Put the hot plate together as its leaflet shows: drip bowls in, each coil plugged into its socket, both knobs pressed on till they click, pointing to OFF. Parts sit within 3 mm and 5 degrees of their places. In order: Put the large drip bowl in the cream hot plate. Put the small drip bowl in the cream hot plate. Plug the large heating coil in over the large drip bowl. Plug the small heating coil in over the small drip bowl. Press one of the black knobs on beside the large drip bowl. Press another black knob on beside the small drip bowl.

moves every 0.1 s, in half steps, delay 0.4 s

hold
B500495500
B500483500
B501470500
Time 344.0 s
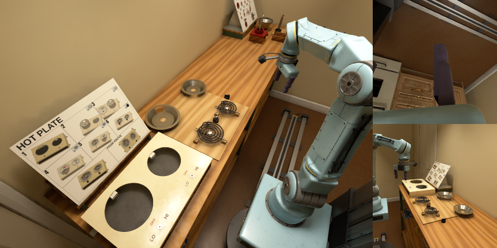C547 R597624431498600502490498599072e605568349

B501465500
B501473500
B501488500
hold
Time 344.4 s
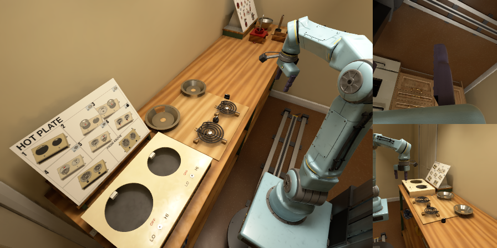C547 R600624437498600502490497599072e608568354

hold
hold
hold
hold
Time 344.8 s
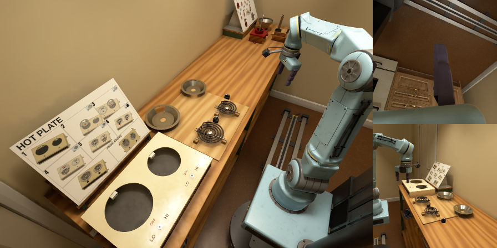C547 R604624443498600502490498599072e612568361

hold
R500492500e500492500
R500476500e500476500
R500462500e500462500
R500452500e500458500
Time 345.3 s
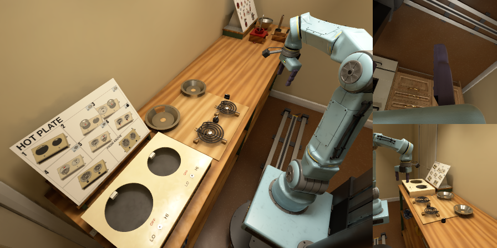C547 R604624443498600502490498599072e612568360

R500450500e500458500
R500454500e500458500
R500458500e500458500
R500458500e500460500
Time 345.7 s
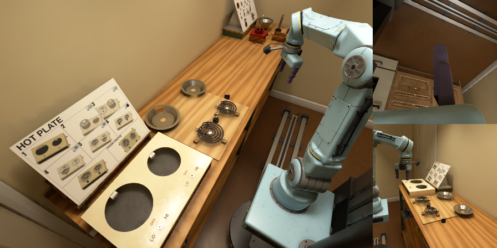C547 R604618443498600502490498599072e612561360

R500462500e500460500
R500464500e500460500
R500470500e500460500
R500482500e500470500
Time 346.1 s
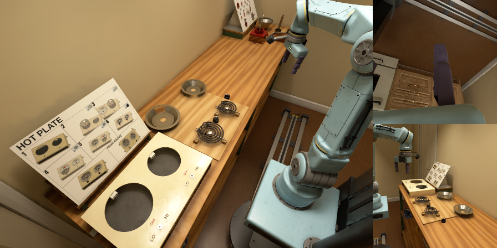C547 R604608443498600502490497599072e612552360

hold
hold
hold
hold
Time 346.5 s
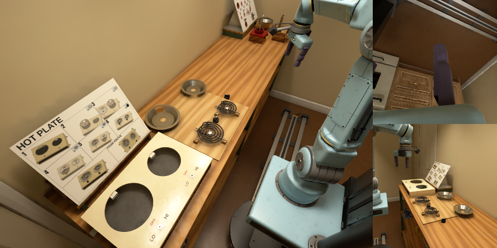C547 R604600443498600502490497599072e612544361

R496500501
R478510504505502503500
R455522511511504504494
R432534515518504507500
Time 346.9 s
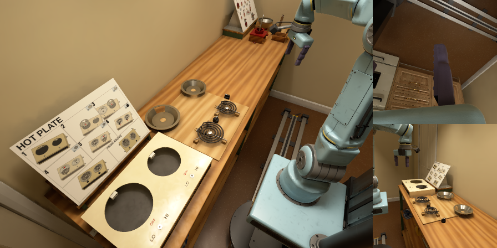C547 R604600443498600502490498599072e612544361

R414542519522506510491
R408546518522508510500
R404546519520506510496
R402548521518506511500
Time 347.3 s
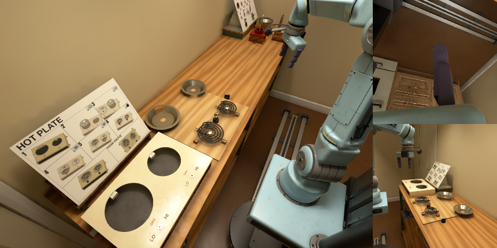C547 R595605445495599510492490599066e610543360

R402548521514506511496
R402548519512506510500
R404548519510506508496
R403548517506506509500
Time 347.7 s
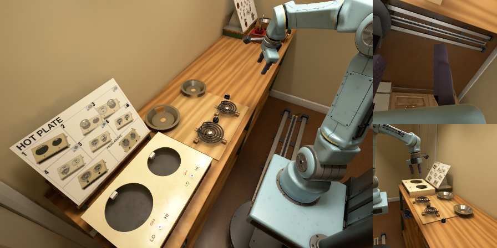C547 R571617450488596527500473596057e607544363

R403548517504506509497e468524557
R406548518502506510500
R406548518498506509496
R403550517496504509500
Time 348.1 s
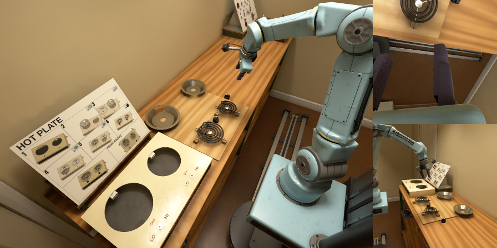C547 R553626454483593532506468595051e601547373

R401550517496504509496
R405548516494504509500
R403550515492504510496
R403550517490504512500e447554555
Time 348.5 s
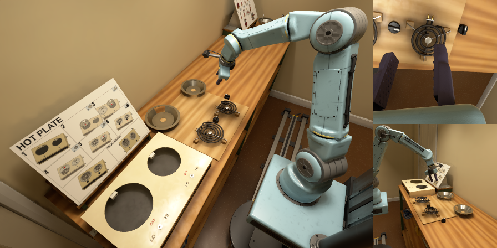C547 R531637458479592532512470595044e591554386

R403548517490504514497e451560554
R405548516489504514500e451566552
R401550515487502515496
R401548515485502517500
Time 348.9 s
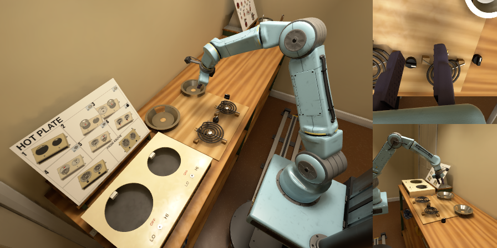C547 R510647461473592527517477596035e578565397

R405550516485502517497
R413556513485502517500
R429560512489500514500
R459554508493500507500
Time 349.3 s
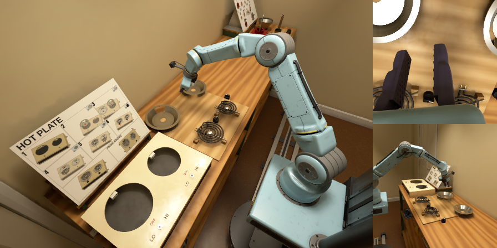C547 R486659465462591517522491597026e567581408

R482544503496500503500
R496524503
R500506502500500502500
hold
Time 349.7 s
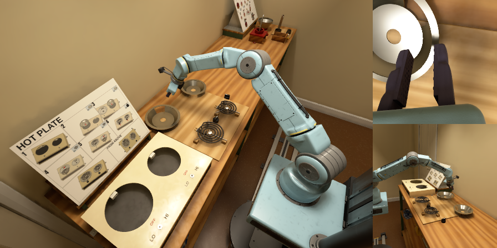C547 R474670467455589511523499597025e558597415

hold
R492516500
R483534497
R479544496e483534507
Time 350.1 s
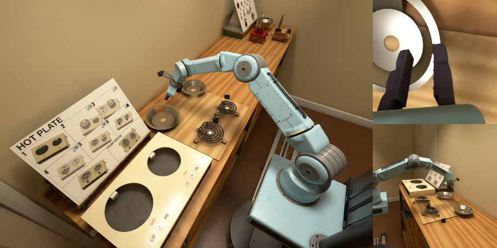C547 R473673467454588511523500597025e558599416

R479546496e481536506
R485540499502500500500e484530503
R491536498
R498524498
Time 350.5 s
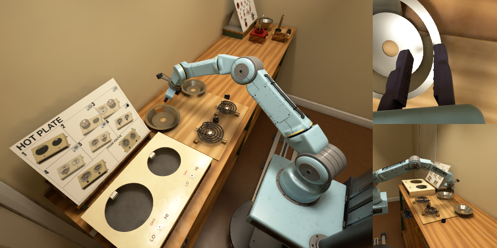C547 R469681466454588511523500597025e555604417

R500516500
R500510500
hold
hold
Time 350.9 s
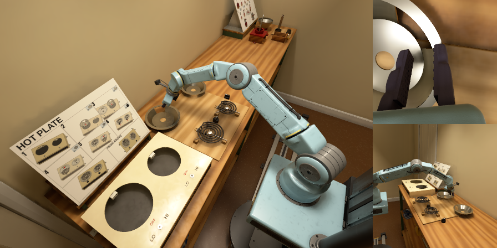C547 R468687466454588511523499597025e552609417

R500500500500500500475
hold
hold
hold
hold
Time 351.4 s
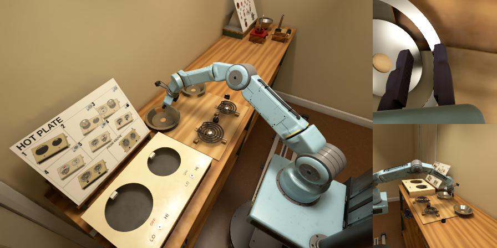C547 R468688466454588511523499597025e552610417

hold
hold
hold
R500500500500500500525
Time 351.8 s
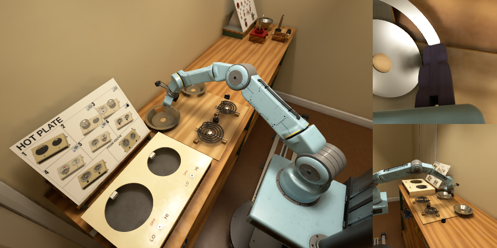C547 R468688466454588511523499597000e552610417

hold
hold
hold
hold
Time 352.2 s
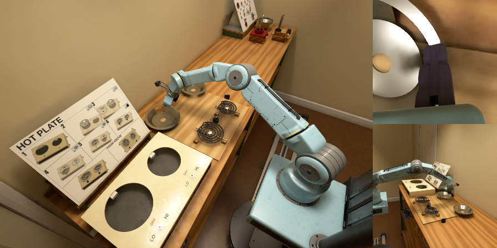C547 R468688466454588511523499597000e552610417

hold
R500492500
R500478500
R500466500
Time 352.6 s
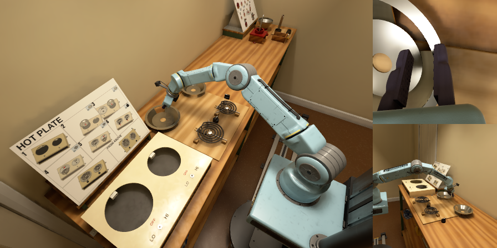C547 R468688466454588511523499597025e552610417

R500462500
R500464500
R500468500
R500478500
R500490500
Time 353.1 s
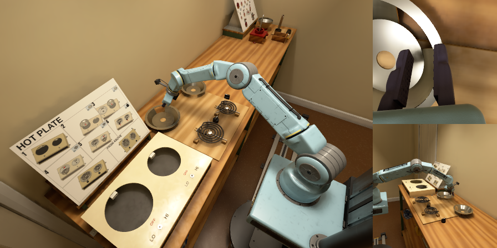C547 R468683466454588511523499597025e553606416

hold
hold
hold
R507520505
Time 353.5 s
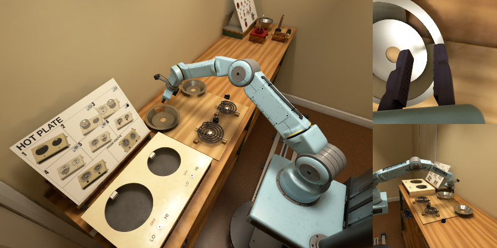C547 R468677466454588511523499597025e553604415

R514540510
R514550511498502500500
R510546508
R507536503
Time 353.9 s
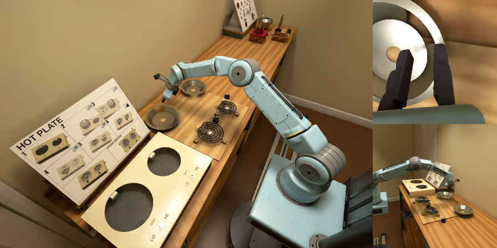C547 R468679466454588511523499597025e554604416

R502524502
R500510500
hold
hold
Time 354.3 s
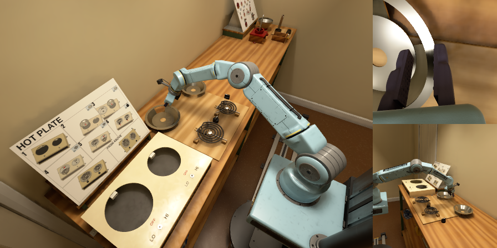C547 R471688468454588511523500597025e554609418

R500500500500500500475
hold
hold
hold
hold
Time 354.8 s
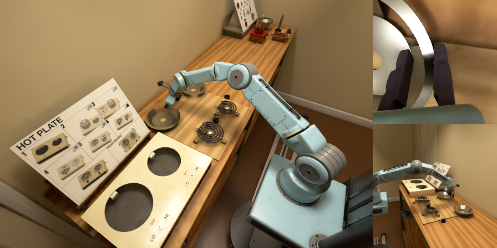C547 R471690468454588511523500597022e554610419

hold
hold
hold
R500476500
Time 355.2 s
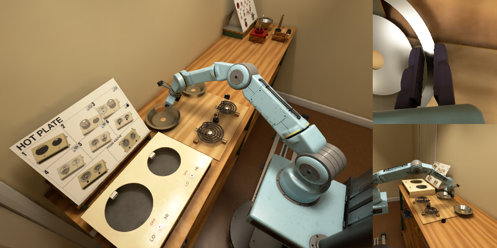C547 R471690468454588511523500597012e554610419

R500450500e509474496
R502420498e513460491
R503404495e515448485
R511404473500496498500
R522422447500494498500
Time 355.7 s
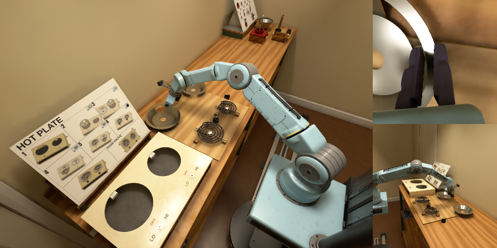C547 R471685468454588511523499597012e555607418

R534452424498492500500
R541482409498490498500
R534496400500490498500
R522498392500488498500
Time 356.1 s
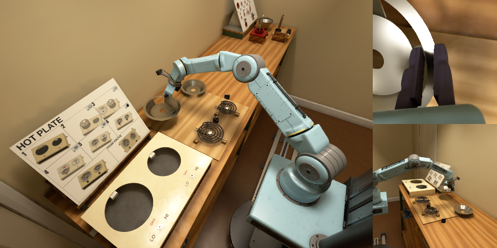C547 R473665462455589511521499598012e560592413

R505500391497486496500e508462466
R488500394497484496500
R470500396498482498500
R458500396498482498500
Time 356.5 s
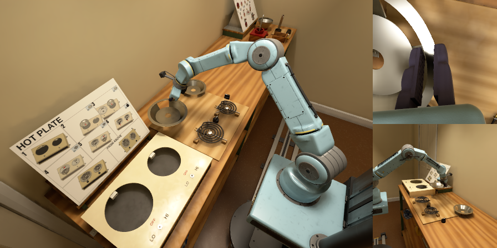C547 R480663440455589507513499599012e566577404

R453500403500482498500
R453500403500482500500
R452498401498482500500e466506472
R450500402498482500500e464510472
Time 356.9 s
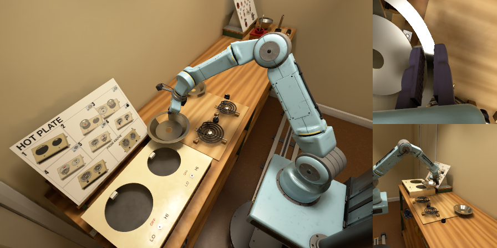C547 R474663417456590500500500600012e562573396

R451500404498482500500e461510469
R450498402498482500500e461510467
R451498404498482500500e459514465
R451500404498482500500e458516463
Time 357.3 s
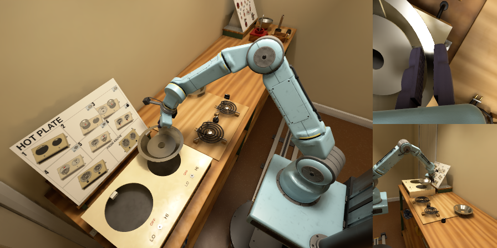C547 R465663399456590495488500599012e554573388

R450498402498482502500e458518463
R453498403498482502500e460520463
R453500403498482502500e458526461
R451500404498482502500e458528461
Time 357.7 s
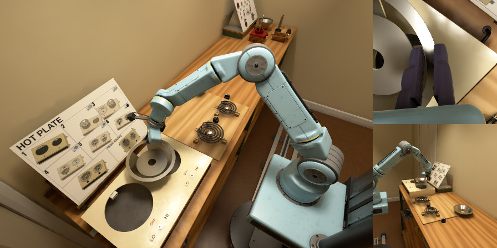C547 R454663377457590488475501597012e545576380

R454500407498484502500e458530461
R457500415498486502500e462530462
R470512441498490502500
R486524470498494502500
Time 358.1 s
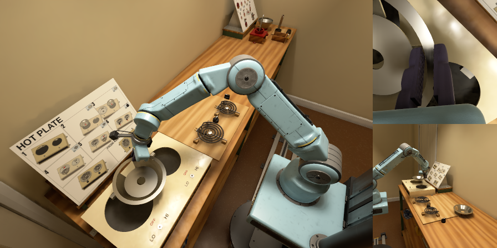C547 R443663356458589482462501592012e536581371

R496518491
R499506496
hold
hold
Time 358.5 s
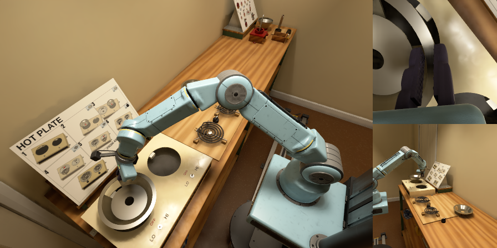C547 R435665340459588478453500588012e529587366

R494516511500502498500
R488534521502502498500
R489548516
R497548505
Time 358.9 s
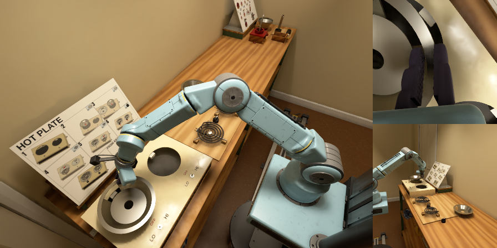C547 R434666339458588477453500588012e529588365

R502542500
R502534500
R500522500
R500514500
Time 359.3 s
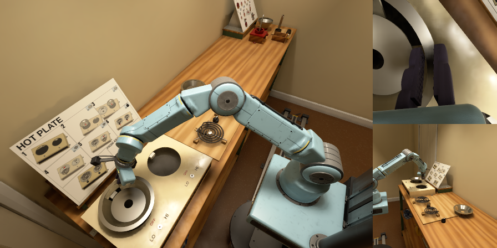C547 R433675342459589478453500588012e525593366

hold
hold
hold
R500500500500500500510
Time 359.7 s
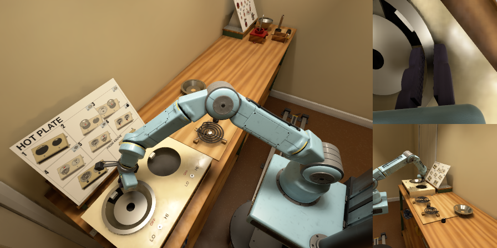C547 R433681342459589478453500588012e524596366

hold
hold
hold
R500500502
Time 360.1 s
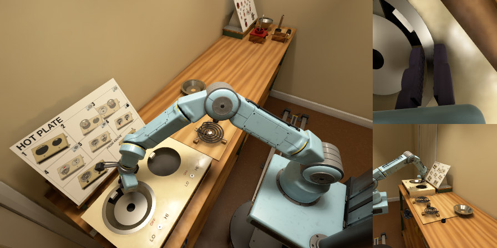C547 R433681342459589478453500588012e524596366

R499500504
hold
hold
hold
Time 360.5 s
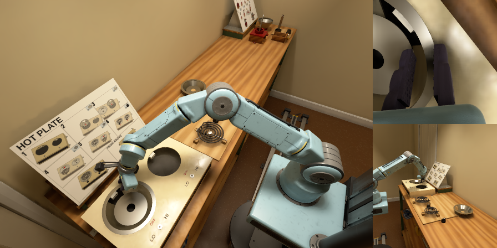C547 R433681342459589478453500588022e524596366

R500476500
R501452504502498500500e517476505
R512434520509490502500
R522434543519482502500
R537458566529470505500
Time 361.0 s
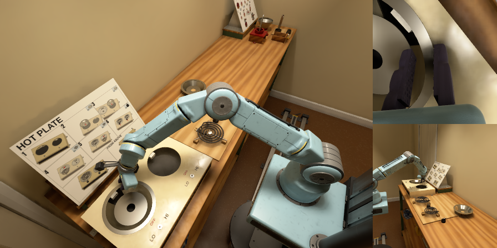C547 R433681343459589478453500588022e524595366

R545488585538460505500
R549502596541456502500
R551502594540456498500e536476538
R553504594538454497500e534482540
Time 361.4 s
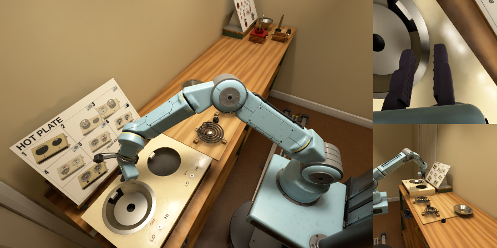C547 R437667351459590485442487580022e531586369

R551506598538454495500e535482536
R551504596538454495500
R553502596535454493500
R553504596533454492500
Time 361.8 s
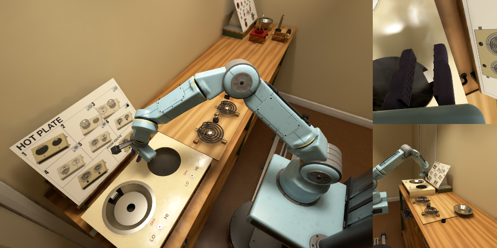C547 R449667372462593499419467549022e539580377

R551502598531452492500
R551502594529452490500
R553504594527452491500e542500551
R551502594524452489500e545504552
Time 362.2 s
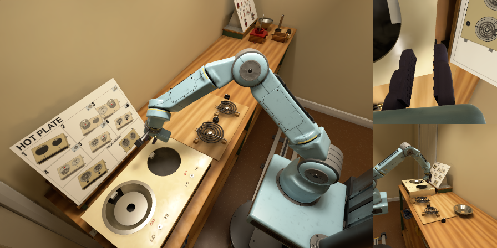C547 R459668391465593510408464512022e547577385

R553504596524452487503e542508551
R551504594524452485500e542510549
R550502592523454483500e542514549
R553502596521452482500e544518551
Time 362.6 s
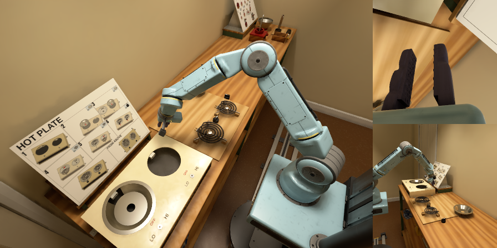C547 R471669412466592517409472471022e557576396

R555504593515450481500
R553504594512450479500
R552504592510450478500
R552502590508450476500e534542550
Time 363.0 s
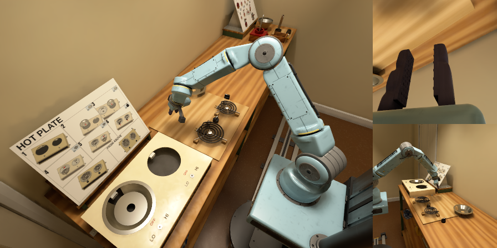C547 R482669433470593522424491436025e566580407

R551502584503452475500e525546546
R550504582501454471500e513548538
R548504580498454470500e500550531
R548504578495456473500
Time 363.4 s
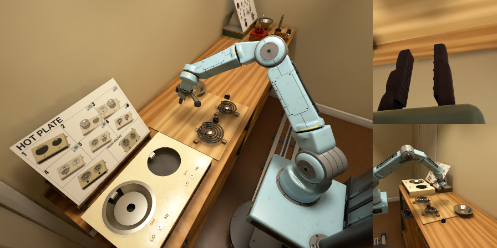C547 R494670453478596519453507412025e575587418

R545504575493458475500
R542506571491458475500
R539514564490460478500
R538522560488464482500
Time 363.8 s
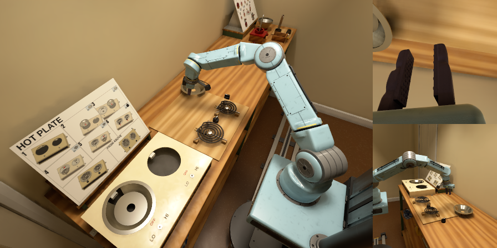C547 R507671473495599512492512401025e576598425

R529530543491474487500
R514536522497488493500
R503528506
R500512502500498500500
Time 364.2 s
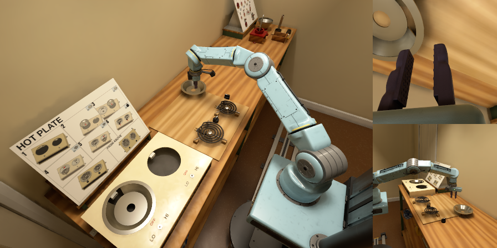C547 R516673488509599505523503403025e568611428

hold
hold
R500518498
R500538498502502500500
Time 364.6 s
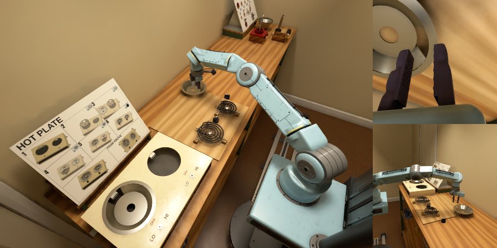C547 R518679491512599503529500404025e566617429

R500546498
R500542498
R500532498
R500522500
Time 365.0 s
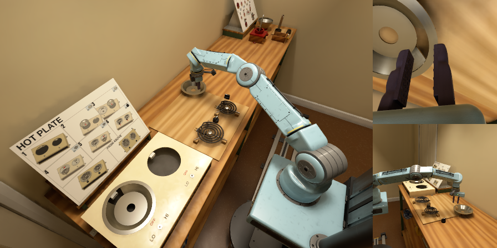C547 R518682490512599504529500404025e566619429

hold
hold
R500500500500500500475
R500500500
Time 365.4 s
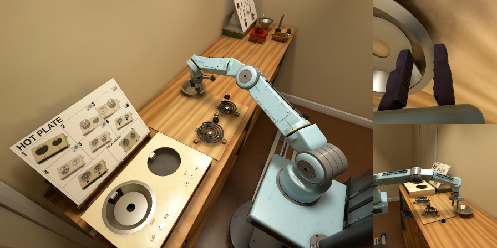C547 R518690490512599504528500404025e566622430

hold
hold
hold
hold
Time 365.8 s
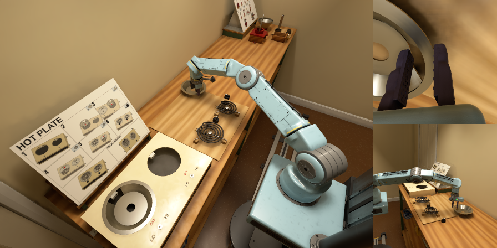C547 R518691490512599504528500404023e566622430

hold
hold
R500474500
R500446500e503476495
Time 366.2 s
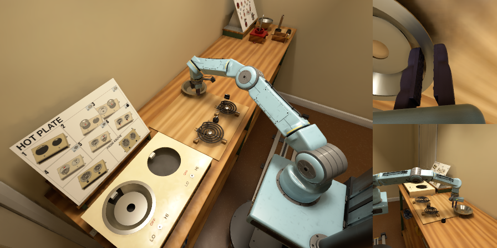C547 R518691490512599504528500404013e566622430

R500418498e502464491
R497406494500504500500e499458486
R484406470500516502500
R471422444502528502500
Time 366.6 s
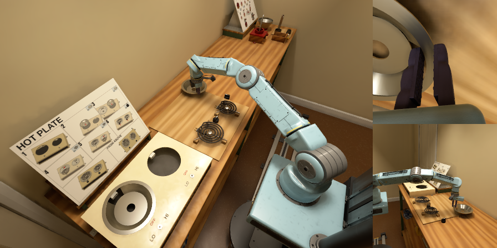C547 R518685490512599504528500404012e567619430

R461454422502538502500
R454484407501548504500
R450498402501552506500
R448498400501552504500
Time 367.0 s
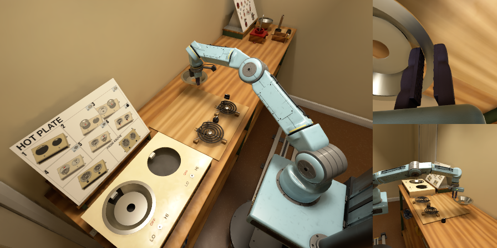C547 R515666484511599503517502401012e567607425

R448498398499552504500e489470476
R448500400499552504500e487474476
R451500404500552502500e480476471
R448500400500552502500
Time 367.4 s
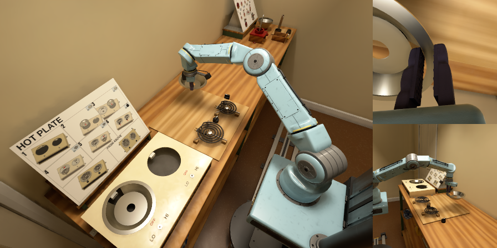C547 R504664463509600501479503402012e566596419

R450500402498550502500
R450500402498552502500
R450500402498552500500
R450500402498552500500e467492466
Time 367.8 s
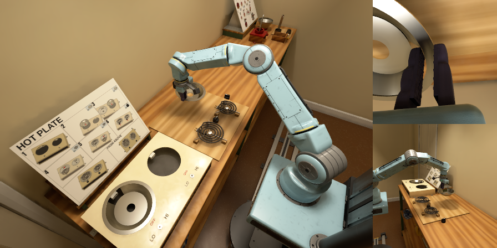C547 R492664441506600498443502418012e562590413

R450500402498552500500
R448500400496552501500
R449500402496550501500
R450500402496552499500
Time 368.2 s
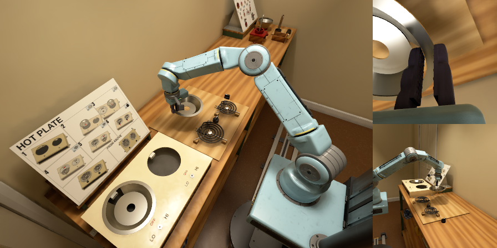C547 R480664417503600494413500451012e555587405

R451500404496552499500e461502455
R450498402496552499500e460504453
R451500406496548499500e460506451
R455502413496544499500e460508453
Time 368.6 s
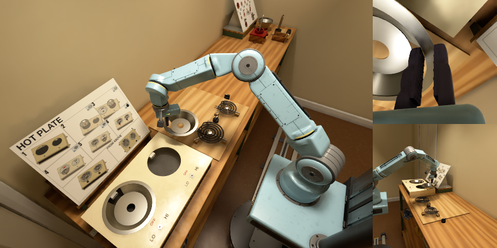C547 R468664395500600491401499488012e546586395

R470516439498532498500e472512469
R484524469498518498500
R494518491
hold
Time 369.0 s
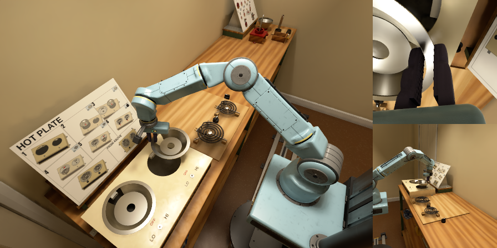C547 R459664377497599489402499520012e538587384

hold
hold
R490514502500498500500
R482528503
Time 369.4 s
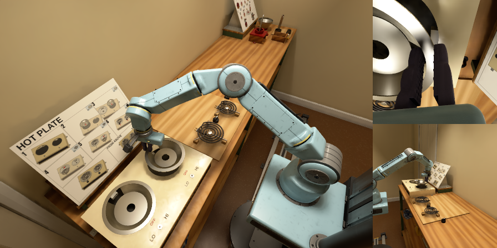C547 R457668373497599488404500528012e535589382

R486542503500498500500
R496546501
R500544500
R500534500
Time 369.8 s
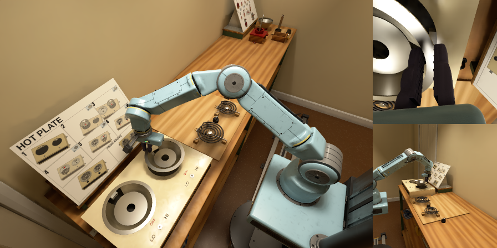C547 R455671373497599488404500527012e533592382

R500522500
R500514500
hold
hold
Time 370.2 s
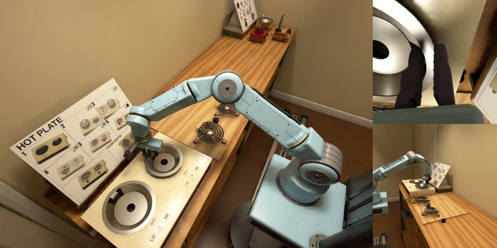C547 R454680373497599488404500526012e531596383

hold
R500500500500500500510
hold
hold
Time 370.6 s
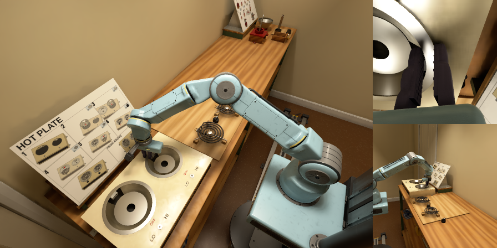C547 R454682373496599488404500526012e530597383

hold
hold
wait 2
R498500500
R496500501
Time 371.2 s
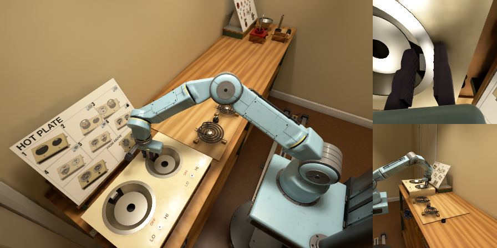C547 R454682373496599488404500527023e530597383

hold
hold
hold
R500476500
R504450501500502500500
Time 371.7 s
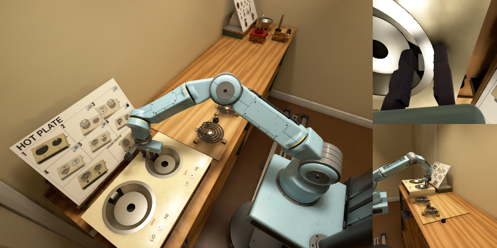C547 R454682373497599488404500526023e530598383

R523432514502514502500e533448504
R545436530504530501505e553432510
R568462546507546503500e565426512
R584492555507556505508e569428511
R593506559507560505500e569436507
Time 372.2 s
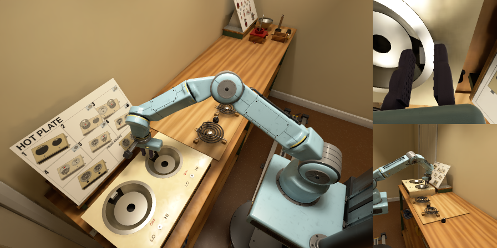C547 R455675374496599488404499528023e534591383

R593508559505562507504
R591508558504562509500
R591508560502560510503
R591508560502560510500
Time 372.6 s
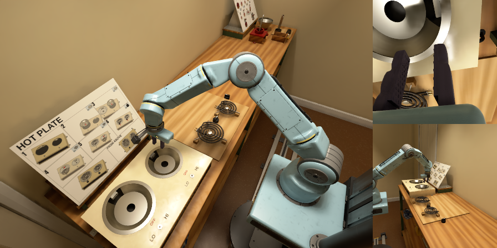C547 R473669386489599497425494565031e548576385

R591506560500562512503
R591506558499560515500
R591508560499558515504e535472481
R591508560499560516500e529476480
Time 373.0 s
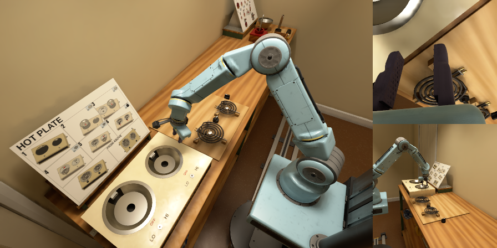C547 R491670397483598505457488590038e561565383

R591508558498560519503e531482492
R593508561496558519500e541486510
R591508562496556521503e550492529
R582514554496550519500
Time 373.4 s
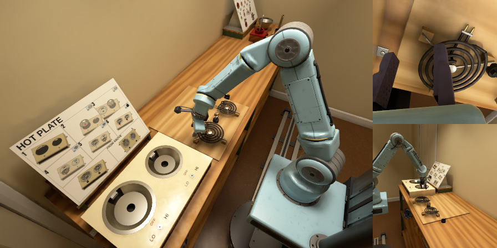C547 R511672410476596514503486599045e570558379

R572524545493544518500
R546534530494530513500
R521538514499514506500
R503528504
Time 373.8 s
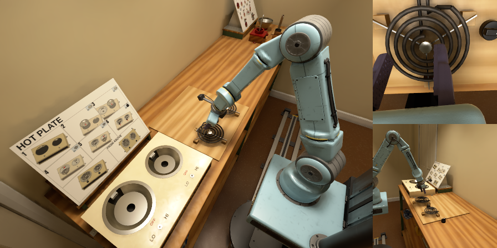C547 R531674423470592523547493588051e580557385

R500512500500500500500
hold
hold
hold
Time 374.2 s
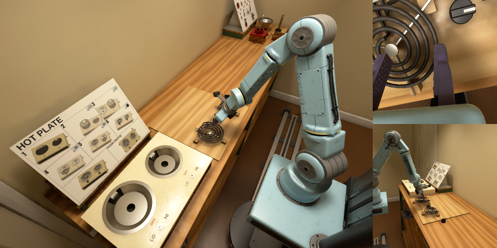C547 R540681429467591527563500578051e585561395

hold
R500516502
R500534502e499526535
R500538502e497530539
R500534502e494526532
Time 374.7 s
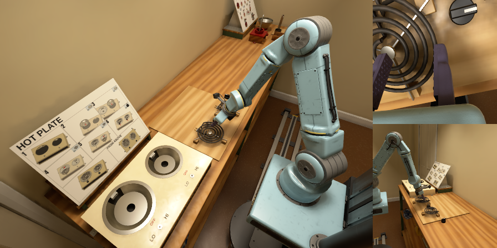C547 R540682429467591527563500578051e585561395

R500526500e494520522
R500518500
R500508498
hold
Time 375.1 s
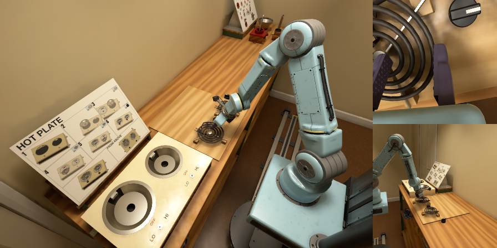C547 R540689429467591527563500578051e584567402

R500502500500500500460
R500500500500500500460
R500500502500500500460
R500500502500500500490
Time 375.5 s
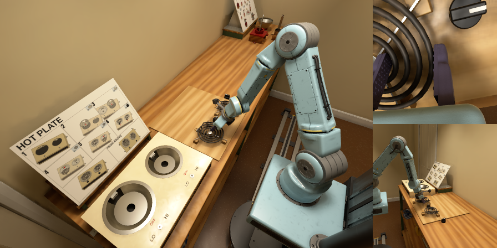C547 R540691429467591527563500578051e583569404

R500500502500500500490
R500500500500500500490
hold
hold
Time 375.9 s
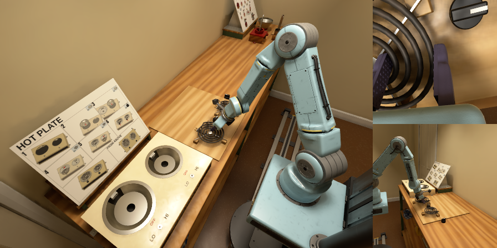C547 R540691429467591526563500578049e583569404

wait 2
R500478500
R500452500
R499424496500500500500
R495408493
R479412476
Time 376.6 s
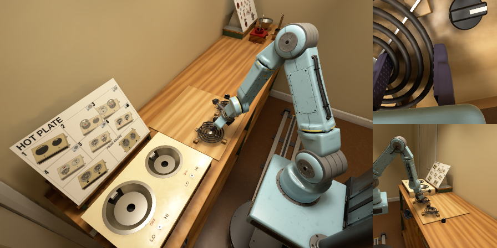C547 R540690429467591526563500578049e584567403

R463428456
R453458444
R449484438
R449498438
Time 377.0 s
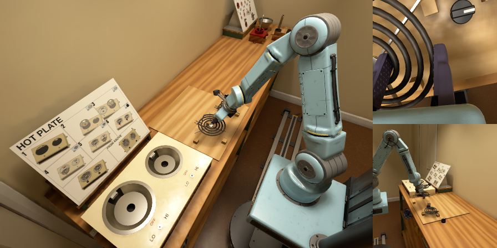C547 R538672427467591526563500578049e586555386

R449498438
R449498438
R450500440
R450500440
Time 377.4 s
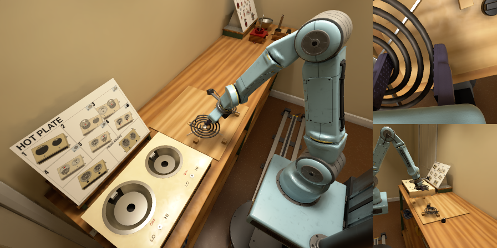C547 R527666414467591527563500578049e578552371

R449498438498500500500
R449498436
R447500435
R444500433e465514433
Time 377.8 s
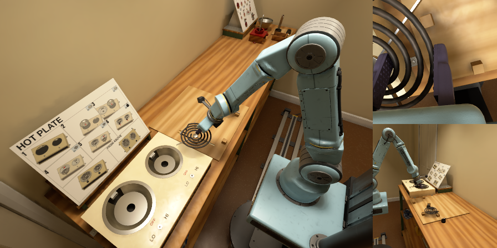C547 R516666401467591527563500578049e568552358

R439500428e466516427
R436500423e466522419
R435498419
R433498419
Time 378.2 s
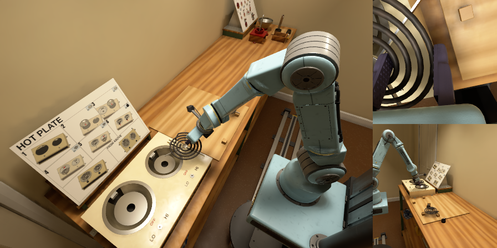C547 R504666387467591526563500578049e560555343

R433500419
R433500419
R433498419
R434500421
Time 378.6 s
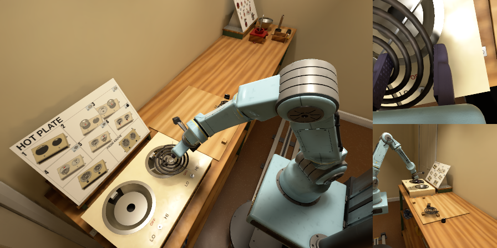C547 R490666369467591526563500578049e553561324

R432500421e480576398
R434500421498502500500e481584404
R436500423e482584418
R448508441e484576438
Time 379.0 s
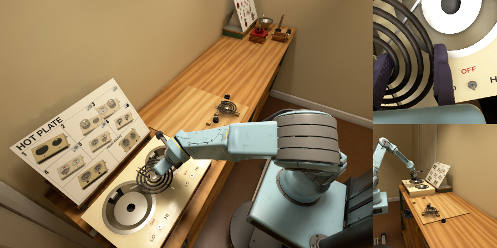C547 R473666350467591526563500578049e548573303

R469520465e486560460
R487522484e492540477
R495512497e496516491
R500502500e500500500
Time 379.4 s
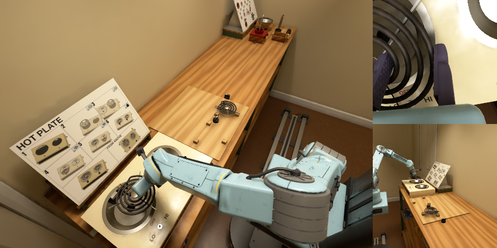C547 R461667336468591526563501577049e544591284

hold
hold
R500510502500500502500
R502522502e496520489
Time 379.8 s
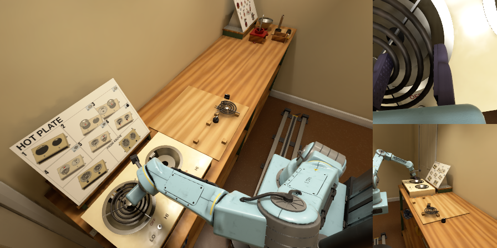C547 R459670333467591526563501577049e543596281

R502534500e492536481
R500538498e490542481
R500532500e493536485
R500522502e494526491
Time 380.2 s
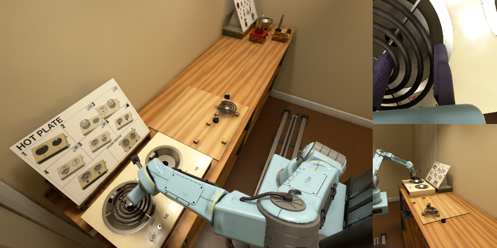C547 R460672334467591526563501577049e542598280

R496510503
R491502506
R487500507
R487500509
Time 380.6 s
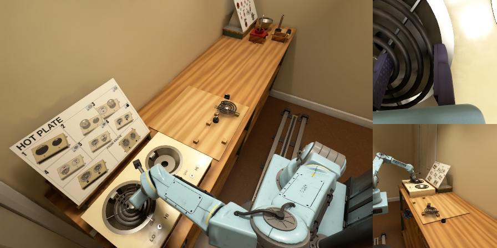C547 R460680334467591526563501577049e540606277

hold
R498500502
hold
hold
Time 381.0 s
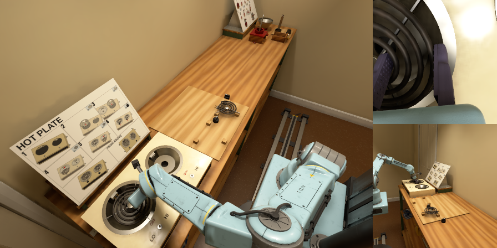C547 R457680335467591526563501578049e539608278

R493498503
R487498507500502498500
R485500509
R482500512
R482500512
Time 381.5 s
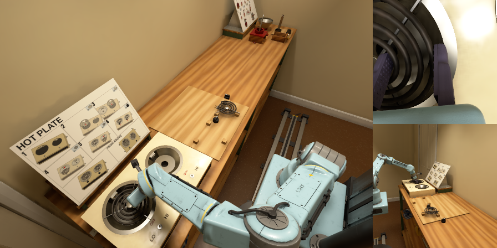C547 R456680335467591526563501578049e538608279

R485500509
R489500506
R494500503
R500500500
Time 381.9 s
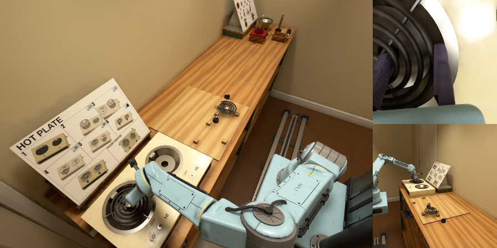C547 R456680336468592525562500579049e536608281

R506500497
hold
hold
R502500502
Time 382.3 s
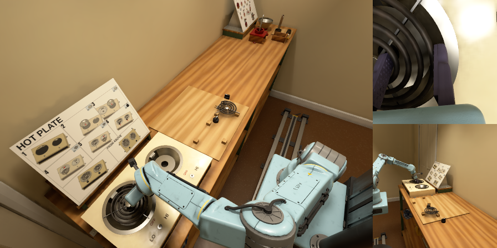C547 R456680336468591525562500578049e537608280

R500500502500502500510
R498500502500502500503
hold
R500502500
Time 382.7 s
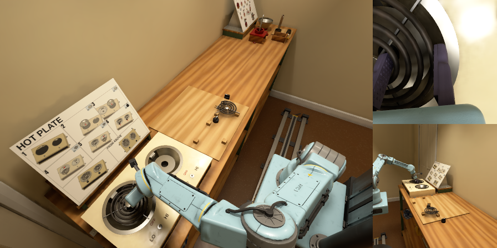C547 R456680336467591526563500578049e537608279

hold
hold
hold
R500476500
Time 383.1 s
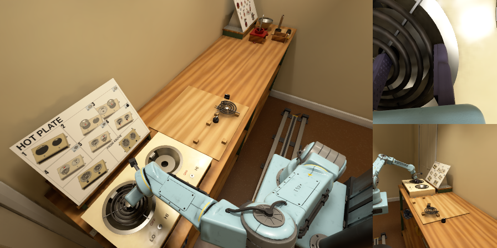C547 R456680336468591526563500578052e537608280

R503450504e510480500
R516434521e515466503
R532434541
R551458562
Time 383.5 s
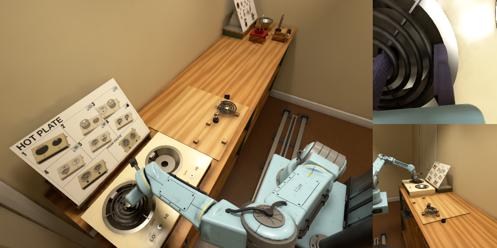C547 R456678336468591526563500577052e538607280

R564488577500500500497
R567506583
R567506585500500500496
R570504586
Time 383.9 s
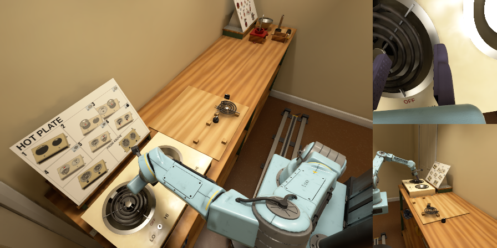C547 R465666347467591526563500577052e541597282

R570506586
R569506584
R567504585
R569504584502500500500
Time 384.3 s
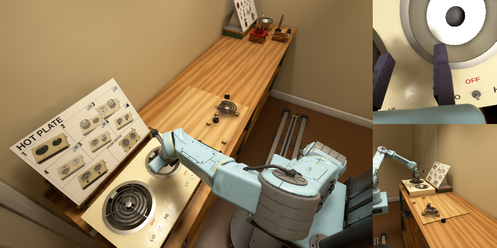C547 R478667363467591526563501577048e542586292

R569504584502500500497
R569504584
R568504587
R567506585e493486579
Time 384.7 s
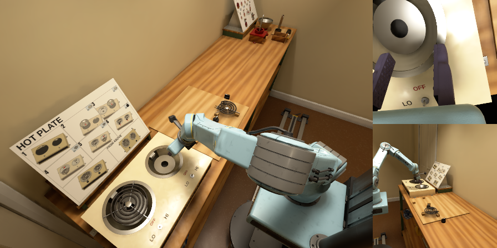C547 R493668382467591526563500577048e541577307

R569506584e493492579
R569504584
R567504585500500500497
R567506585
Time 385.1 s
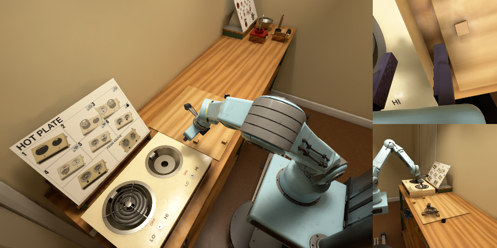C547 R508669401467591527563500577045e540572325

R567506585500500500496
R570504586
R567504585
R570504586
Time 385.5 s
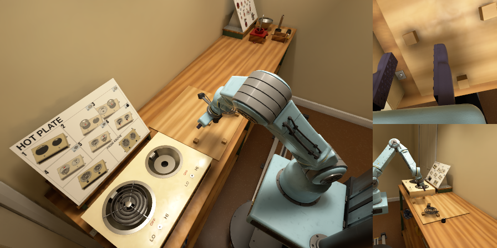C547 R524670419468591527563500577042e539570344

R570506586
R570506586500500500497
R567504585e518522584
R569504584
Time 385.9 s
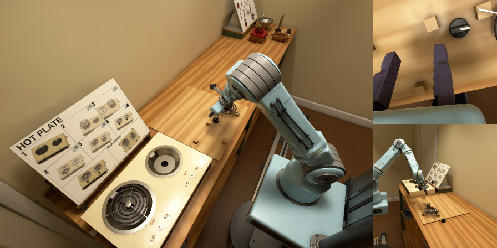C547 R539671438468591527563500577041e542572364

R569508584
R564516579
R556526569
R533534543
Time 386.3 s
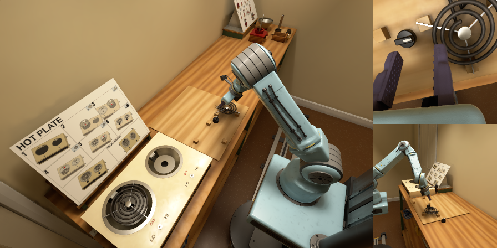C547 R554672457468591526563500578038e547576383

R514536518
R503522504
R500508500
hold
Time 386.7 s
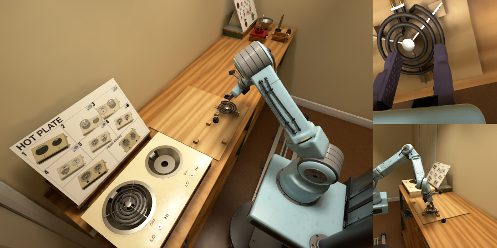C547 R566679471468591526563500578038e552583399

hold
hold
hold
R500516500
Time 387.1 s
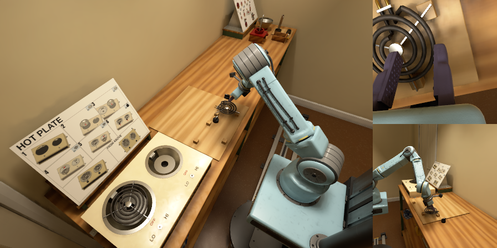C547 R566681472468591527563500578038e552585400

R498534500502500502500
R498540502
R500536502500498500500
R500528500
R500520500500500500500
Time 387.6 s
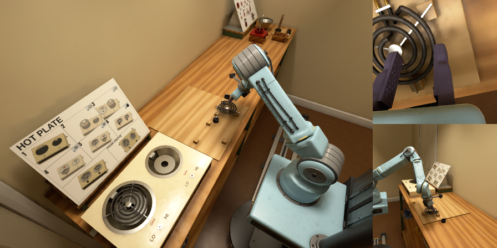C547 R566686472467590527563500578038e551587402

hold
R500502500
R500500500500500500462
hold
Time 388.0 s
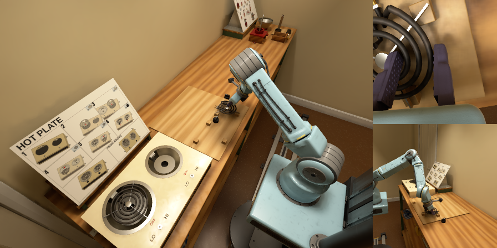C547 R566691472467591527563500578038e550592405

hold
hold
hold
hold
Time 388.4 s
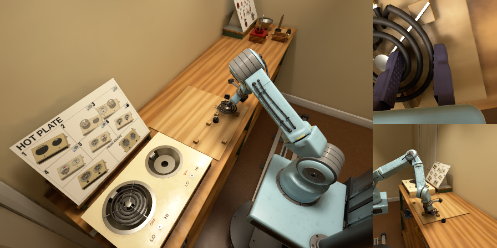C547 R566691472467590527563500578035e550592405

R500478500
R500452500
R500424498e508456468
R497410494
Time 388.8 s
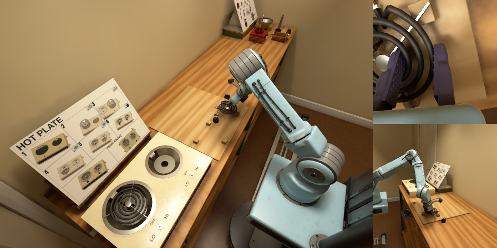C547 R566691472467591527563500578034e550592405

R481412477
R465424458
R447454439
R437482425
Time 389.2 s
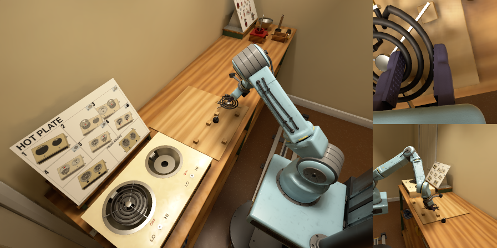C547 R566676471467590527563500578034e552582398

R433496419
R433500419e470486418
R433500419
R432500420500502500500
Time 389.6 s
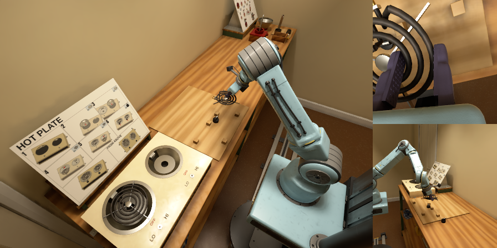C547 R553665456467590527563499578034e550572381

R434500421
R434502421
R433500419
R433500417
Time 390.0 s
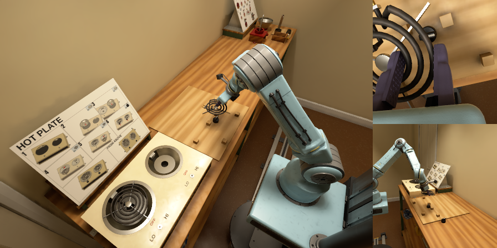C547 R538665439467590528564499577034e544570363

R435500419
R434500421e490510418
R434500421
R433500419
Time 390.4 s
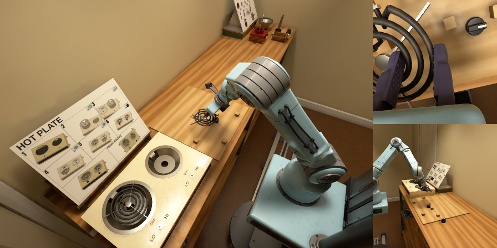C547 R523666421467590528564499577034e541569345

R433500419498502502500
R433500419
R434500421500500500500
R434500421
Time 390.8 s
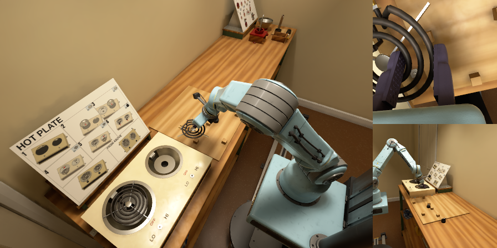C547 R510666406467590528564499577034e540571327

R436500423
R444504431e498538435
R460514453e492534457
R479524476e488524482
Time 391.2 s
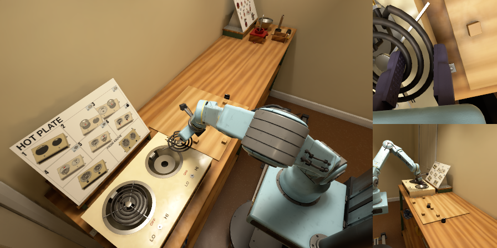C547 R496666388467590528564500577034e540576310

R493518493e493510495
Re498502500
hold
hold
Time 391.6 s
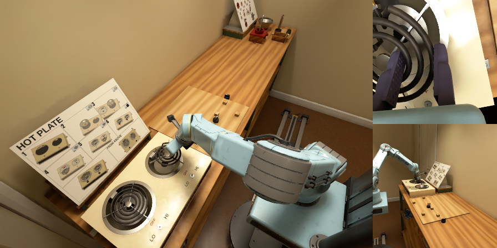C547 R487669377467590528564500576034e539583301

R500512502
R500524502498502500500
R500534502
R500538500
R500534500
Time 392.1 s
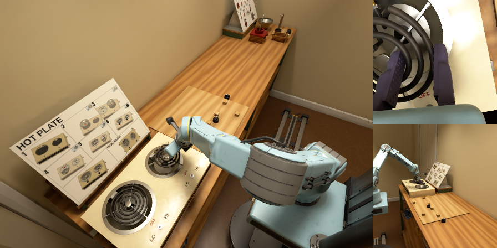C547 R486670377467590528564500577034e538584301

R498524500
R494510503
R491502506
R489500508
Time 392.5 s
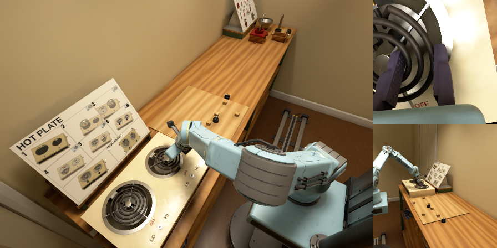C547 R486678377467590528565500576034e534588302

R487500509
hold
hold
hold
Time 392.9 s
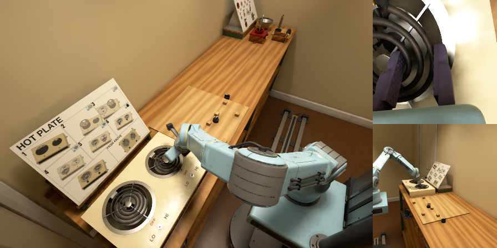C547 R485680378467590528565500576034e532590303

R494498503
R487498507500498500500
R485500509
R483498509
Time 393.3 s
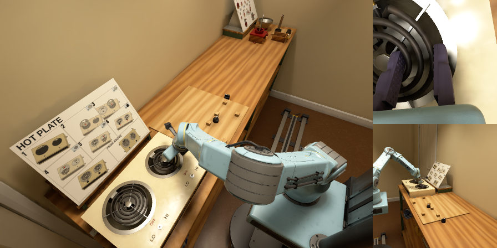C547 R484680379467590527565501576034e532590303

R483498509
R485500507
R491500504
R494500501
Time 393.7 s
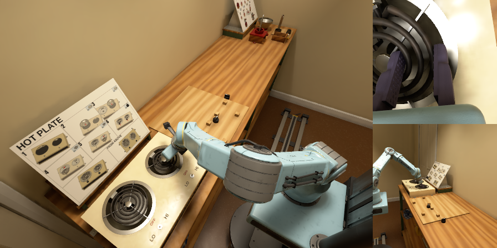C547 R482680380468591526563500578034e531591305

R502500498
R505500495
R506498497
hold
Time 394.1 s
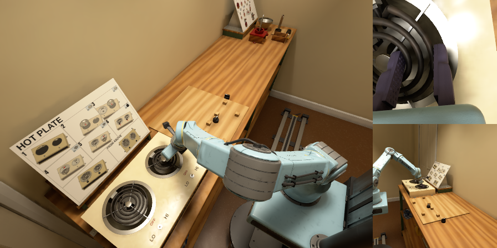C547 R482680380468591526563500577034e531590305

hold
R504498499
R500500500500500502510
R500500500500500502503
hold
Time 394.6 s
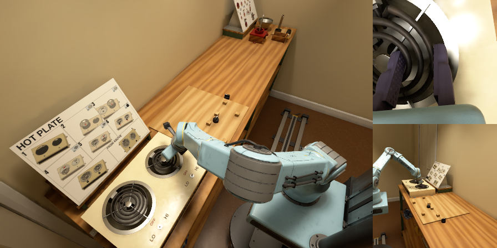C547 R482680380467590527564500577034e531590304

R498500498
hold
hold
hold
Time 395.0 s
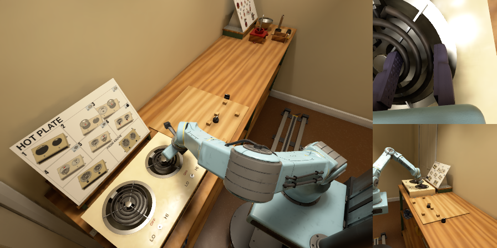C547 R482680380466590527564501577037e531590304

R500476500
R503452504
R514436518
R525436536500498498500
R540462560
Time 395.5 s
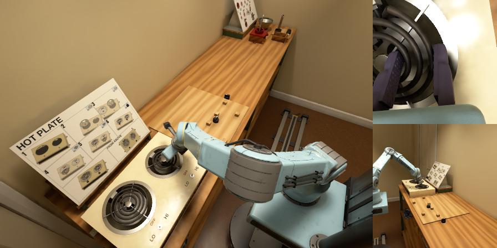C547 R482680380466590527564501577037e532589304

R554492577500496500497
R557508585500494500497
R559508584500494500500
R559508584500496500500
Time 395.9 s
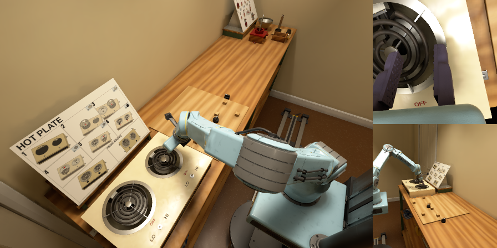C547 R488666388466590527563500578037e537580310

R559510586500496500500
R559510584500494500500e496498584
R559508586500494500500
R559508586500496500500
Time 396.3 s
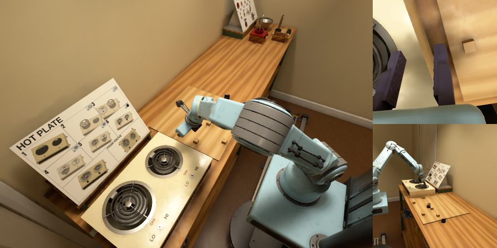C547 R499668404465590526560500580034e536574329

R559508586500496500497
R559510584500496500500
R559510584500494500500
R559510586500494500500
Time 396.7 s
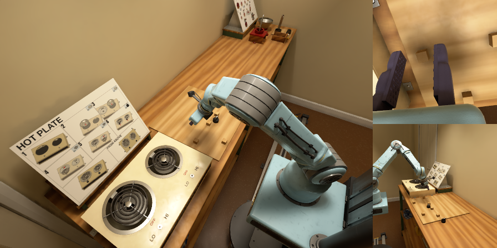C547 R512670423465590524557500582034e536574348

R559508586500496500500
R559508584500496500500
R559510584500494500500
R559510586e522530583
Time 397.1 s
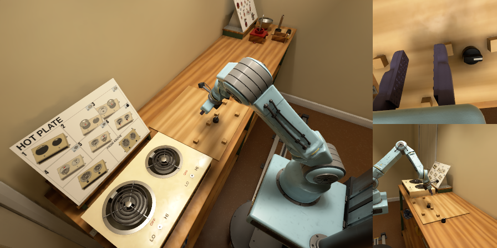C547 R526672442464590523554500584031e539576368

R559508586500496500500e526532581
R557508585500494500500e532532579
R559510586500494500497
R559510586
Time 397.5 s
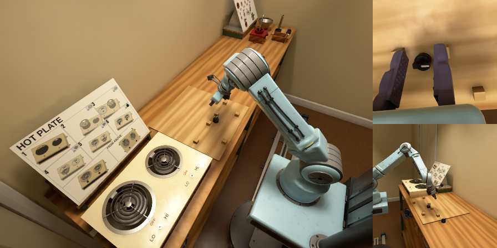C547 R539674460463590521550500586031e544581386

R559510584502496500500
R553520575502494500500
R545532567500496502500
R526538540
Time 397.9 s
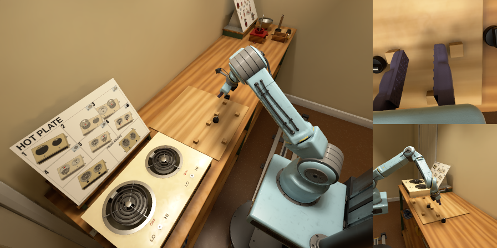C547 R552676479463591520547500588028e552589404

R511534516
R502520502
R500508500
hold
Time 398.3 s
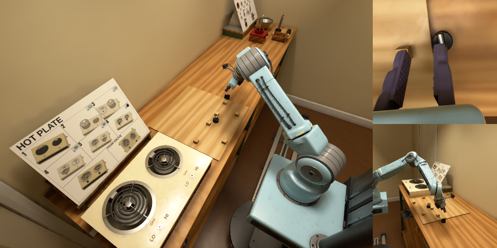C547 R563683495462591518544501590028e560598417

hold
R500500500
R500502498500498500500
R499512494500494498500
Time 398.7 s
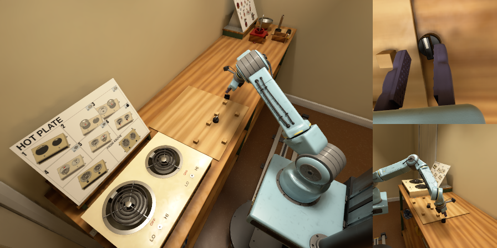C547 R563685496462590519544500590028e560600418

R496522491500490498500
R496532491500492498500
R499536496
R500532500500498500500
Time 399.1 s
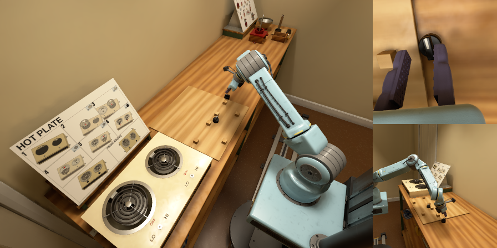C547 R563687495462591517542500591028e560600418

R500522500
hold
hold
R500500500500500500472
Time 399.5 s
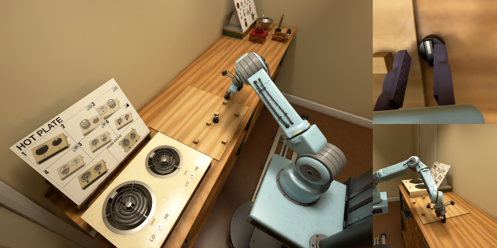C547 R563694494462591516539500592028e560604420

hold
hold
hold
hold
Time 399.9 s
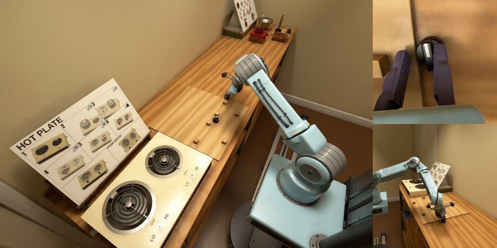C547 R563695494462591516538500592028e560604420

hold
hold
hold
R500476500
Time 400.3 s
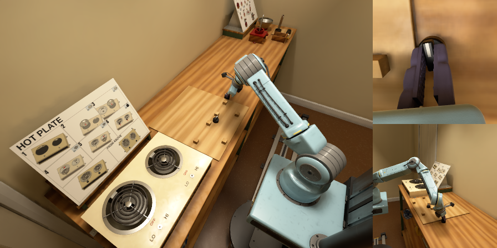C547 R563695494462591516538500592010e560604420

R500448500e497474484
R500420500
R495406497
R486404480
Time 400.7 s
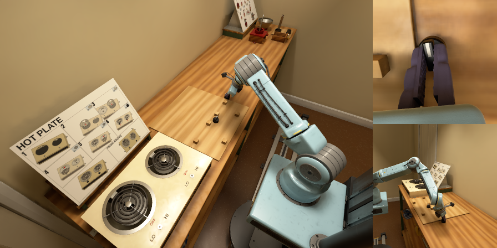C547 R563693494462591516539500592010e560603420

R471420457500502500500
R455450433
R446478419500502500500
R443494413
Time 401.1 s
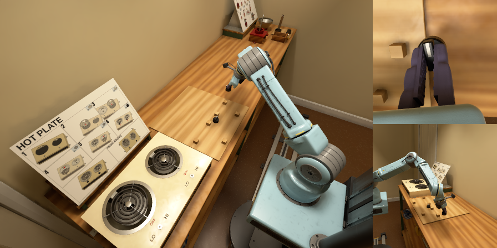C547 R562674492462591516539500592010e560592413

R440498410500502498500e458470420
R439500408e458474419
R442502409498502500500e466474421
R444500409
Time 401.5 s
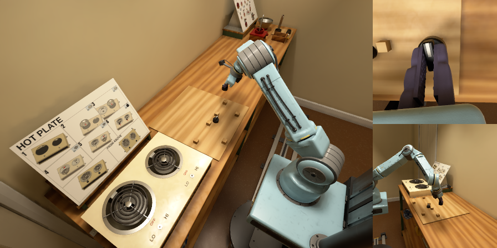C547 R550667476462591518540499592010e553581397

R444500409500502500500
R443500407
R447502406500502500500
R450500408500504500500
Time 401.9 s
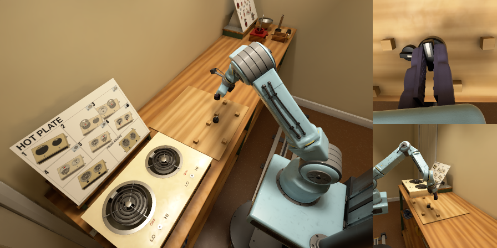C547 R537667456462591518541500591010e546575379

R449500406
R451500404e493490412
R455502403500502500500
R455502403
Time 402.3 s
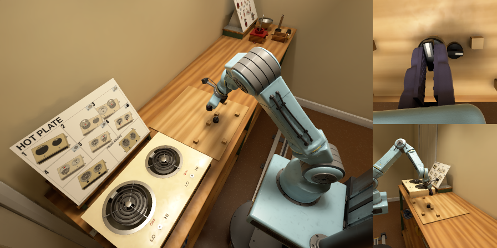C547 R525667435462591519544499590010e543570361

R455500403498502500500
R455500403498502498500
R457500402500502498500
R457500402
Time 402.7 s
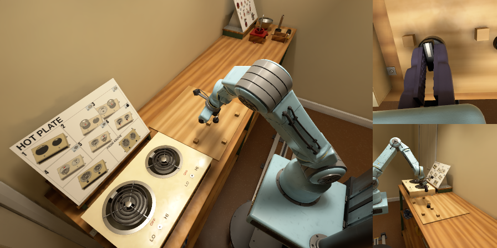C547 R515667413462591520545499589010e542568341

R456502400500502500500e512510412
R459502402e514516412
R459500402500502500500e520516415
R461500402500502500500e523518416
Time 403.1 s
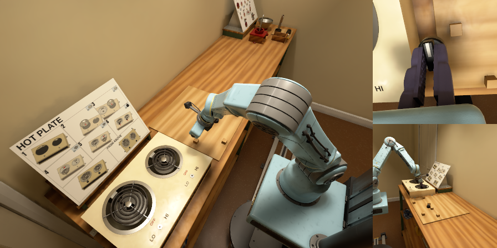C547 R503667389463591520546500589010e545567323

R462500399500502502500e523522418
R464502399500502502500e525526418
R466502399500502500500e527532419
R466500399500502500500e527536419
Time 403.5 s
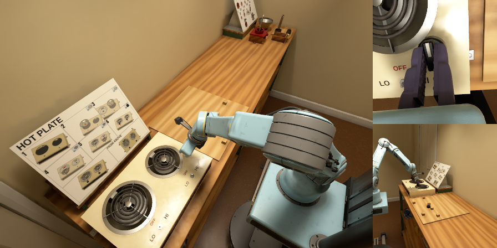C547 R494667367463591520548500588010e549571304

R468500396500502500500e530540421
R468500398500502500500e529544427
R470502398500502500500e530548431
R470502398500502500500e529548437
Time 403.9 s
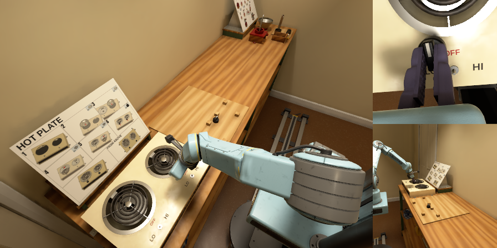C547 R487667345463591521549500587010e555578286

R470500398500502500500e527550442
R471500402500502500500e524562443
R474504409500502500500e519580439
R484516436e511576451
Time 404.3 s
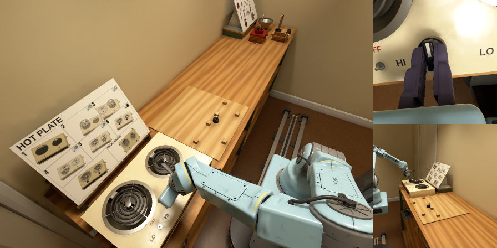C547 R480667322463591522551500586010e561588271

R490526467e501552473
R496520489e498524490
Re500504498
hold
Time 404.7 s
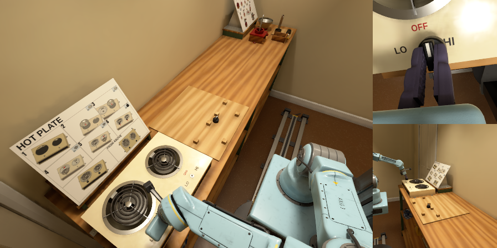C547 R475669305464591522552499586010e565604259

hold
R496502503
R496506501500502502500
R498510500
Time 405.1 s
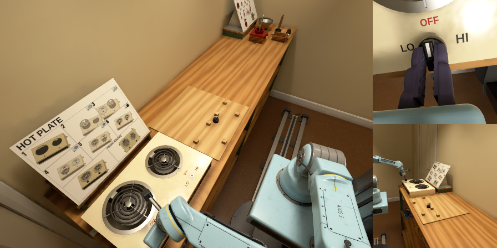C547 R475671304464591522551500586010e565607257

R500512500
R500514502
R500516500
R500516500
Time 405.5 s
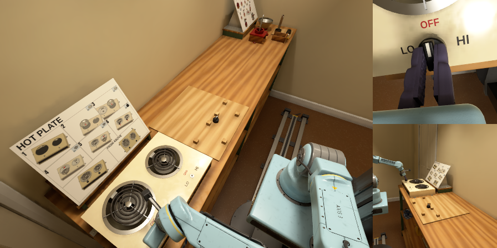C547 R474672304463590523552500585010e565608257

R498514502
hold
hold
R500508500
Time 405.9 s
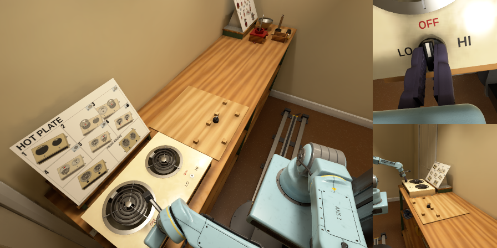C547 R474675304463590522552500585010e564610257

R500512500
R498518500
R498522502
R498520502
hold
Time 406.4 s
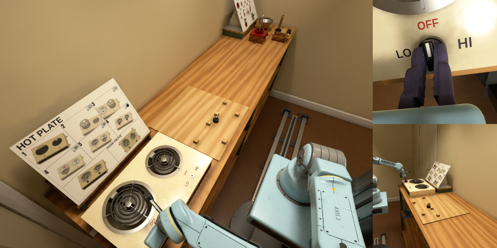C547 R474676304463590522552500585010e564610256

R498512502502500498500
R498506502
R498500502
R498498502
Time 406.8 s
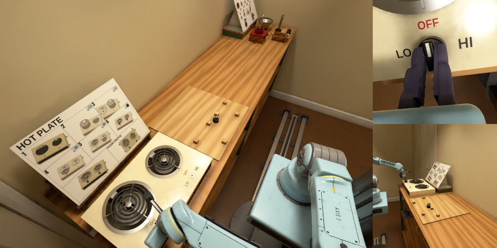C547 R474676304462590522552501585010e564610256

R498496502
hold
hold
R498498502
R498500502500500500511
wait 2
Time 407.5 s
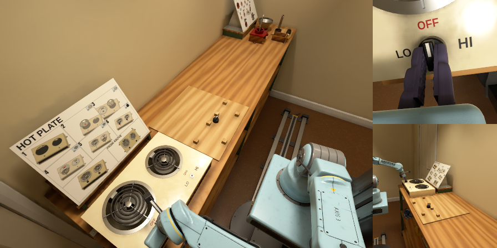C547 R474676304463590523552500585010e564610256

hold
hold
R502500502
hold
R500500502
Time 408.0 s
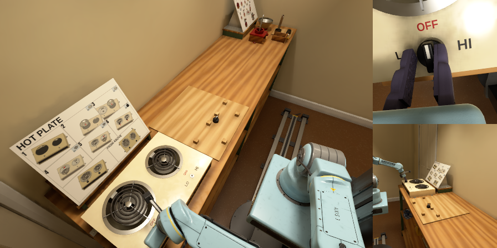C547 R474676305463590523552500585021e564610256

hold
hold
hold
R500476500
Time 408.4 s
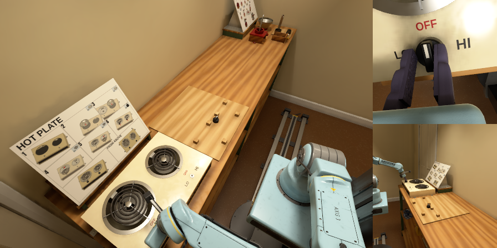C547 R475676305463590523552500585021e564610256

R503450504
R512434522494506501500
R523438544486514503500
R534464571479522506500
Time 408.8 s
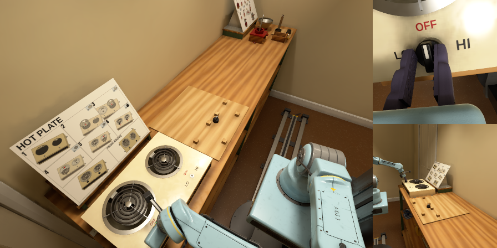C547 R474674305463590523552500585021e564609257

R544494589475526507500
R547510595473528505500
R547510595472530503503
R547510595476530503503
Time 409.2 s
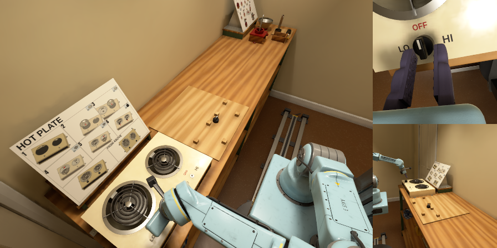C547 R479662314462591518560509579021e565597262

R547510597480530502500
R547510597484532501500
R547510597488532502500
R548510599490532502500
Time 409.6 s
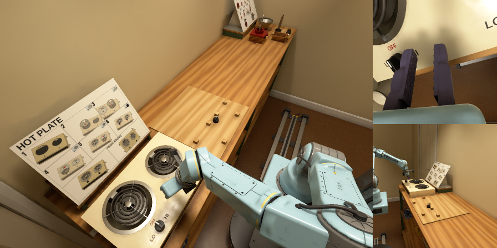C547 R490664335462592508575526561024e559586275

R548510601492532500500
R546510599496532499500
R548510599500534500500e453512554
R548510601500534500500e452516556
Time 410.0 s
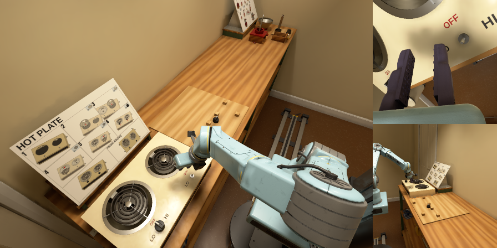C547 R500667357462592507587533538024e550581288

R548510601500534498503
R550512600499534496503
R550512600499534494500
R550510598498534490500
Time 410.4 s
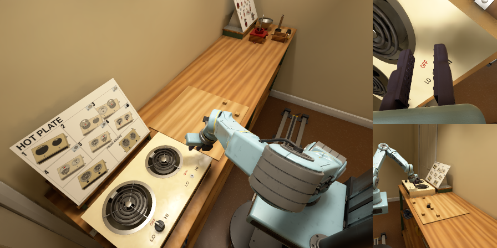C547 R512669382465593515594533511024e539582301

R552510600499536484500
R551510598498536480500
R552512600498538478500
R554512600499538476500e454566578
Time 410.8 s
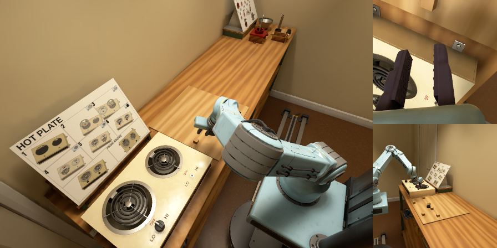C547 R522671401474594521595529489027e530586318

R553512596501536473500e449594571
R545516583503532475500e457596563
R538524570504526481500e466596555
R530530551506520487500e471598542
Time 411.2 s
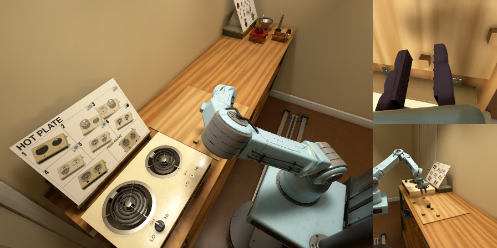C547 R534674423496597524591513461027e520597336

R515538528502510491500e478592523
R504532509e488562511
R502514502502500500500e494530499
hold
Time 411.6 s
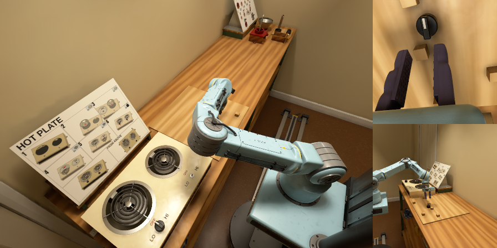C547 R543679439516595525582501443027e512618348

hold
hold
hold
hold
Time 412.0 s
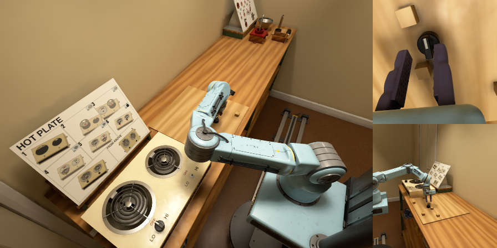C547 R544683440518595526581500442027e510627349

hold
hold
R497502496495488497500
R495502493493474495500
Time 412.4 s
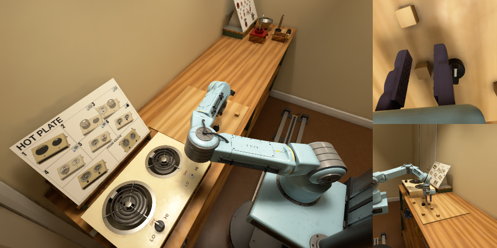C547 R544683440518595526581500442027e510627349

R494500491489460494500
R493500487486450492500
R493500485486444490500
R493500483486442490500
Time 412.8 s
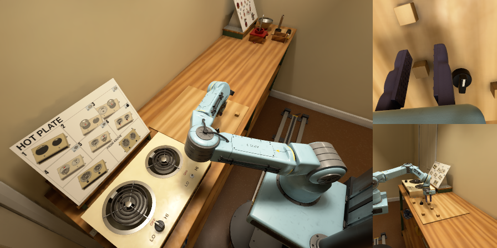C547 R543683439517595524588496453027e510625349

R491500485486442492500
R491500485486442492500
R493500485486442492500
R493500485487442494500
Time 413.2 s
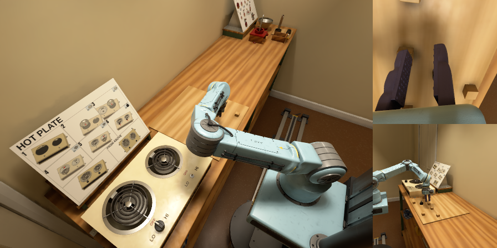C547 R542683436515597521599487489027e513615349

R493500487489442494500
R491500485489442494500
R491500485489442494500
R493500487489444496500
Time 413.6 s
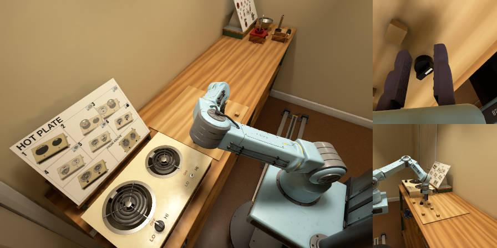C547 R540683433512598517592483535027e516605350

R493500485489442498500
R493500485489442498500
R493500485489442496500
R491500485489442498500
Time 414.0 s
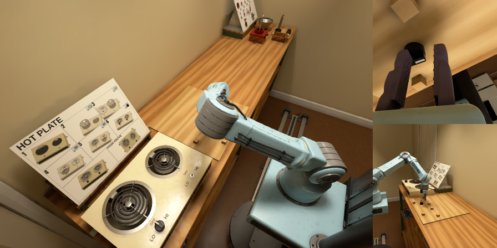C547 R538683430509599513567484572027e521596351

R491500485490442500500
R493500485492442500500
R493500485492440500500
R491500485492440502500
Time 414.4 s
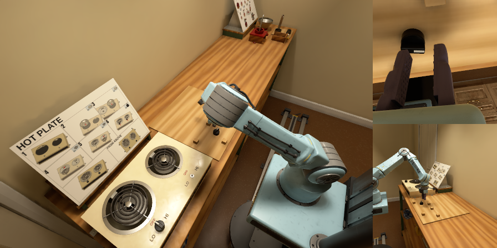C547 R536684427506599509528490595027e526588354

R493500485492442502500
R493500485494442501500
R493500485494444501500
R493500487494448503500
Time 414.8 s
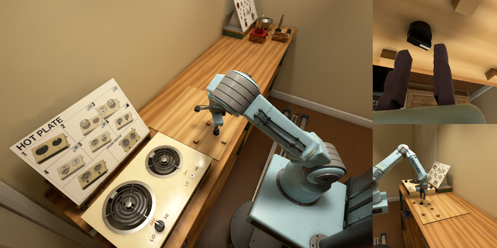C547 R535684423503600504478497597027e532580358

R494500491496460503500
R497500493496472501500
R497500496498486500500
hold
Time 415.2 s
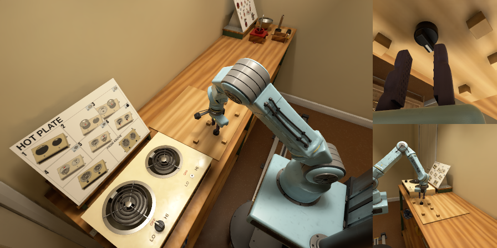C547 R533684420500600501441499581027e538575362

hold
hold
R515512501500494500500
R525522503500488500500
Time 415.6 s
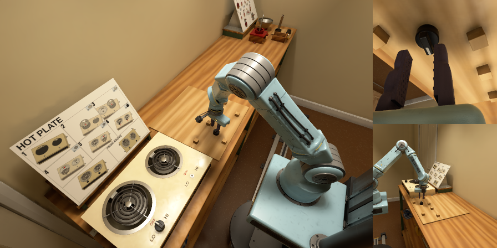C547 R533684420500600500433500575027e540574364

R521532504500492500500
R508536500500496500500
R502532500
R500520500
R500510500
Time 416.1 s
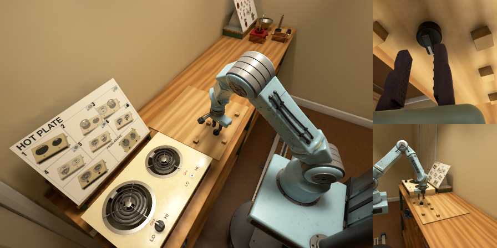C547 R536687420500600500430500571027e540574368

hold
hold
R500500500500500500473
hold
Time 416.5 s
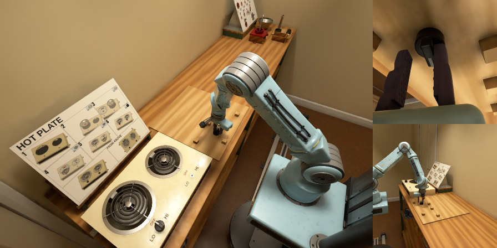C547 R537693420500600500429500570027e539577370

hold
hold
hold
hold
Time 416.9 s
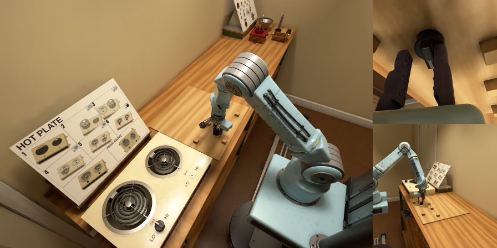C547 R537693420500600500429500570019e539577370

hold
hold
R500476500e505490483
R500450500
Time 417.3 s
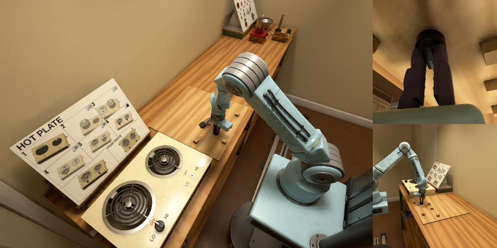C547 R537693420500600500429500570010e539577370

R500426498
R497410496502496502500
R488412480508484509500
R478426461514470518500
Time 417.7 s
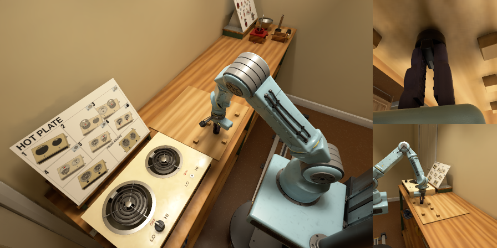C547 R537686420500600500429500570010e540575367

R470456449520460521500
R464482440525456522500
R463496436524454520500
R467498435523454516500
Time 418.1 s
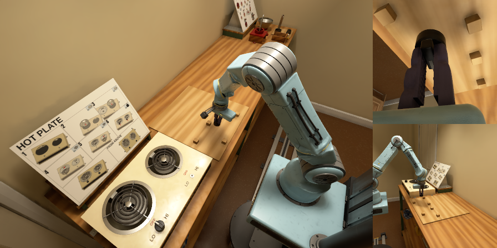C547 R533668414490599507419488558010e552561357

R467498435521454512500
R464498432518452507500e536484507
R464498428515450503500e522490500
R462498420514446499500
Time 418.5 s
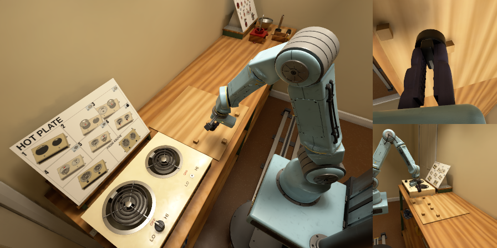C547 R525668400473595518408469523010e566553353

R464500419511446496500
R465500423509448492500
R468500431506454489500e480504451
R473500436505458485500e478506451
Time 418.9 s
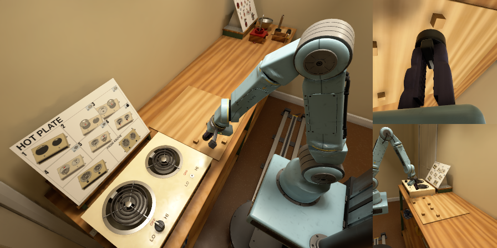C547 R518667386465592517406467488010e571550353

R476502439505458483500e478508449
R476502437504458477500e475514446
R476502437503458471500e469518445
R475500436502456467500
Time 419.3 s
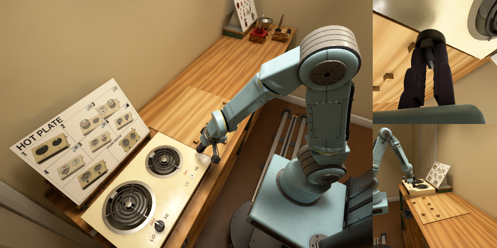C547 R511667369470595509417478449010e567551343

R478502437498454468500
R482508448495462473500
R490520469497478482500
R495524485498490492500
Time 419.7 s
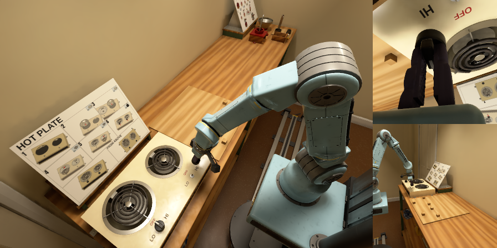C547 R506667356486599504432494427010e561555332

R497514494
hold
hold
R502506502
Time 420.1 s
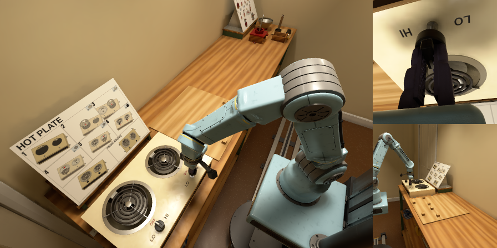C547 R503671348500600501447501415010e554559329

R503512504500498500500
R501514504
R500514500
R500514500
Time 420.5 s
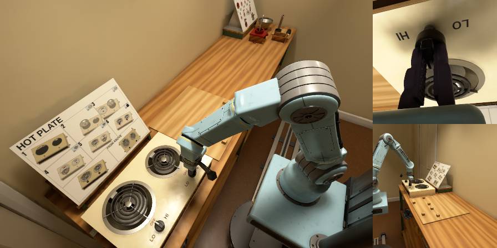C547 R503672349500600501447501415010e554560329

R500514500
R500514500
R500514500
hold
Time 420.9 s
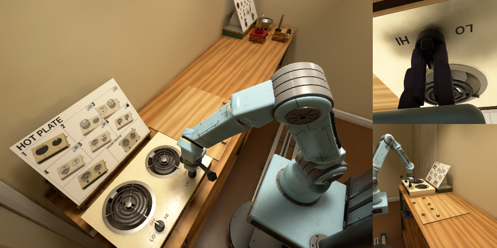C547 R503675349500600501448501415010e552561329

R500504500
hold
hold
R500508500
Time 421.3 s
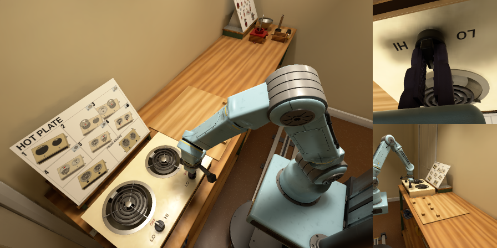C547 R503677349500600501448501415010e550562330

R500512500
R500518500
R500522500
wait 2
R500514500
R500506500
R500502500
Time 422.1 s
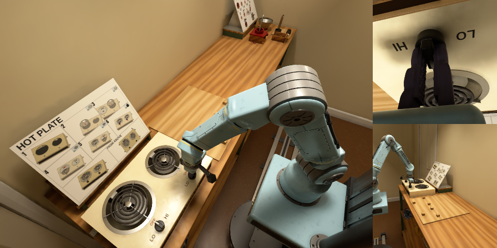C547 R503677349500600501448501415010e550562330

R500498500
hold
R500496500
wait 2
R500498500
R500498500500500500511
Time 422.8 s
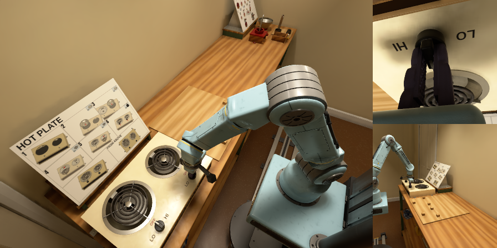C547 R503677349500600501448501415010e550562330

hold
hold
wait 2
R500502500
R500502498
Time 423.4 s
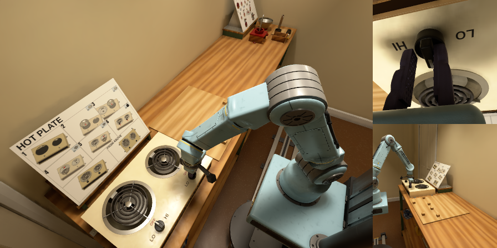C547 R503677349500600501448500415021e550562330

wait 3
R500480500
R500456500500500500510
R504434499
R506420501500500500538
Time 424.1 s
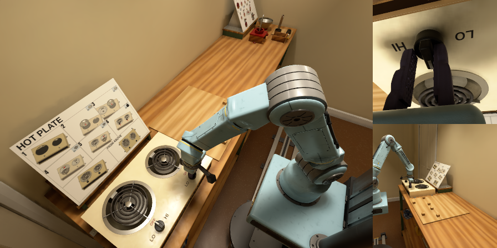C547 R503677349500600501448501415021e550562330

R512416500
R516422501500500500533
R512442500
R508462498
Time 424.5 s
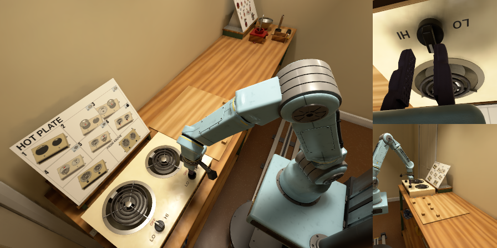C547 R503666348500600501448500415033e559556330

R504482499
R502494500
hold
hold
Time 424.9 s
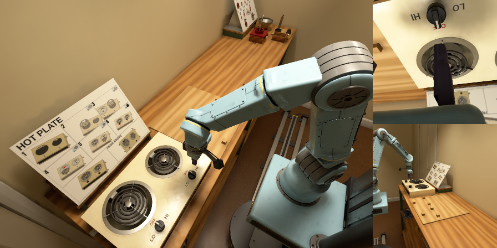C547 R506651349500600501448500415072e570551331

hold
hold
hold
hold
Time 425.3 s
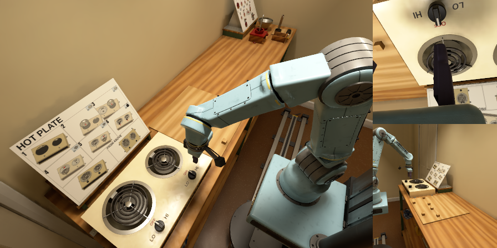C547 R507650348500600501448500415072e570550331

hold
hold
hold
hold
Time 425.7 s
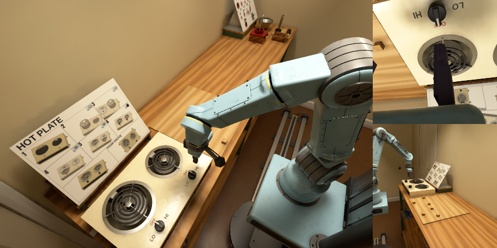C547 R507650348500600501448500415072e570550331

hold
hold
hold
hold
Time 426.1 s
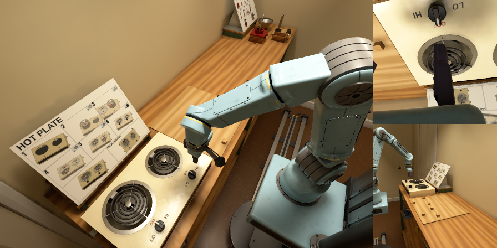C547 R507650348500600501448500415072e570550331

done
